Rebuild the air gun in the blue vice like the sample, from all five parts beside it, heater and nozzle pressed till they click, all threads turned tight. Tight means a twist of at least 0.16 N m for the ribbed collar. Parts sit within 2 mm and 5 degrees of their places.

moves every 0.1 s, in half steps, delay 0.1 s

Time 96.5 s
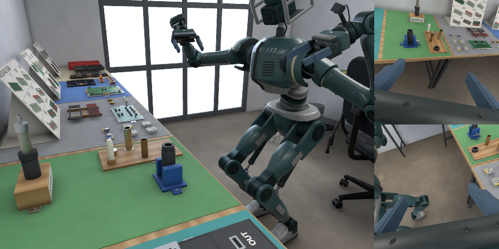C521 R503529572532557425407503463110e511550661 L578524450412547498496497600110e660567457

hold
B501501500
B503504500
B506508500
B509512500
B512515500
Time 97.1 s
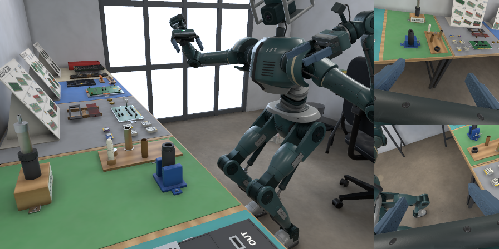C521 R502529571532557424407503463110e510550659 L578524448412547498496497600110e660566455

B515519500
B518522500
B521526500
B523528500
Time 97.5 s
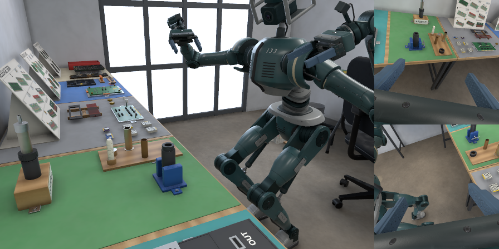C521 R500529561532557425407503463110e508550650 L575524438412547498496497600110e657566445

B525531499
B526533499
B528535500
B529537500
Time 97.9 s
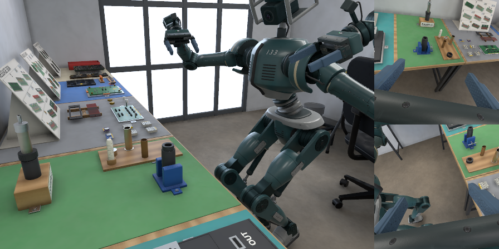C521 R495529545532557424407503463110e504550634 L571524422412547498496497600110e653566429

B530538500
B531539500
B532539500
B532540499
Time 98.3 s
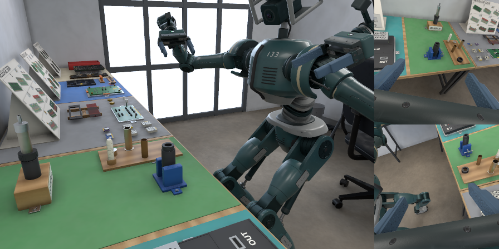C521 R490529525532557425407503463110e498550614 L566524402412547498496497600110e648566409

B531539499
B530539500
B529537500
B528536500
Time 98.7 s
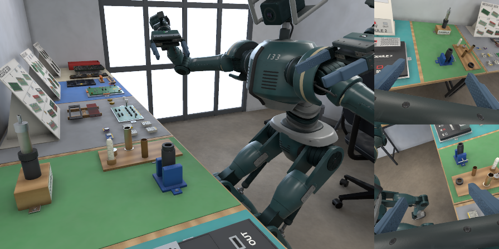C521 R485529505532557424407503463110e493550593 L560524382412547498496497600110e642566388

B527534500
B526532500
B524529500
B521526499
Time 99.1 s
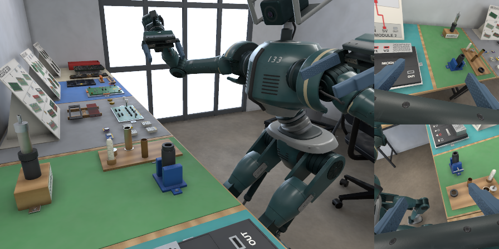C521 R480529486532557425407503463110e488550575 L555524364412547498496497600110e638566370

B518523499
B516520500
B513517500
B510513500
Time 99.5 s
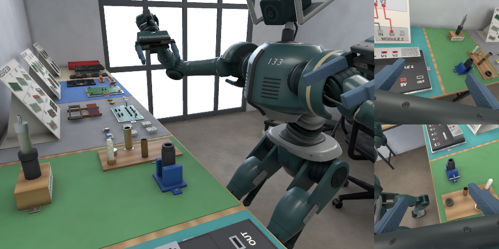C521 R477529474532557424407503463110e485550563 L552524351412547498496497600110e634566358

B507509500
B504505500
hold
hold
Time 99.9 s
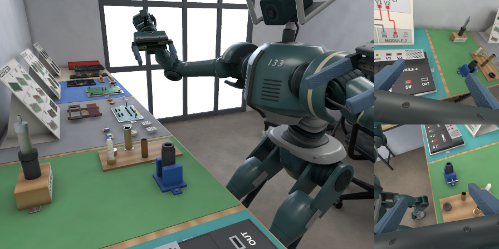C521 R475529469532557424407503463110e484550558 L551524346412547498496496600110e633566352

R493506490500504500460
R484512477502510501460
R469524458504518500460
R454534440506524501460
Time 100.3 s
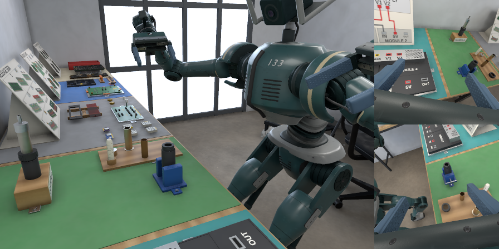C521 R474530467529558424406503466101e483550557 L551524346412547498496497600110e633567352

R445544427508530501460
R438548422509534504460
R436552421507534503468
R438554422507534503500
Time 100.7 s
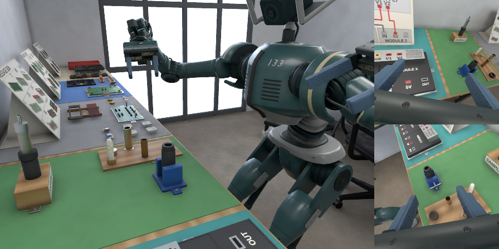C521 R463539452513562423401504486065e480551549 L551524346412547498496497600110e633567352

R440558423508534501500
R441562426508534501500
R440564427507534503500
R443566431507532503500
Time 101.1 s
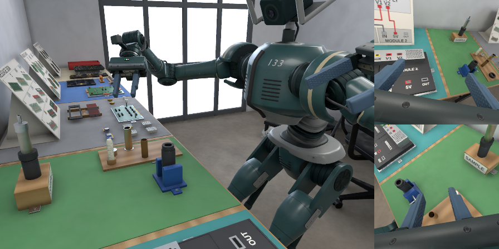C521 R450551436494567426401503510042e477552537 L551524346412547498496497600110e633566352

R455568443505526502500
R468570459504518502500
R481556478502512501500
R492538492
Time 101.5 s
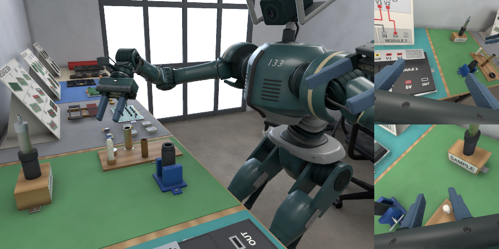C521 R441565424480570431404501528042e476555527 L551524346412547498496497600110e633566352

R500518500
R499506502
hold
hold
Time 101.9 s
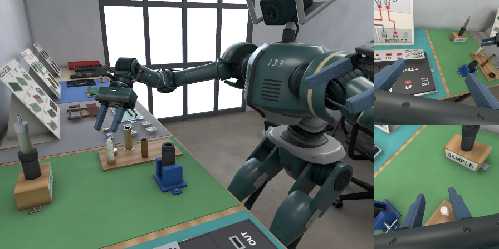C521 R440571423478570432405500531042e476557527 L551524346412547498496497600110e633566352

R500510504
R500522511
R498540514502500501500
R497552516
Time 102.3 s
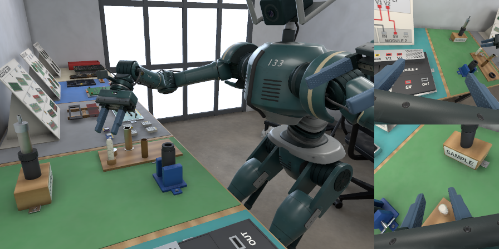C521 R440574424478570432405500531042e477558528 L551524346412547498496497600110e633567352

R500558511
R500554504
R500544500
R500530500
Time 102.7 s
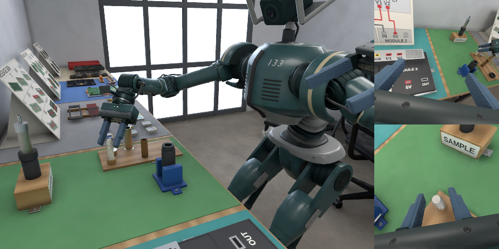C521 R439585426478571433405500530042e478564531 L551524346412547498496497600110e633567352

R500516500
hold
hold
hold
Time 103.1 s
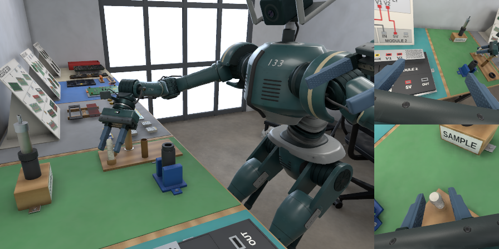C521 R439588426478571433405500530042e479565531 L551524346412547498496497600110e633567352

R500498500500500500460
R500498500500500500460
R500500500500500500463
hold
hold
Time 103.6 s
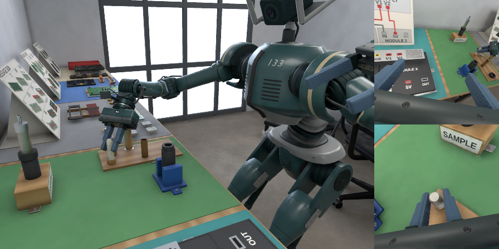C521 R439588426478571433405500530019e479565531 L551524346412547498496497600110e633567352

hold
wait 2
R500488500
R500474500
R503448499
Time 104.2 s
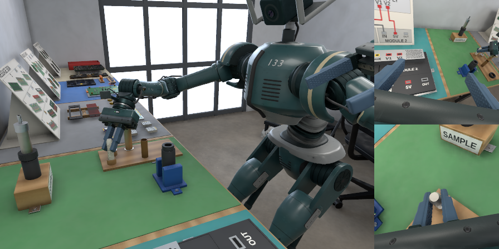C521 R439588426478571433405500531016e479565531 L551524346412547498496497600110e633567352

R513428495
R539424487
R563432477
R580440472
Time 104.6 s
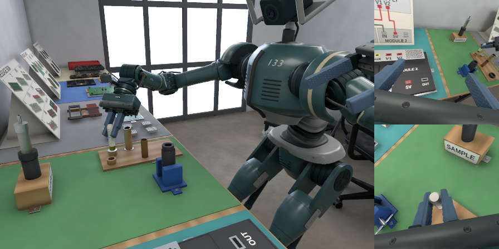C521 R443574425478571433405500531016e477560530 L551524346412547498496497600110e633566352

R586446470
R582452473
R572458475
R552470482
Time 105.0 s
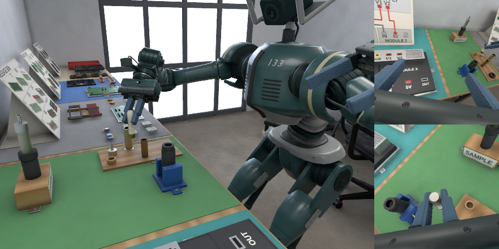C521 R460563419478571433405499531016e475555524 L551524346412547498496497600110e633567352

R532482488
R515492496
hold
hold
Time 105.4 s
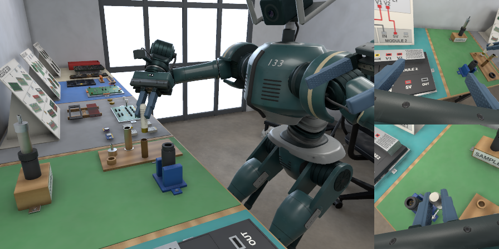C521 R468558416478571433405500531016e475552521 L551524346412547498496497600110e633566352

hold
R508500492
R521500483
R540500470
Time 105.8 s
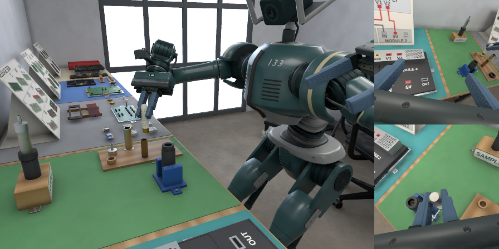C521 R470558415478571433405500531016e475552519 L551524346412547498496497600110e633566352

R555500459
R562500453
R561502457
R541510472
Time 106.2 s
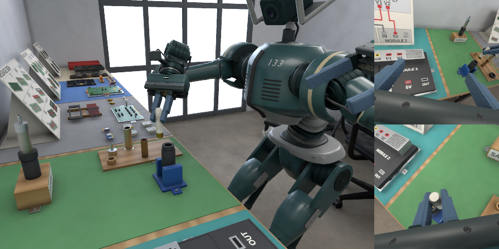C521 R481558407478571433405500531016e475552511 L551524346412547498496497600110e633566352

R519518487
R506514496
hold
R500500500
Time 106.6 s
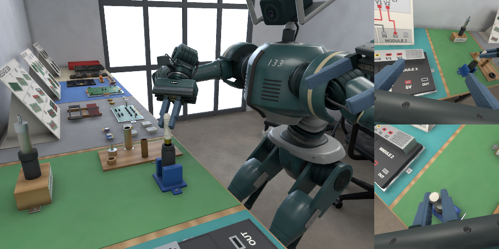C521 R485561404478571433405500531016e476553506 L551524346412547498496497600110e633566352

hold
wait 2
R500504500
R500508500
R500512500
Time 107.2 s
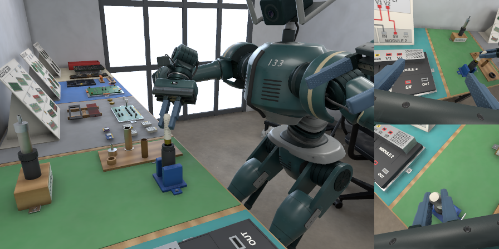C521 R485561404478571433405500531016e476553507 L551524346412547498496497600110e633567352

R500512500
R500514500
R500514500
R500512500
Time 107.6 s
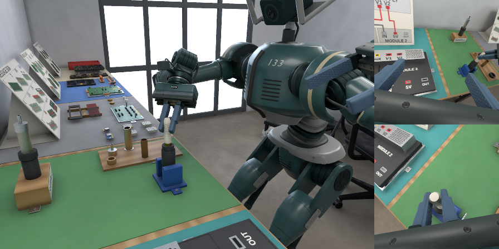C521 R485564404478571433405500531016e476554507 L551524346412547498496497600110e633567352

R500508500
R500508500
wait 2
R500512500
R500518500
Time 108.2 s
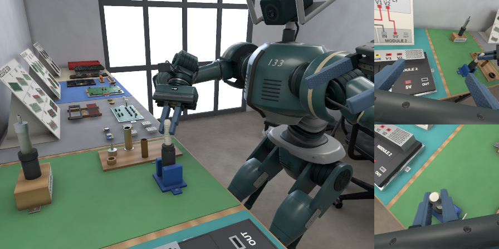C521 R485565404478570432405499531016e477555508 L551524346412547498496497600110e633567352

R500524500
R500528500
R500528500
R500526500
R500520500
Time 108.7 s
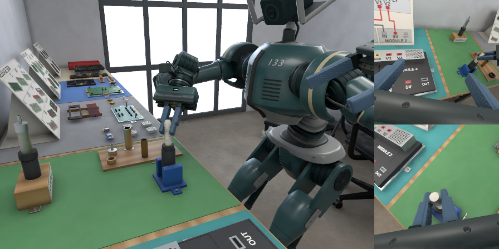C521 R485565404477569431405499531016e477556508 L551524346412547498496497600110e633567352

R500510500
R500502500
R500494500
R499492502
hold
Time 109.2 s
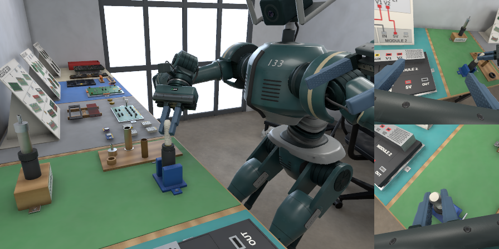C521 R485565404478570432405500531016e477555507 L550524346412547498496497600110e633567352

hold
R501492503500500500514
hold
R501496503
hold
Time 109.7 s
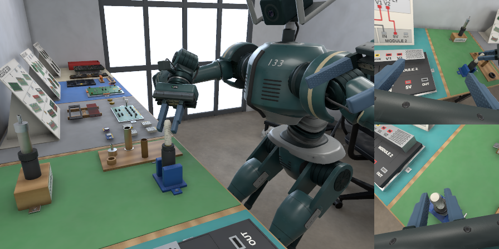C521 R485564404478570432405500531031e476555508 L551524346412547498496497600110e633566352

hold
hold
hold
R502494505500500500515
R504484515
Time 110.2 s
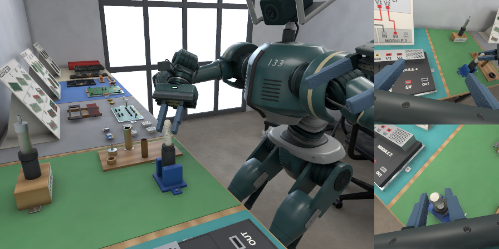C521 R485564404478570432405500531030e476555507 L551524346412547498496497600110e633566352

R502470534
R498468549
R478492560
R458524565497498501500
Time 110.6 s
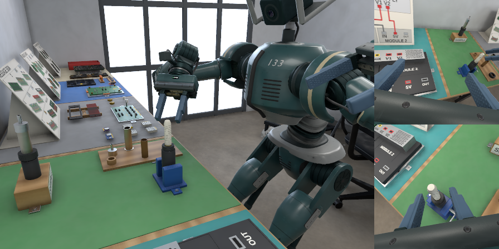C521 R485558412478570432405499531045e475552512 L551524346412547498496497600110e633567352

R445544565
R444550563496496500500
R445552561496496500500
R445552561497498503500
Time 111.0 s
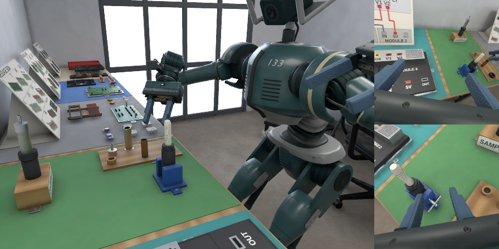C521 R473567426479568430404500529045e477559531 L551524346412547498496497600110e633567352

R450550552
R462548542497500501500
R479538523
R491528509
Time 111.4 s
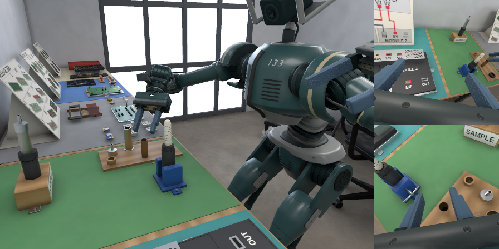C521 R464579436479566428404499528045e483564547 L551524346412547498496497600110e633567352

R497514501
hold
R500500500
hold
R500502500500498500500
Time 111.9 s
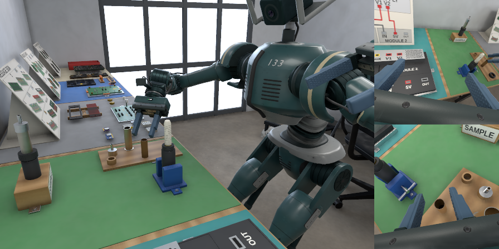C521 R463581437478566428404499528045e483565548 L551524346412547498496497600110e633567352

R500510500
R500520500
R500536500e506508507
R499546502
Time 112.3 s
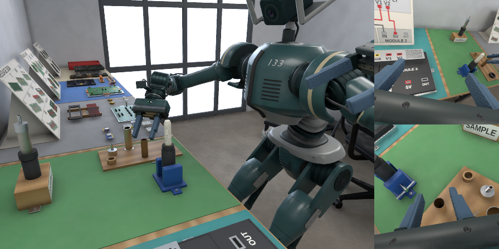C521 R463583437479566428404499527045e484566548 L551524346412547498496497600110e633567352

R499542502
R500530500
R500516500
hold
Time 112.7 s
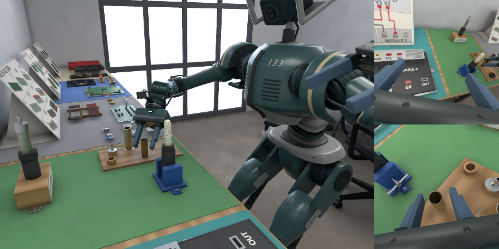C521 R463591437479567428404499527045e485568549 L551524346412547498496497600110e633566352

hold
R500500500500498500460
R500500500500498500460
R500500500500500500460
R500498500500500500466
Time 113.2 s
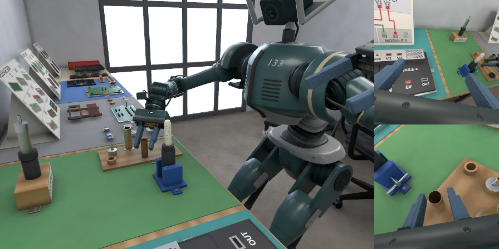C521 R463592437480566428404499526029e485568549 L551524346412547498496497600110e633567352

hold
R500500500
hold
hold
hold
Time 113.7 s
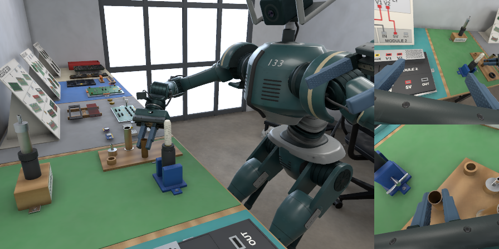C521 R463591437480566428404499526020e485568549 L551524346412547498496497600110e633567352

R500486500
R500470500
R502444496
R506426492
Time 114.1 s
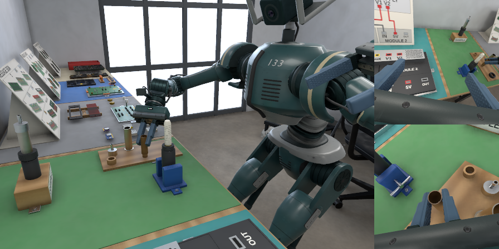C521 R463587437480566428404499526020e485567549 L551524346412547498496497600110e633567352

R514412478
R523408462
R531408450
R534408447
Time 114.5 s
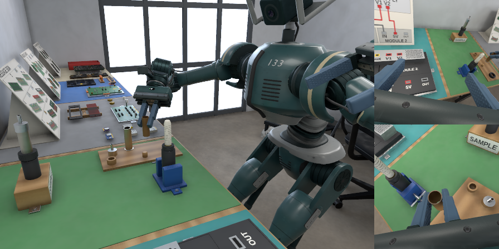C521 R468566429480566428404499526020e478559538 L551524346412547498496497600110e633567352

R535410446
R536412444
R541426437
R545444433498502499500e495450419
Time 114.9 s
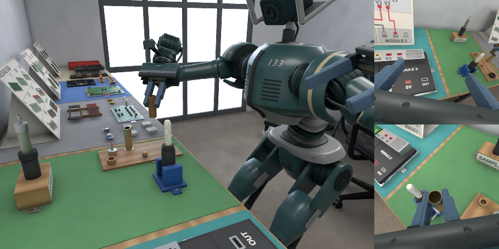C521 R475550419480566428404499526020e475551525 L551524346412547498496497600110e633566352

R547470429
R543494434
R528514456
R513522482
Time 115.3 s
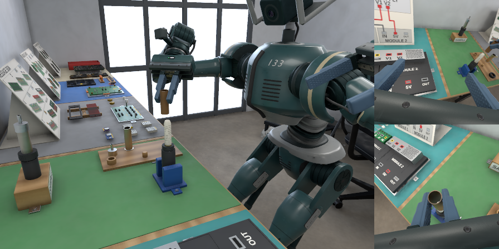C521 R484545405479566428404500527020e475544509 L551524346412547498496497600110e633566352

R503516497
R500506500
hold
hold
R499504502
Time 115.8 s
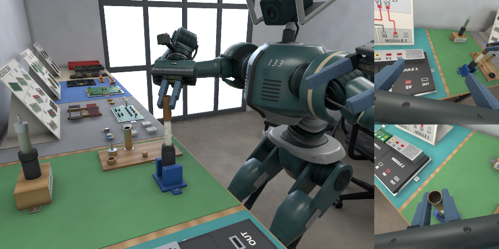C521 R485547404479566428404500527020e475545507 L551524346412547498496497600110e633566352

R499508502
R500514500
R500520500
R500530500
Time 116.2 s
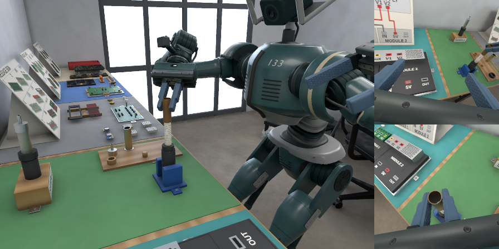C521 R485550404480566428404500527020e475546508 L551524346412547498496497600110e633567352

R500542500
R500550500
R500552500
R502546501
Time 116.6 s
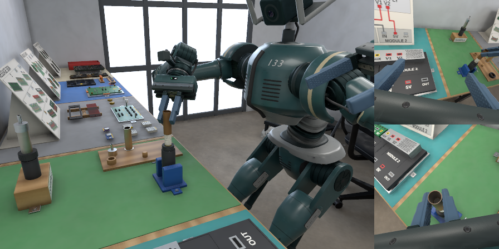C521 R485559404479566428404500527020e476551509 L551524346412547498496497600110e633567352

R502536501
R500522500
R500516500
hold
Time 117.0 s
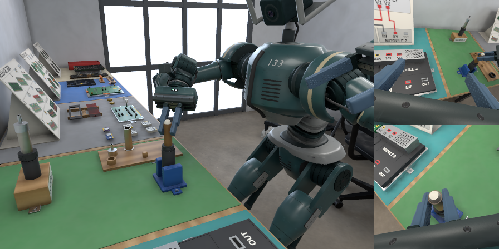C521 R485565404479566428404500527020e476556511 L551524346412547498496497600110e633567352

hold
hold
R500506500503500499513
hold
hold
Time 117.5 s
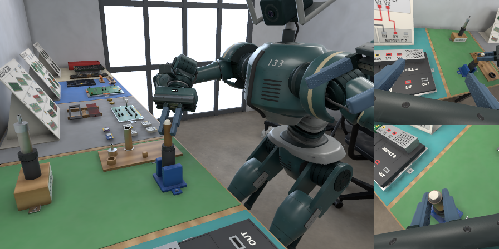C521 R485566404479566428404500527025e476556511 L551524346412547498496497600110e633567352

hold
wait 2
R501492507500500500516
R503482519
R500468539
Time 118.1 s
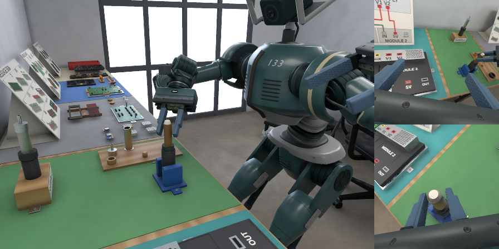C521 R485565405479566428404500527041e476555512 L551524346412547498496497600110e633567352

R492464558
R465482570500502500500
R441506574500504500500
R429522576500504500500
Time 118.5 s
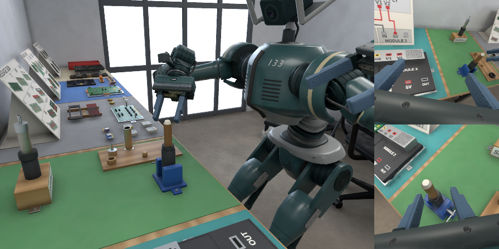C521 R482560415479566428404500528049e475554521 L551524346412547498496497600110e633567352

R428526573500504500500
R426528572500504500500
R424526571500506500500
R424526571500506500500
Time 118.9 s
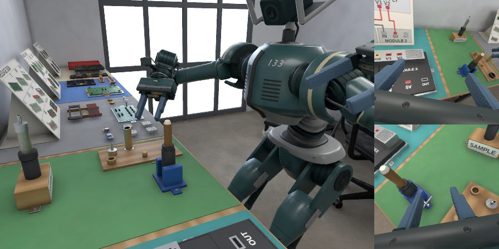C521 R467565431477566429405500531049e478557540 L551524346412547498496497600110e633567352

R427526570
R434530565500504500500
R443530554
R466530533e514496528
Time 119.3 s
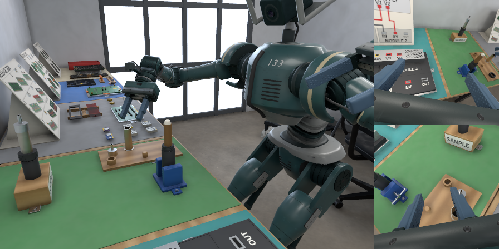C521 R452571446475566429406500534049e484558554 L551524346412547498496497600110e633567352

R485526515502502501500e509502515
R496516505e504502506
hold
hold
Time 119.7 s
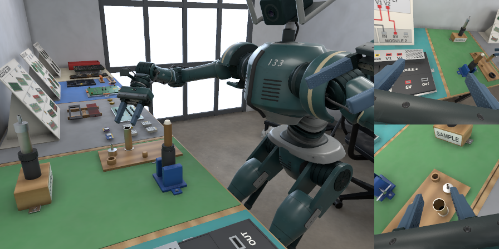C521 R447576451474566430406500535049e486558558 L551524346412547498496497600110e633566352

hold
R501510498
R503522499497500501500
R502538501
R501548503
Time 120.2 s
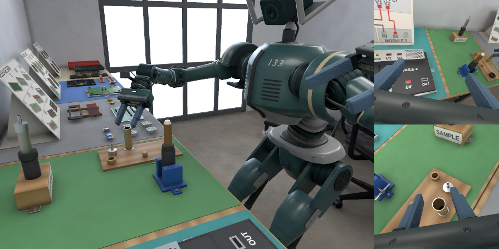C521 R447578451473566430406499535049e486559558 L551524346412547498496497600110e633567352

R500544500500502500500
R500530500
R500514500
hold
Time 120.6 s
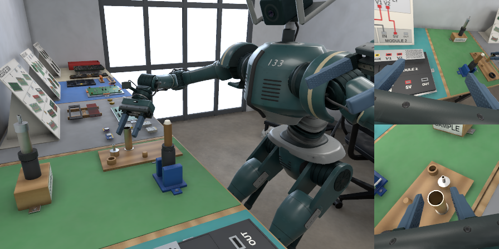C521 R447587451473566430407499536049e488562559 L551524346412547498496497600110e633567352

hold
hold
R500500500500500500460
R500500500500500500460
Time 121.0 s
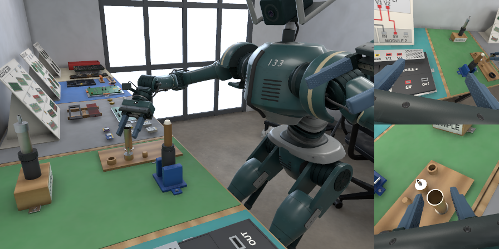C521 R447587451472565430407499536049e488563559 L551524346412547498496497600110e633566352

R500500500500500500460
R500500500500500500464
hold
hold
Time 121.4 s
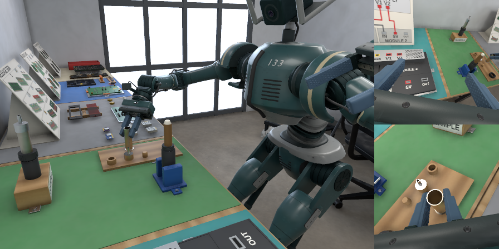C521 R447587451472565430407499536024e488563559 L551524346412547498496497600110e633566352

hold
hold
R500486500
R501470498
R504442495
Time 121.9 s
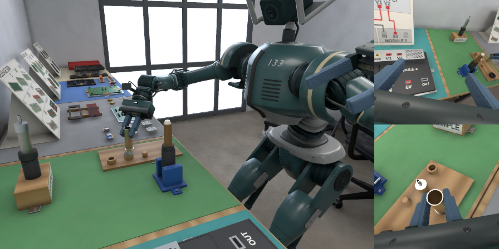C521 R447586451472566430407499536023e488562559 L551524346412547498496497600110e633567352

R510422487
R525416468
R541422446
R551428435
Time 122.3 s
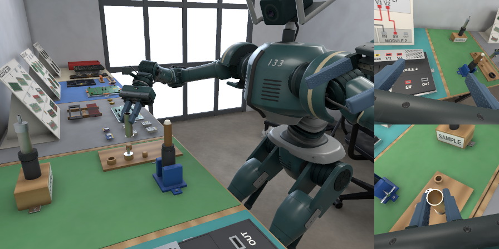C521 R450572447473565430407499536023e484558555 L551524346412547498496497600110e633567352

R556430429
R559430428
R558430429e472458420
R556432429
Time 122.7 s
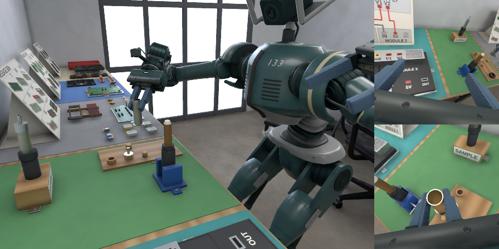C521 R461557433472565430407499536023e477553539 L551524346412547498496497600110e633566352

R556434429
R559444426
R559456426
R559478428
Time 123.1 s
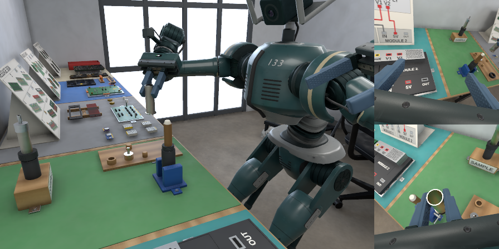C521 R475542415472566430407499536023e474541515 L551524346412547498496497600110e633566352

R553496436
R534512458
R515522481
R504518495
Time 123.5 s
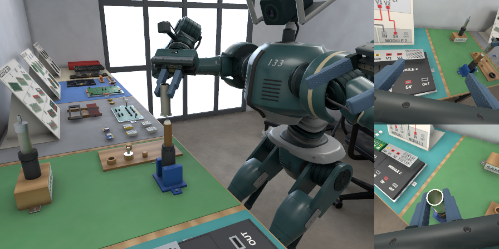C521 R484541404472566430407499536023e475539506 L551524346412547498496497600110e633566352

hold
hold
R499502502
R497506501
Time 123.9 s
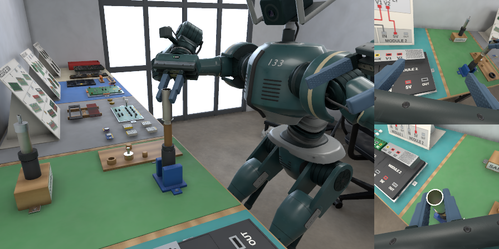C521 R485543404472565429407500536023e475540505 L551524346412547498496497600110e633566352

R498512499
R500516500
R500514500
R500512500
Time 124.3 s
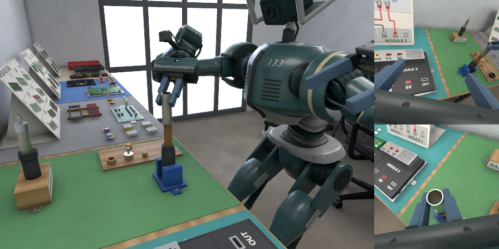C521 R484546404472565430407499536023e475542506 L551524346412547498496497600110e633567352

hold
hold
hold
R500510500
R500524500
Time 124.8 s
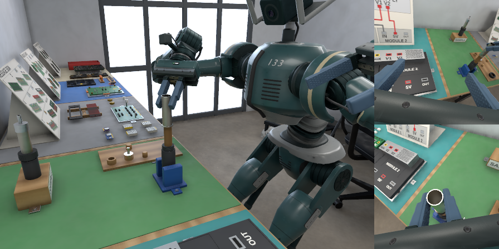C521 R484547404472565429407499536023e475543506 L551524346412547498496497600110e633567352

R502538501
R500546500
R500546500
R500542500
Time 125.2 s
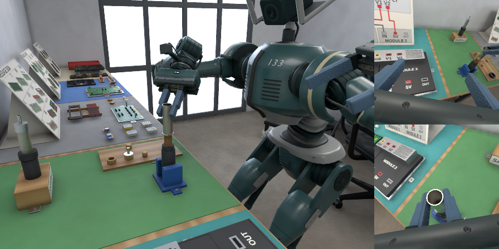C521 R484556404472565429407499536023e475549508 L551524346412547498496497600110e633567352

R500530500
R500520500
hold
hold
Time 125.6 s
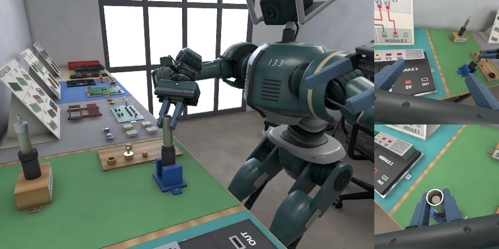C521 R484561404472565429407499536023e476551509 L551524346412547498496497600110e633566352

hold
R500506500501500498513
hold
hold
hold
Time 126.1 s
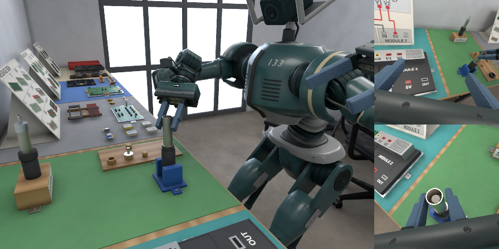C521 R484562404473565429407500536036e476552509 L551524346412547498496497600110e633567352

hold
hold
R503490508500500500529
R508480521502498501500
R513474545506490501500
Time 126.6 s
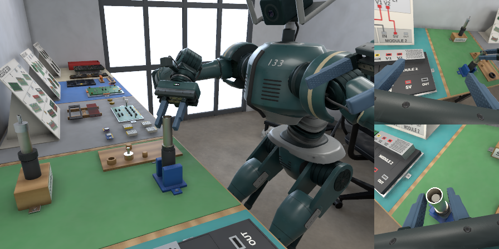C521 R485560405473565429407500536043e476551509 L551524346412547498496497600110e633567352

R513480565516476498500
R509512574529458498500
R502544575540444498500
R496564577546436501500
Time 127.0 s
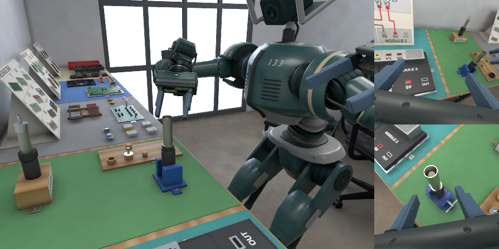C521 R487560418488576436401496514065e474548518 L551524346412547498496497600110e633566352

R494566578545434502500
R492566577545434507500
R489564578544434513500
R487562579542434519500
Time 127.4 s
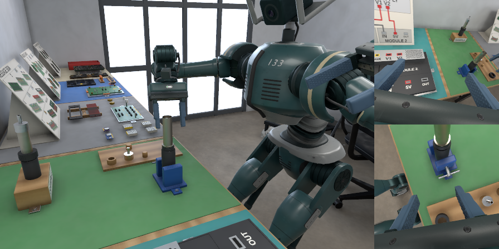C521 R486574435509593464406496465065e474548525 L551524346412547498496497600110e633567352

R484560576539436522500
R484558570534442522500
R485556559530450520500
R490546537518468513500
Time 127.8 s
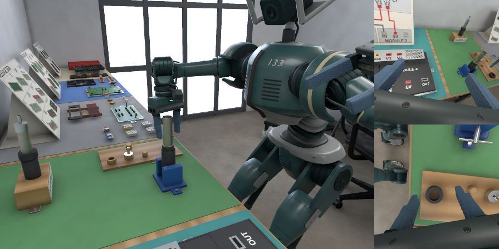C521 R483587450504600494431498427065e474547527 L551524346412547498496497600110e633567352

R497534516508486506500
R500518504
hold
hold
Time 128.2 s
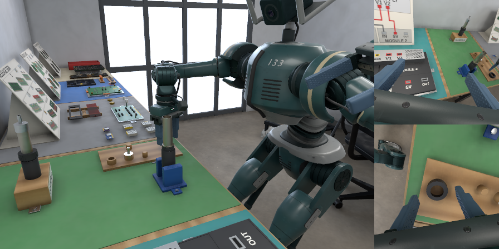C521 R482593454500600500439500421065e475549527 L551524346412547498496497600110e633567352

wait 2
R498510499
R498522499
R500528500
R500524500
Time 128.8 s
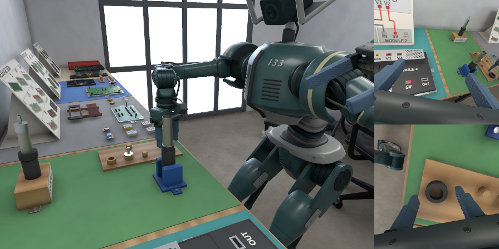C521 R482596454500600501439500421065e475550527 L551524346412547498496497600110e633566352

R500514500
hold
hold
R500500500500498500460
R500500500500498500460
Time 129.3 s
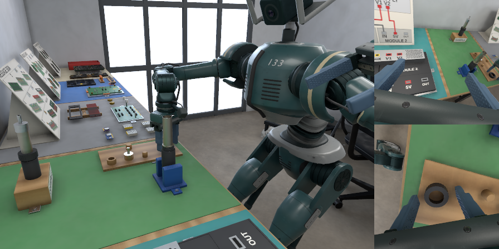C521 R482598454500600500439500421065e475551528 L551524346412547498496497600110e633566352

R500500500500500500460
hold
hold
hold
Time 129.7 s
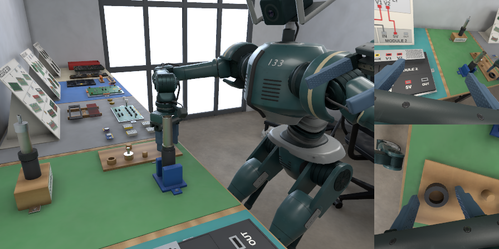C521 R482598454500600500439500420064e475551528 L551524346412547498496497600110e633566352

R500500500500500500460
R500500500500500500460
R500500500500500500460
hold
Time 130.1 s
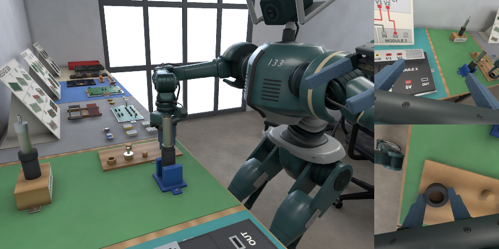C521 R482598454500600500439500420040e475551528 L551524346412547498496497600110e633566352

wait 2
R501488498
R501474498500498500500
R500452491500490500500
R496434479500480500500
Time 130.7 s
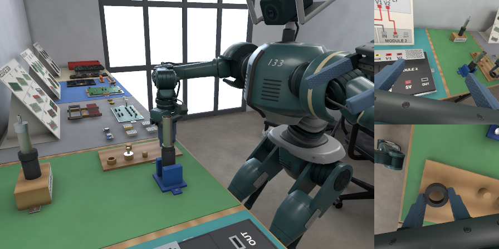C521 R482594453500600500440500420040e475550527 L551524346412547498496497600110e633566352

R495426458500458500500e494446456
R492426439500436500500e495434437
R490428428500424500500e502434431
R490428423500420500500e510432423
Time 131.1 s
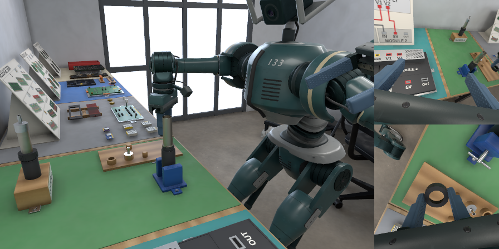C521 R480579443500600501472500404040e474540518 L551524346412547498496497600110e633566352

R490430423500420500500e516440424
R491428422497420501500e524436427
R491430422497418501500e530442423
R490430423497418501500e536454420
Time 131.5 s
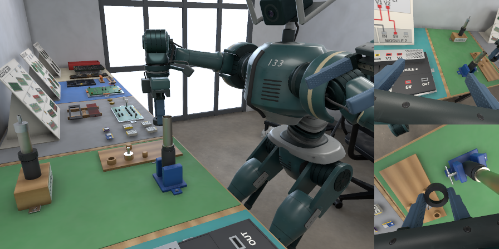C521 R478564427500600500530500405040e477526502 L551524346412547498496497600110e633566352

R492438431500426500500e541458422
R492446439500436500500e545456433
R495460456499452502500
R497474472497470501500
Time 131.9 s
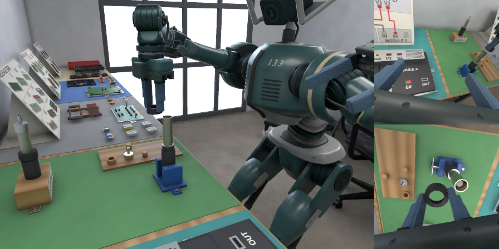C521 R477551413501600500573500432040e486516486 L551524346412547498496497600110e633566352

R497488488497486501500
R497498497500496500500
R500502500
hold
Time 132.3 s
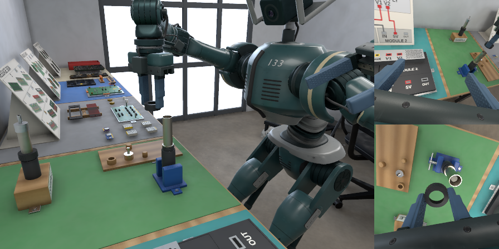C521 R477549410500600500579500439040e489514482 L551524346412547498496497600110e633566352

R503500499
R509500495
R520500489
R538500484
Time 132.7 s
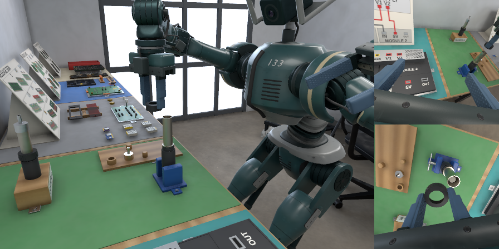C521 R478549410500600500579500439040e489514481 L551524346412547498496497600110e633567352

R548504480
R536512483
R517518492
R505514498
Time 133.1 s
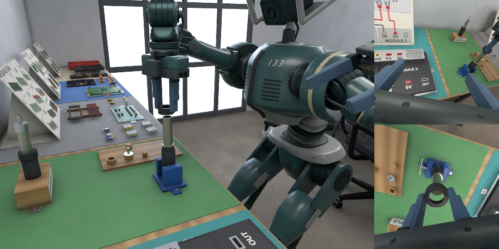C521 R486550406500600500579500439040e491514479 L551524346412547498496497600110e633567352

hold
R500500500
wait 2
R499506502
R499512502
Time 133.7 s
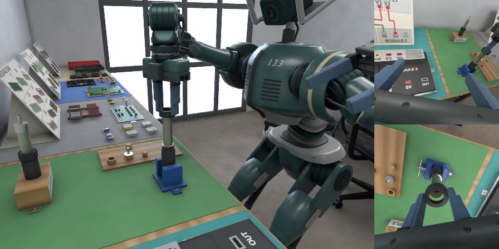C521 R486552406500600500579500439040e491515479 L551524346412547498496497600110e633567352

R497516501
R498516499
R500514500
R500512500
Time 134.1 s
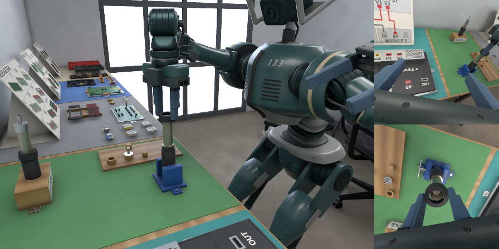C521 R486555406500600500579500439040e490517479 L551524346412547498496497600110e633567352

R500508500
hold
hold
hold
R500512500
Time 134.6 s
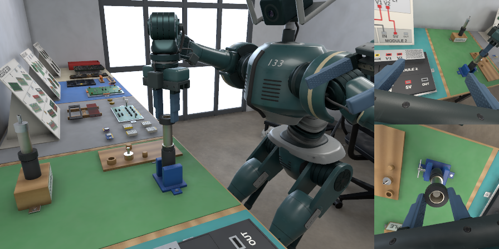C521 R486556406500600500579500439040e489518480 L551524346412547498496497600110e633567352

R500526500
R499544502
R501554503
R502554501
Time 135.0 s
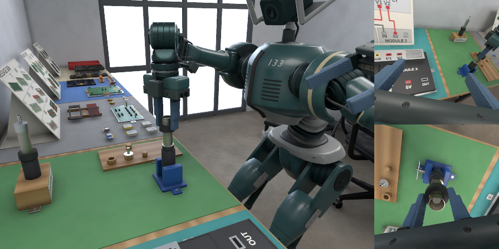C521 R486563406500600500579500439040e488520480 L551524346412547498496497600110e633567352

R500544500
R500534500
R500526500
R500514500
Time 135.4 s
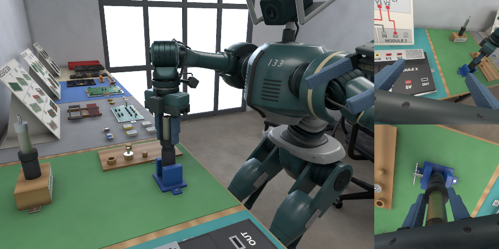C521 R486572407500600500579500439040e486525481 L551524346412547498496497600110e633567352

R500506500500508500500
R499506502500546500500
R499506502500588500500
R499506502500610500500
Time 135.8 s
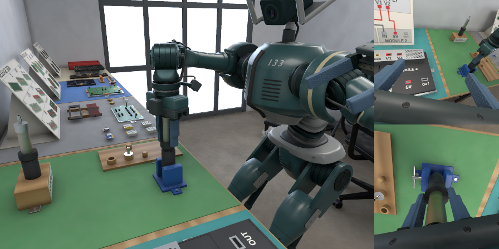C521 R486573406500600500564500423040e486526481 L551524346412547498496497600110e633567352

R499506502500614500500
R499506502501614498500
R499506502501616498500
R499506502500616500500
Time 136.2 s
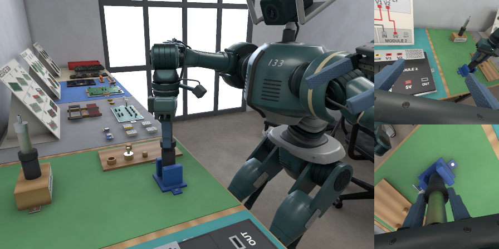C521 R486573406500600500487500401040e486525481 L551524346412547498496497600110e633567352

R499506502500616500500
R499506502500616500500e502486501
R499504502502616501500
R499504502503614499500
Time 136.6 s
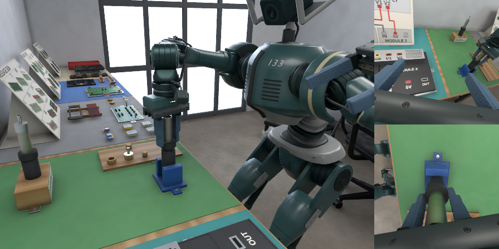C521 R486573407500600500418500443040e486523482 L551524346412547498496497600110e633567352

R499504502500614500500
R499504502500616500500
R499504502501616498500
R499504502503616499500
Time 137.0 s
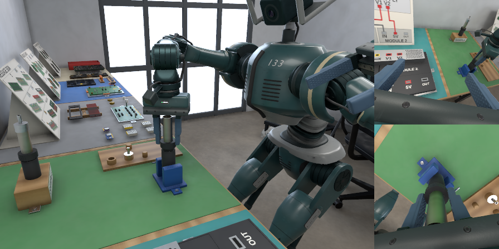C521 R486573407500600499403500523040e487520482 L551524346412547498496497600110e633567352

R499504502503616499500
R499504502501616498500
R499504502500616500500
R499504502501614498500
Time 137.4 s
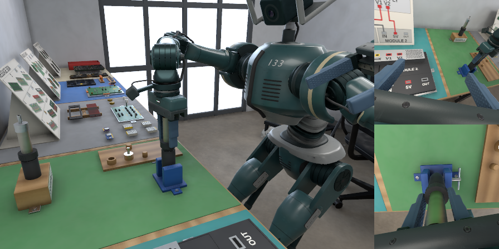C521 R486573406500600500451500587040e488518482 L551524346412547498496497600110e633567352

R499504502501614498500
R499504502502616501500
R499504502502616501500
R499504502500616500500
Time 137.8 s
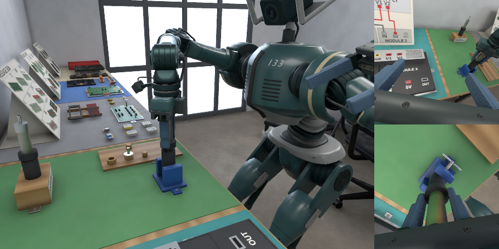C521 R486573406500600500532500595040e489515482 L551524346412547498496497600110e633567352

R499504502503616499500e511480496
R499504502503616499500
R499504502503608499500
R501504503503568499500
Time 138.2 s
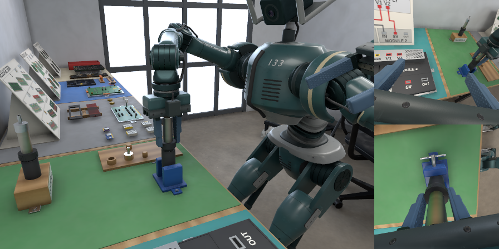C521 R486573406500600499592500540040e490511481 L551524346412547498496497600110e633566352

R501504503501526498500
hold
hold
R501504503503500499511
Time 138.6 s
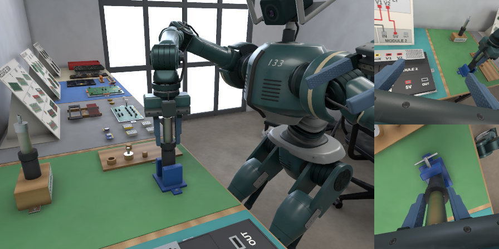C521 R486573406500600499598500521040e491510481 L551524346412547498496497600110e633567352

R501502503
hold
hold
R500498500500492500500
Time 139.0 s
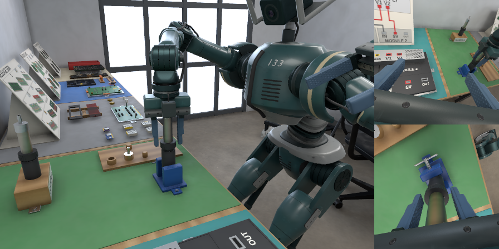C521 R486573407500600500598500521051e491510481 L551524346412547498496497600110e633567352

R500500500500454500500
R500500500500412500500
R498500499498390499500
R498500499498386499500
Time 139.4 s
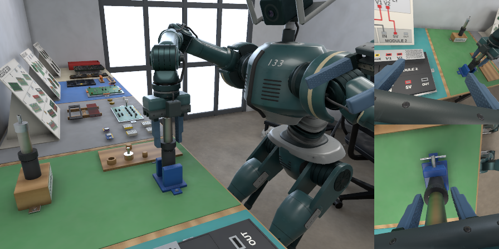C521 R486573407500600500580500560051e490512481 L551524346412547498496497600110e633566352

R500500500500386500500
R499500502500386500500
R500500500500386500500
R500500500500388500500
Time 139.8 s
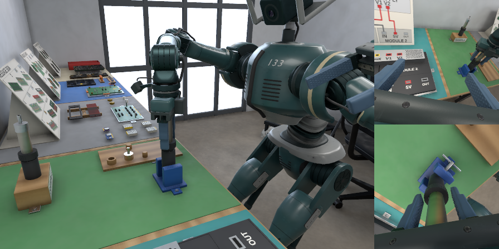C521 R486573407500600500510500600051e489515481 L551524346412547498496497600110e633566352

R500500500498388499500
R500500500498386499500
R500500500500386500500
R501500498499386502500
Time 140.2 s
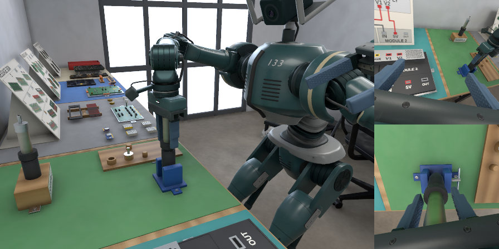C521 R486573407500600500433500574051e487519482 L551524346412547498496497600110e633566352

R500500500498386499500
R499500502500386500500
R500500500500386500500
R501500498500386500500
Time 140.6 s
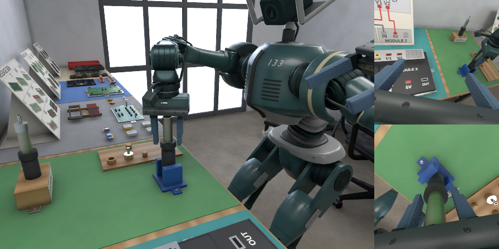C521 R486573407500600500400500500051e487521482 L551524346412547498496497600110e633567352

R500502500500386500500
R500500500498386499500
R500500500498386499500
R500500500500386500500
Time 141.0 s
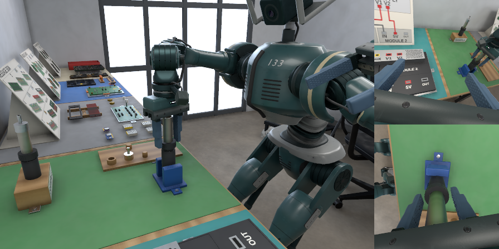C521 R486573407500600499441500419051e486524482 L551524346412547498496497600110e633567352

R500500500500386500500
R500500500500386500500
R500500500500388500500
R500500500500388500500
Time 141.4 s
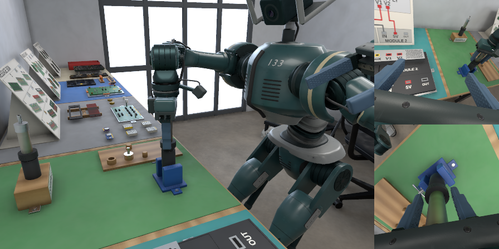C521 R486573407500600500510500400051e486525482 L551524346412547498496497600110e633567352

R500500500500386500500
R500500500500386500500
R500500500500386500500
R500500500500394500500
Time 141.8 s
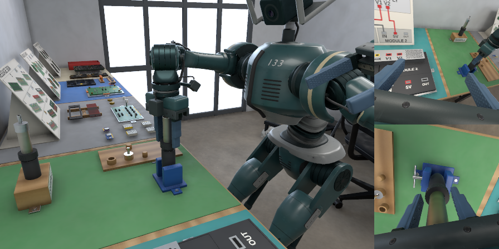C521 R486573407500600500580500440051e486527481 L551524346412547498496497600110e633567352

R500500500500432500500
R501500498500474500500
hold
R500500500
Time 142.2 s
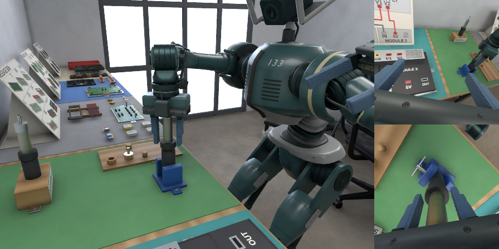C521 R486573407500600500597500477051e486528481 L551524346412547498496497600110e633567352

R499500502500502500460
R500500500500500500460
R500502500500500500460
R500502500500500500460
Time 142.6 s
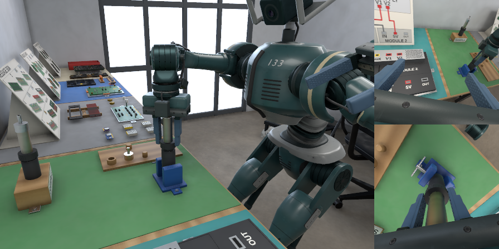C521 R486573407500600500597500477040e486528481 L551524346412547498496497600110e633567352

R500502500500508500500
R500502500500546500500
R500502500500588500500e501488503
R500502500500610500500
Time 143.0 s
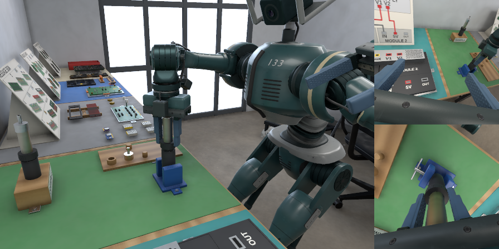C521 R486573407500600500590500456040e486527481 L551524346412547498496497600110e633566352

R500502500500614500500
R500502500500614500500
R499502502500614500500
R499502502502614501500
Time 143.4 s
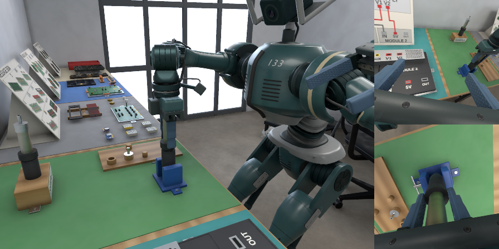C521 R486573407500600500528500404040e486525482 L551524346412547498496497600110e633567352

R499502502502614501500
R499502502500614500500
R499502502502614501500
R499502502503614499500
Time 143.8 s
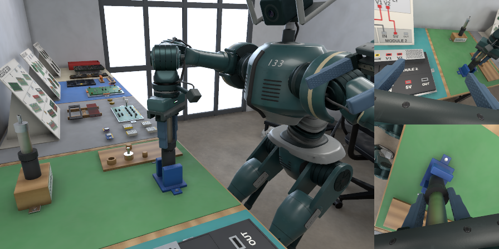C521 R486573406500600499448499415040e486524482 L551524346412547498496497600110e633567352

R499502502501614498500
R499502502501614498500
R498502504503614499500
R498502504503614499500
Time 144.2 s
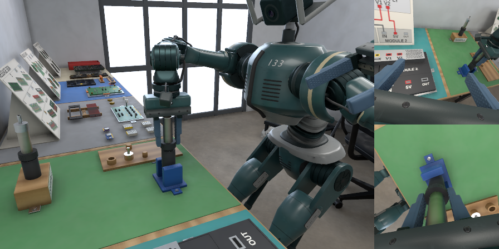C521 R486573406500600499402500482040e486522482 L551524346412547498496497600110e633567352

R500502504503614499500
R501502503501614498500
R501502503501614498500
R501502503501614498500
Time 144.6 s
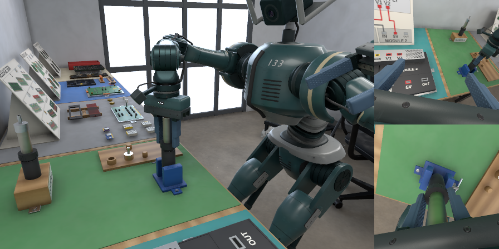C521 R486573406500600499420500560040e487520482 L551524346412547498496497600110e633567352

R501502503501614498500
R501502503501614498500e506480501
R501502503501614498500
R501502503501614498500
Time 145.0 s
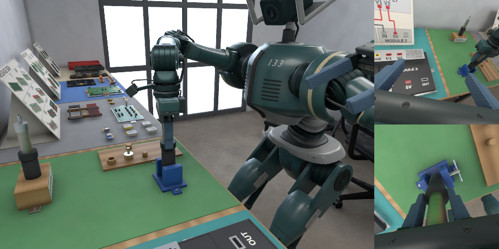C521 R486573406500600500491500600040e488517482 L551524346412547498496497600110e633566352

R501502503501614498500
R501502503501614498500
R501502503503614499500
R502502501503614499500
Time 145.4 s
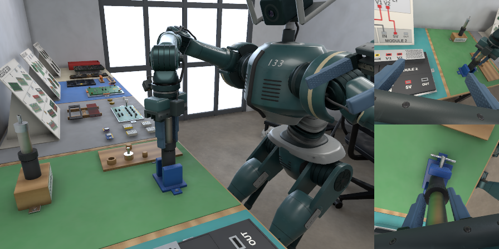C521 R486574406500600499568500573040e489514482 L551524346412547498496497600110e633567352

R502502501503606499500
R500502500503568499500
R500502500501526498500
hold
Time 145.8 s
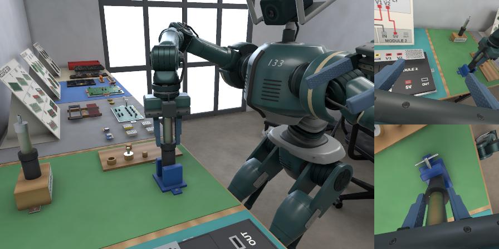C521 R486574407500600500598500521040e491511481 L551524346412547498496497600110e633567352

hold
R500502500500500500511
hold
hold
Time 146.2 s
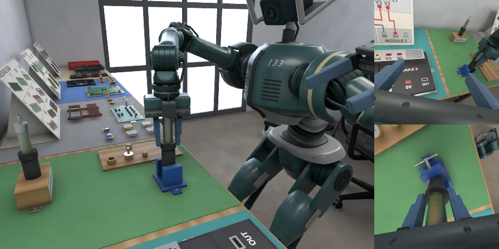C521 R486574407500600500598501520045e491511481 L551524346412547498496497600110e633567352

hold
R500498500501490498500
R500500500500452500500
R500500500500412500500
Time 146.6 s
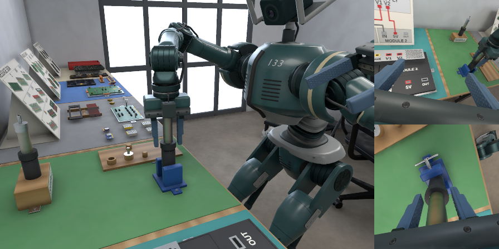C521 R486574407500600500596500527051e491511481 L551524346412547498496497600110e633567352

R500500500500392500500
R500500500500386500500
R500500500498386499500
R500500500498386499500
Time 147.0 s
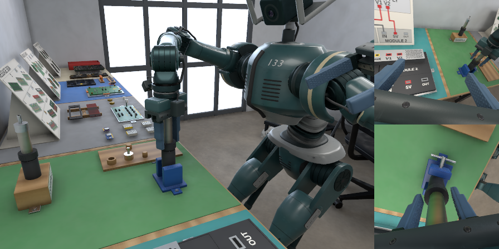C521 R486574407500600500549500587051e489514481 L551524346412547498496497600110e633566352

R500500500500386500500
R500500500500386500500
R500500500500386500500
R500500500500386500500
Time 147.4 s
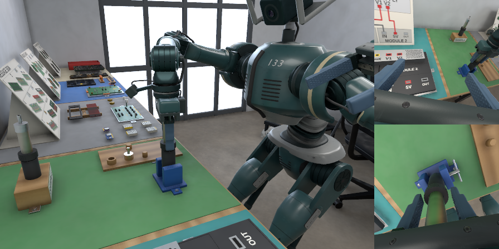C521 R486574407500600500469500595051e488518482 L551524346412547498496497600110e633567352

R500500500500386500500
R500500500498386499500
R500500500498388499500
R500500500500388500500
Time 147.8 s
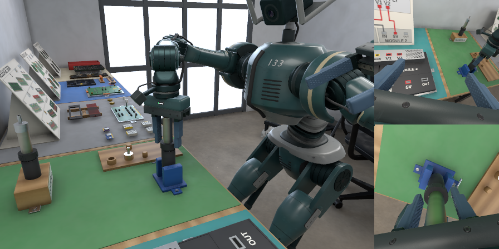C521 R486574407500600500409500541051e487520482 L551524346412547498496497600110e633567352

R500500500500386500500
R500500500500386500500
R500500500498386499500
R500500500498386499500
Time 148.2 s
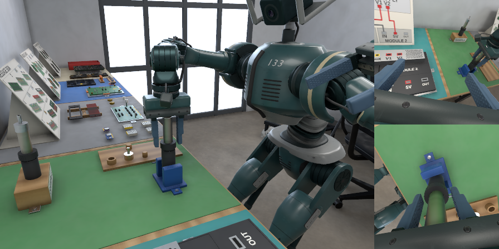C521 R486574407500600500408500460051e486523482 L551524346412547498496497600110e633567352

R500500500500386500500
R500500500500386500500
R500500500500386500500
R500500500500386500500
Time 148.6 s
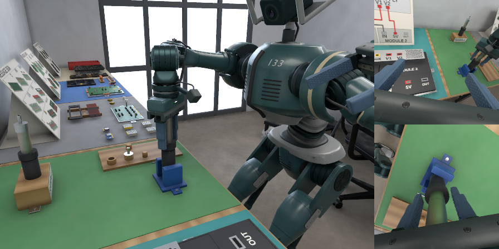C521 R486574407500600500468500405051e486525481 L551524346412547498496497600110e633567352

R500500500500386500500
R501500498500386500500
R500500500500386500500
R500500500500386500500
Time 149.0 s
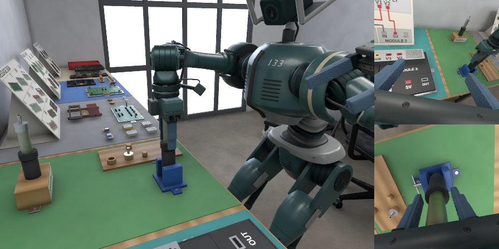C521 R486574407500600500549500413051e486526481 L551524346412547498496497600110e633567352

R500500500500386500500
R500500500500394500500
R500500500500434500500
R500500500500476500500
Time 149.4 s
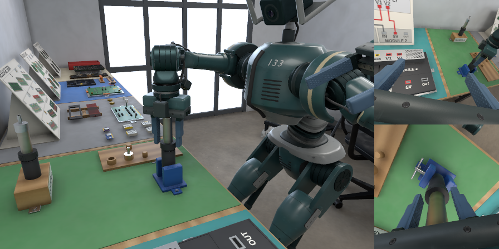C521 R486574407500600500596500472051e486528481 L551524346412547498496497600110e633567352

R500500500500496500500
hold
R500500500500500500460
R501502498500500500460
R501502498500508500460
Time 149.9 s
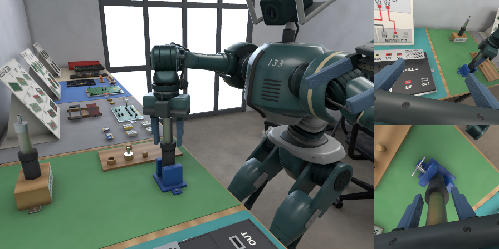C521 R486574407500600500597500477050e485528481 L551524346412547498496497600110e633567352

R501502498500546500460
R501502498500588500500e502490501
R500502500500610500500
R500502500500614500500
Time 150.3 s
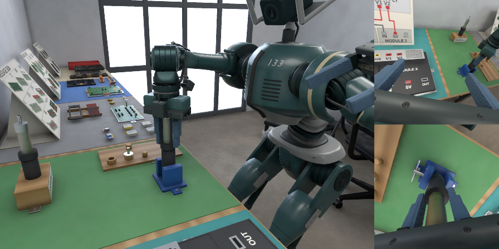C521 R486574407500600500585500447040e486527481 L551524346412547498496497600110e633567352

R498502499500614500500
R498502499500614500500
R498502499500614500500
R500502500500614500500
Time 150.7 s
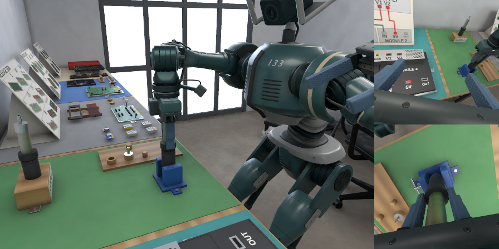C521 R486574406500600500507500400040e486525481 L551524346412547498496497600110e633567352

R500502500502614501500
R500502500502614501500
R500502500500614500500
R500502500501614498500
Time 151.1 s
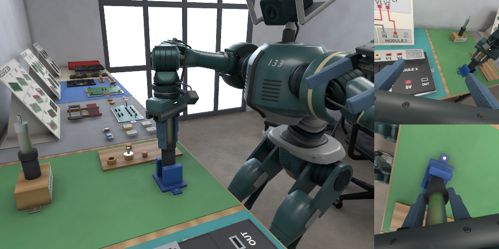C521 R486574406500600500439500421040e486524481 L551524346412547498496497600110e633567352

R500502500501614498500
R500502500500614500500
R500502500501614498500
R500502500501614498500
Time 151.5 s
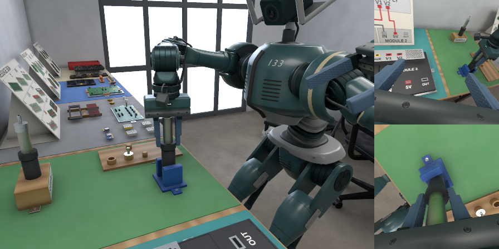C521 R486574406500600500400500492040e487522481 L551524346412547498496497600110e633567352

R500502500500614500500
R500502500500614500500e504484502
R500502500501614498500
R500502500500614500500
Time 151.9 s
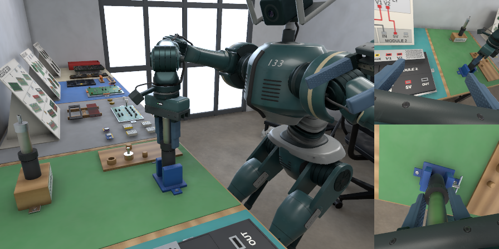C521 R486574406500600500427500568040e487520481 L551524346412547498496497600110e633566352

R500502500500614500500
R500502500500614500500
R500502500500614500500
R500502500500614500500
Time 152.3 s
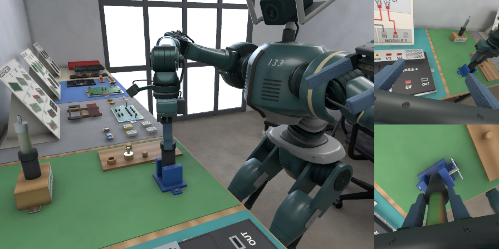C521 R486574406500600500502500600040e488517481 L551524346412547498496497600110e633567352

R500502500500614500500
R500502500500614500500
R500502500500614500500
R500502500500606500500
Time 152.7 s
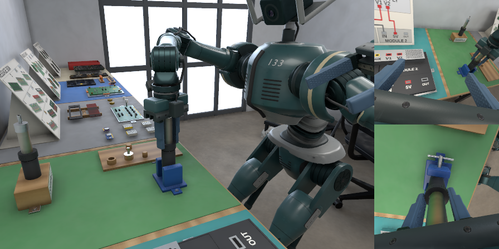C521 R486574406500600500575500566040e489514481 L551524346412547498496497600110e633567352

R500502500501568498500
hold
R500502500500504500500
hold
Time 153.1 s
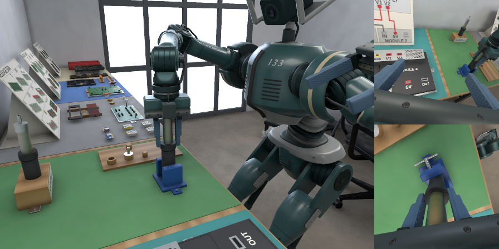C521 R486574406500600500598500521040e490512481 L551524346412547498496497600110e633567352

hold
R500502500501500498511
hold
hold
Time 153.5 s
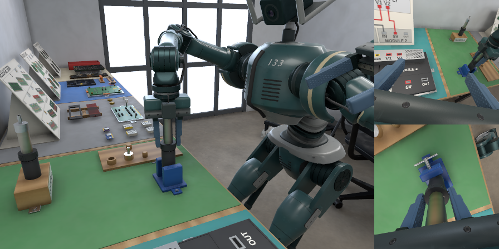C521 R486574406500600500598500520047e490512481 L551524346412547498496497600110e633566352

hold
R500498500500492500500
R500498500500456500500
R500500500499416502500
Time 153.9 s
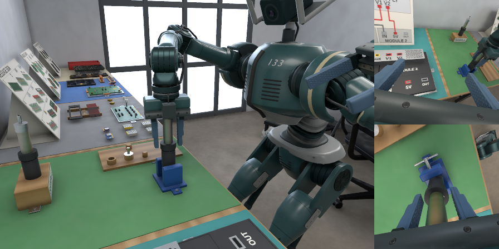C521 R486574407500600500597500526051e490513481 L551524346412547498496497600110e633566352

R498500499499396502500
R500500500500392500500
R500500500500392500500
R500500500500392500500
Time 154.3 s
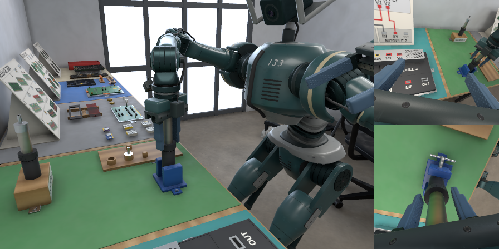C521 R486574406500600500553500585051e489515481 L551524346412547498496497600110e633566352

R500500500500392500500
R500500500500392500500
R500500500500392500500
R500500500500392500500
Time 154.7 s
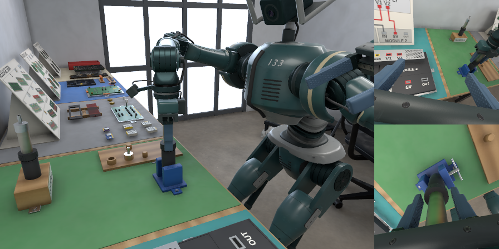C521 R486574407500600500477500597051e488518481 L551524346412547498496497600110e633566352

R500500500498392499500
R501500498498400499500
R500500500500436500500
R500500500
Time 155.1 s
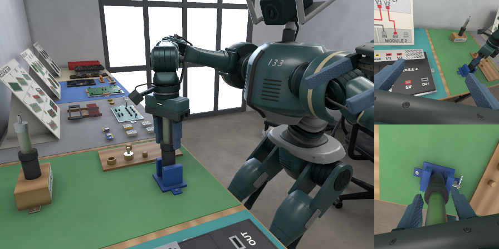C521 R486574406500600500418500557051e487521482 L551524346412547498496497600110e633566352

R500500500500496500500
hold
hold
R500500500500500500460
R500500500500500500460
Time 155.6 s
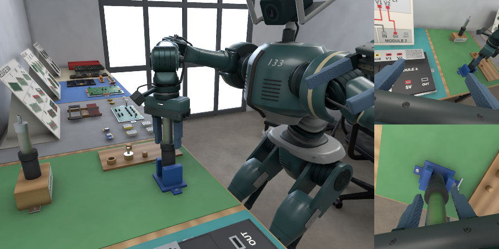C521 R486574406500600500415500553051e487521482 L551524346412547498496497600110e633566352

R501500498500500500460
R501500498500502500460
hold
R500500500500500500500
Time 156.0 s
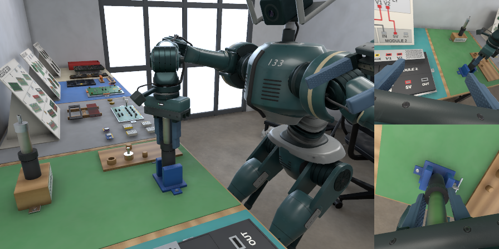C521 R486574406500600500415500553040e487521482 L551524346412547498496497600110e633566352

R500500500500506500500e503492499
R500500500500542500500
R500500500500582500500
R500500500500602500500
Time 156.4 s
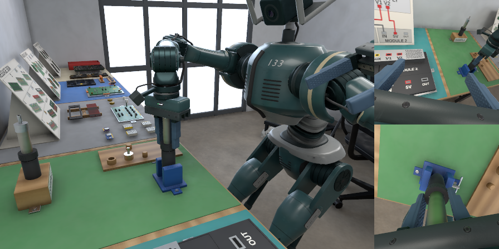C521 R486574406500600500422500563040e487520482 L551524346412547498496497600110e633567352

R500500500502604501500
R500500500502604501500
R500500500500606500500
R500500500500606500500
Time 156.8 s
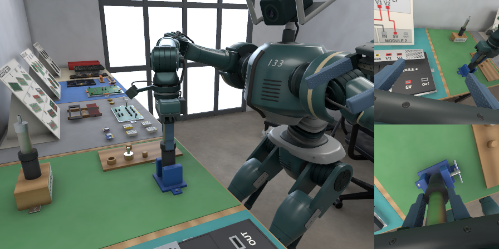C521 R486574406500600500486500599040e488518482 L551524346412547498496497600110e633567352

R500500500503604499500
R500500500501604498500
R500500500500606500500
R500500500503608499500
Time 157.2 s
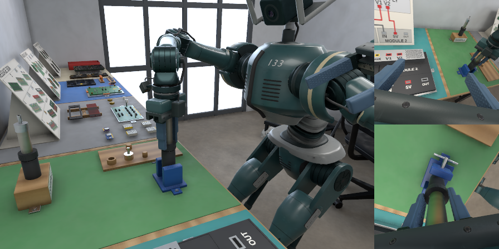C521 R486574406500600499558501581040e489515482 L551524346412547498496497600110e633567352

R500500500501602498500
R500500500500566500500
R499500502500528500500
hold
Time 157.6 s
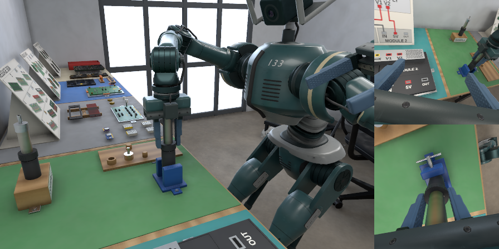C521 R486574406500600500595500531041e490513481 L551524346412547498496497600110e633567352

hold
R500500500500504500511
hold
hold
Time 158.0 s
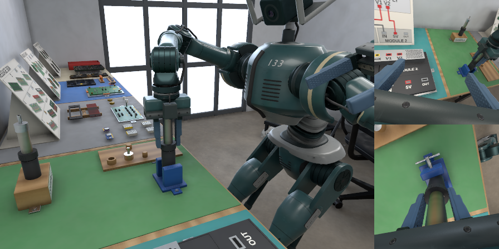C521 R486574406500600500596500528044e490513481 L551524346412547498496497600110e633567352

hold
hold
hold
R500490500500492500500
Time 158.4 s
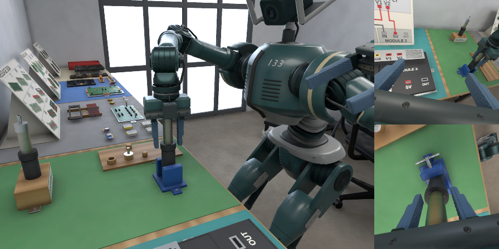C521 R486574406500600500596500527051e490513481 L551524346412547498496497600110e633567352

R500480500500480500503
R500462500500464500500
R499448502500448500500
R493444506503436503500
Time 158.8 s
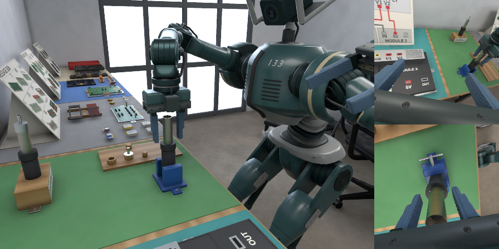C521 R486569406500600500589500545054e490512481 L551524346412547498496497600110e633567352

R485452515505428509500
R471476526509428519500
R457500538510430526500
R451514542512432532500
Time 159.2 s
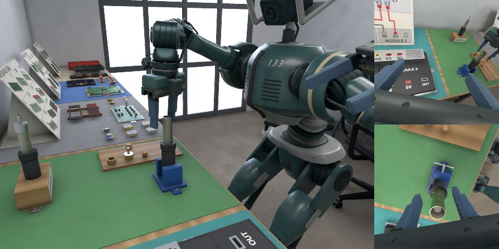C521 R482561411490599502556504583054e491508483 L551524346412547498496497600110e633567352

R448518543511434534500
R449520541508434532500
R449522541505434533500e479486567
R450526539501432533500
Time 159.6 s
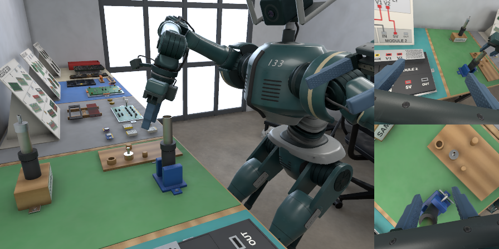C521 R471565419466594498508505600054e487506493 L551524346412547498496497600110e633567352

R451528535496432533500
R452534533491434531500
R457536533486434531500
R459538532484434530500
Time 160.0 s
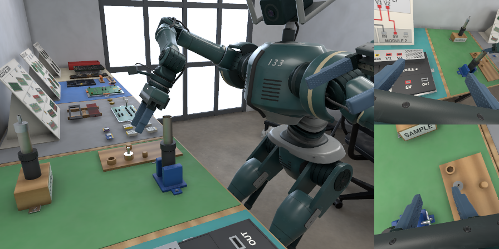C521 R460571427450583473459505591054e482506511 L551524346412547498496497600110e633567352

R461538529483434529500e488546611
R466542527484442526500
R474546524487452520500
R485542513492470512500
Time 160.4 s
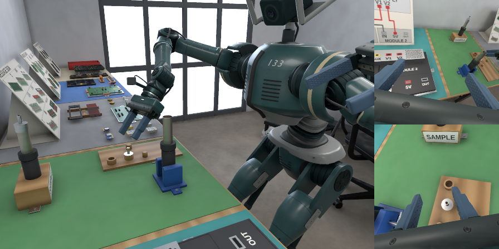C521 R452580433454568442422501563054e478516533 L551524346412547498496497600110e633567352

R493532506496488505500
R500514500
R500504500
hold
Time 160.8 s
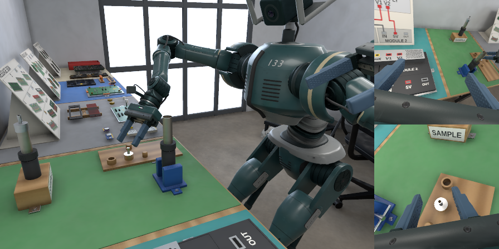C521 R451585434457564436417500555054e478523539 L551524346412547498496497600110e633567352

hold
hold
hold
R498500499
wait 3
R500510500
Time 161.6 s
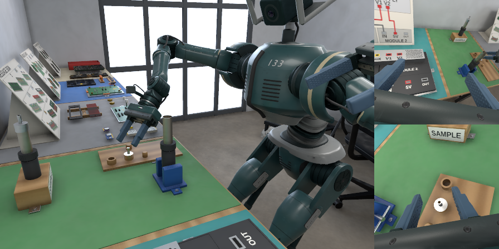C521 R451585434457564436417500556054e478523539 L551524346412547498496497600110e633567352

R500522500
R501540503e494522493
R501550503502498501500
R502544501
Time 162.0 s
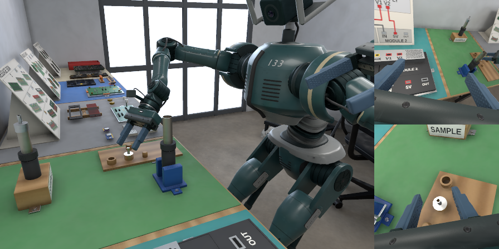C521 R451590434457564437417500556054e477526538 L551524346412547498496497600110e633566352

R500530500
R500514500
R500506500
hold
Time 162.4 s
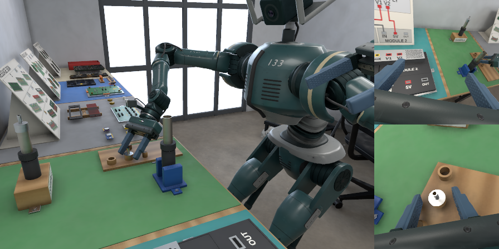C521 R451597434458565437416499555054e476531538 L551524346412547498496497600110e633567352

hold
R500500500500500500460
R500500500500500500460
R500500500500500500460
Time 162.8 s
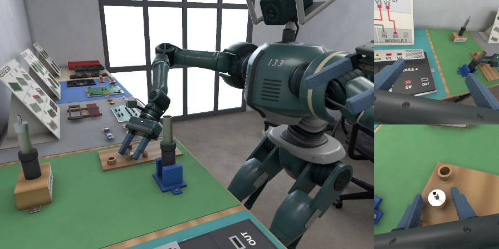C521 R451597434458565437416499555046e476531538 L551524346412547498496497600110e633567352

R500500500500500500460
R500500500500500500467
hold
hold
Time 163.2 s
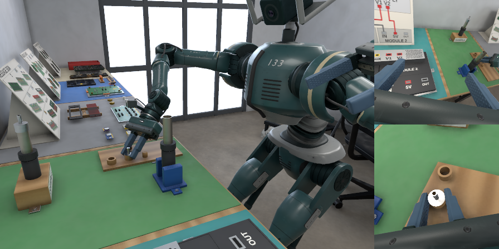C521 R451597434457565437416499555028e476531538 L551524346412547498496497600110e633567352

hold
R500488500
R500472500
R506448496e506460501
R516430489e509446500
R529416478e510442487
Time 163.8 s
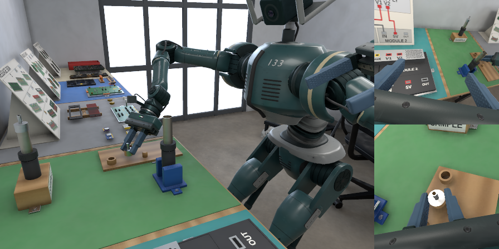C521 R451591434457565437416499555028e477527538 L551524346412547498496497600110e633567352

R540412470e511442481
R549412465e512440477
R552414462e515442472
R552414462498500499500e518442469
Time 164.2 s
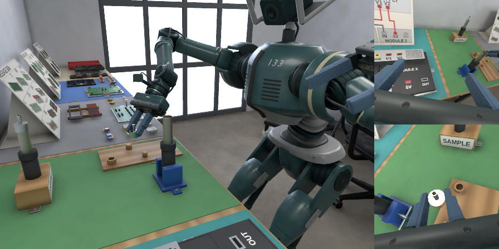C521 R459573428458565437416499555028e479514535 L551524346412547498496497600110e633566352

R551414464
R548420467
R542432470
R529450478
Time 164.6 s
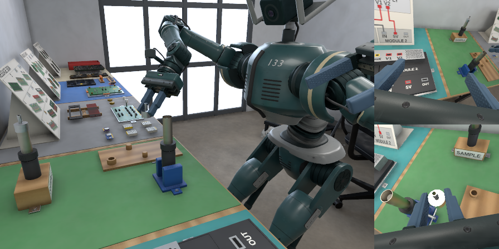C521 R470555421458564436416500555028e483503528 L551524346412547498496497600110e633566352

R519468487e513476486
R508486492
hold
R500502500
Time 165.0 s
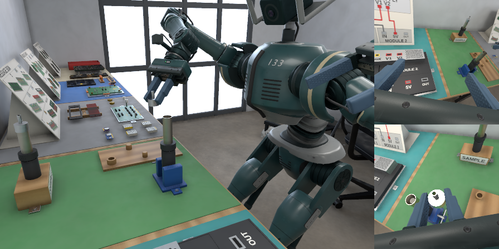C521 R475547417458564436416500555028e486498525 L551524346412547498496497600110e633566352

hold
hold
hold
R505500494
R512500483
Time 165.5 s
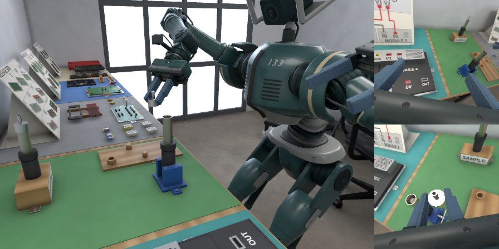C521 R475548417458564436416500555028e486498525 L551524346412547498496497600110e633567352

R525500469
R534500458
R539502452
R536506455e512490444
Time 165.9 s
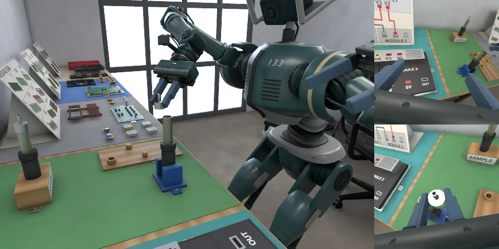C521 R481548410458564436416500555028e486497518 L551524346412547498496497600110e633566352

R524512471
R511514490
R503512499
hold
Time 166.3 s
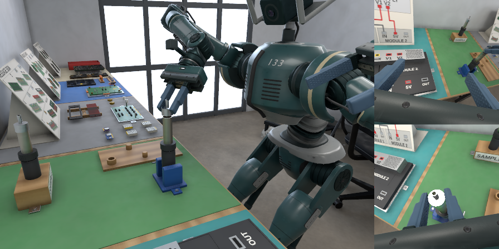C521 R485550405458564436416500555028e487496510 L551524346412547498496497600110e633566352

hold
hold
R498502499
R498504499
R500506500
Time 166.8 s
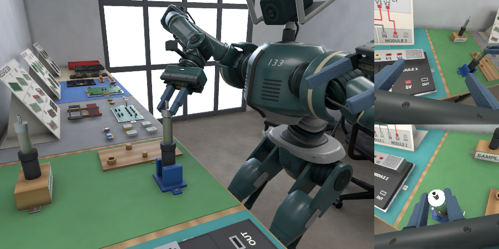C521 R485551405458564436416500555028e487497510 L551524346412547498496497600110e633566352

R500506500
R500508500
R500506500
hold
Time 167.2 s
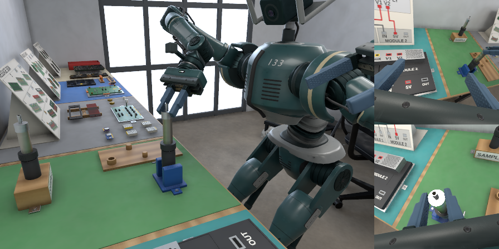C521 R485552405458564436416500555028e487497509 L551524346412547498496497600110e633566352

hold
R500508500
R500514500
R500520500
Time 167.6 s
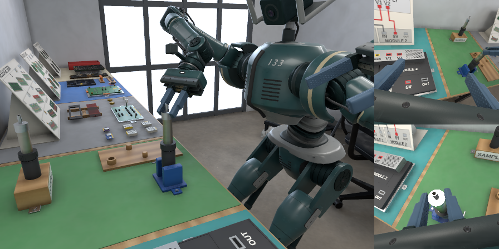C521 R485553405458564436416500555028e486498509 L551524346412547498496497600110e633566352

R500524500
R500524500
R500526500
R500528500
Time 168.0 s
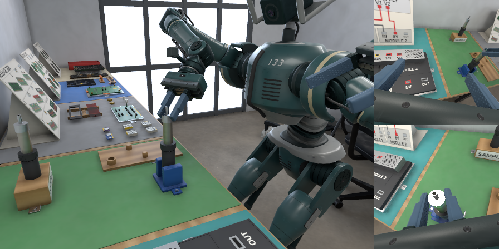C521 R485555405457563435416500555028e486499509 L551524346412547498496497600110e633566352

R500522500
hold
hold
R499516502
R499508502
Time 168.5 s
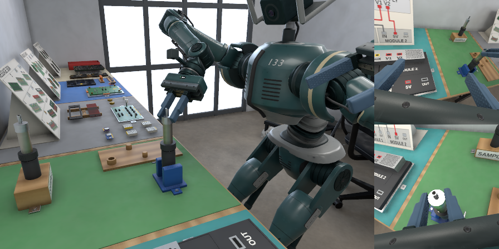C521 R485555405457562435416500555028e485500509 L551524346412547498496497600110e633567352

R499502502e507492499
R499498502
hold
R500496500
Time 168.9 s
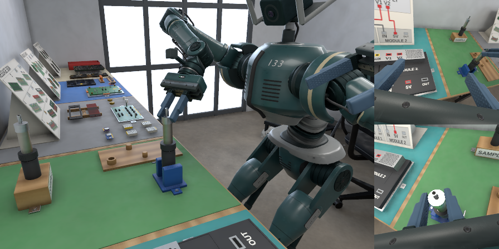C521 R485555405458564436416500555028e486499509 L551524346412547498496497600110e633567352

hold
hold
R502496501500500500513
hold
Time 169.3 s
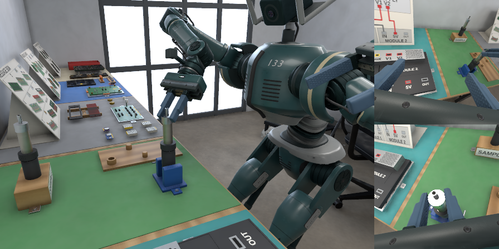C521 R485555405458564436416500555028e486499509 L551524346412547498496497600110e633566352

hold
R500502500
hold
hold
hold
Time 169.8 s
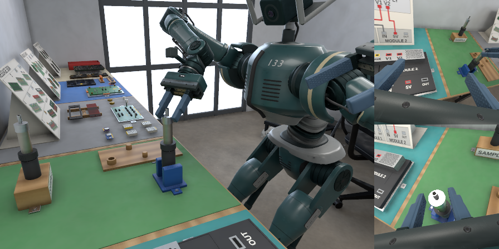C521 R485555405458564436416500555041e486498509 L551524346412547498496497600110e633566352

hold
hold
R500502500
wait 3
R505490509500500500529
R512478518
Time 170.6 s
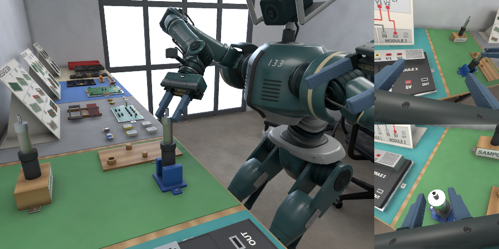C521 R485555405458564436416500555041e486498509 L551524346412547498496497600110e633567352

R522458534
R532444547
R535434555e523462556
R536438553e526464555
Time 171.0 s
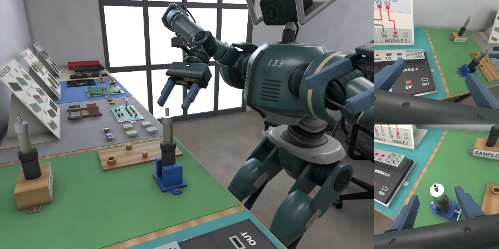C521 R489547412458564436416500555070e488494516 L551524346412547498496497600110e633567352

R528454541
R517472525
R506488511
R501496503
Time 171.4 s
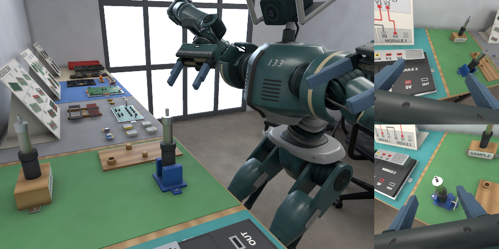C521 R495537421458564436416500555070e492489525 L551524346412547498496497600110e633567352

hold
hold
hold
hold
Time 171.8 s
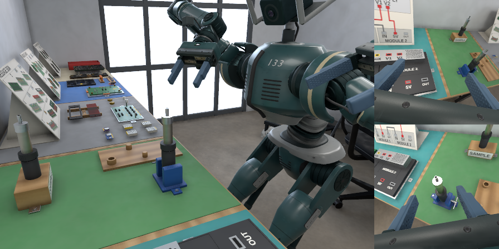C521 R495536421458564436416500555070e492489526 L551524346412547498496497600110e633567352

hold
hold
hold
hold
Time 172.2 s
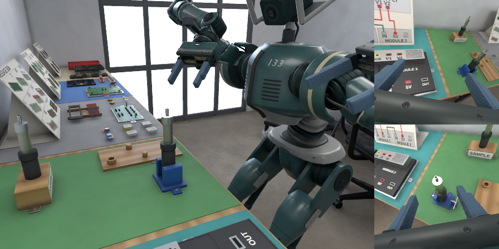C521 R495536421458564436416500555070e492489525 L551524346412547498496497600110e633567352

done
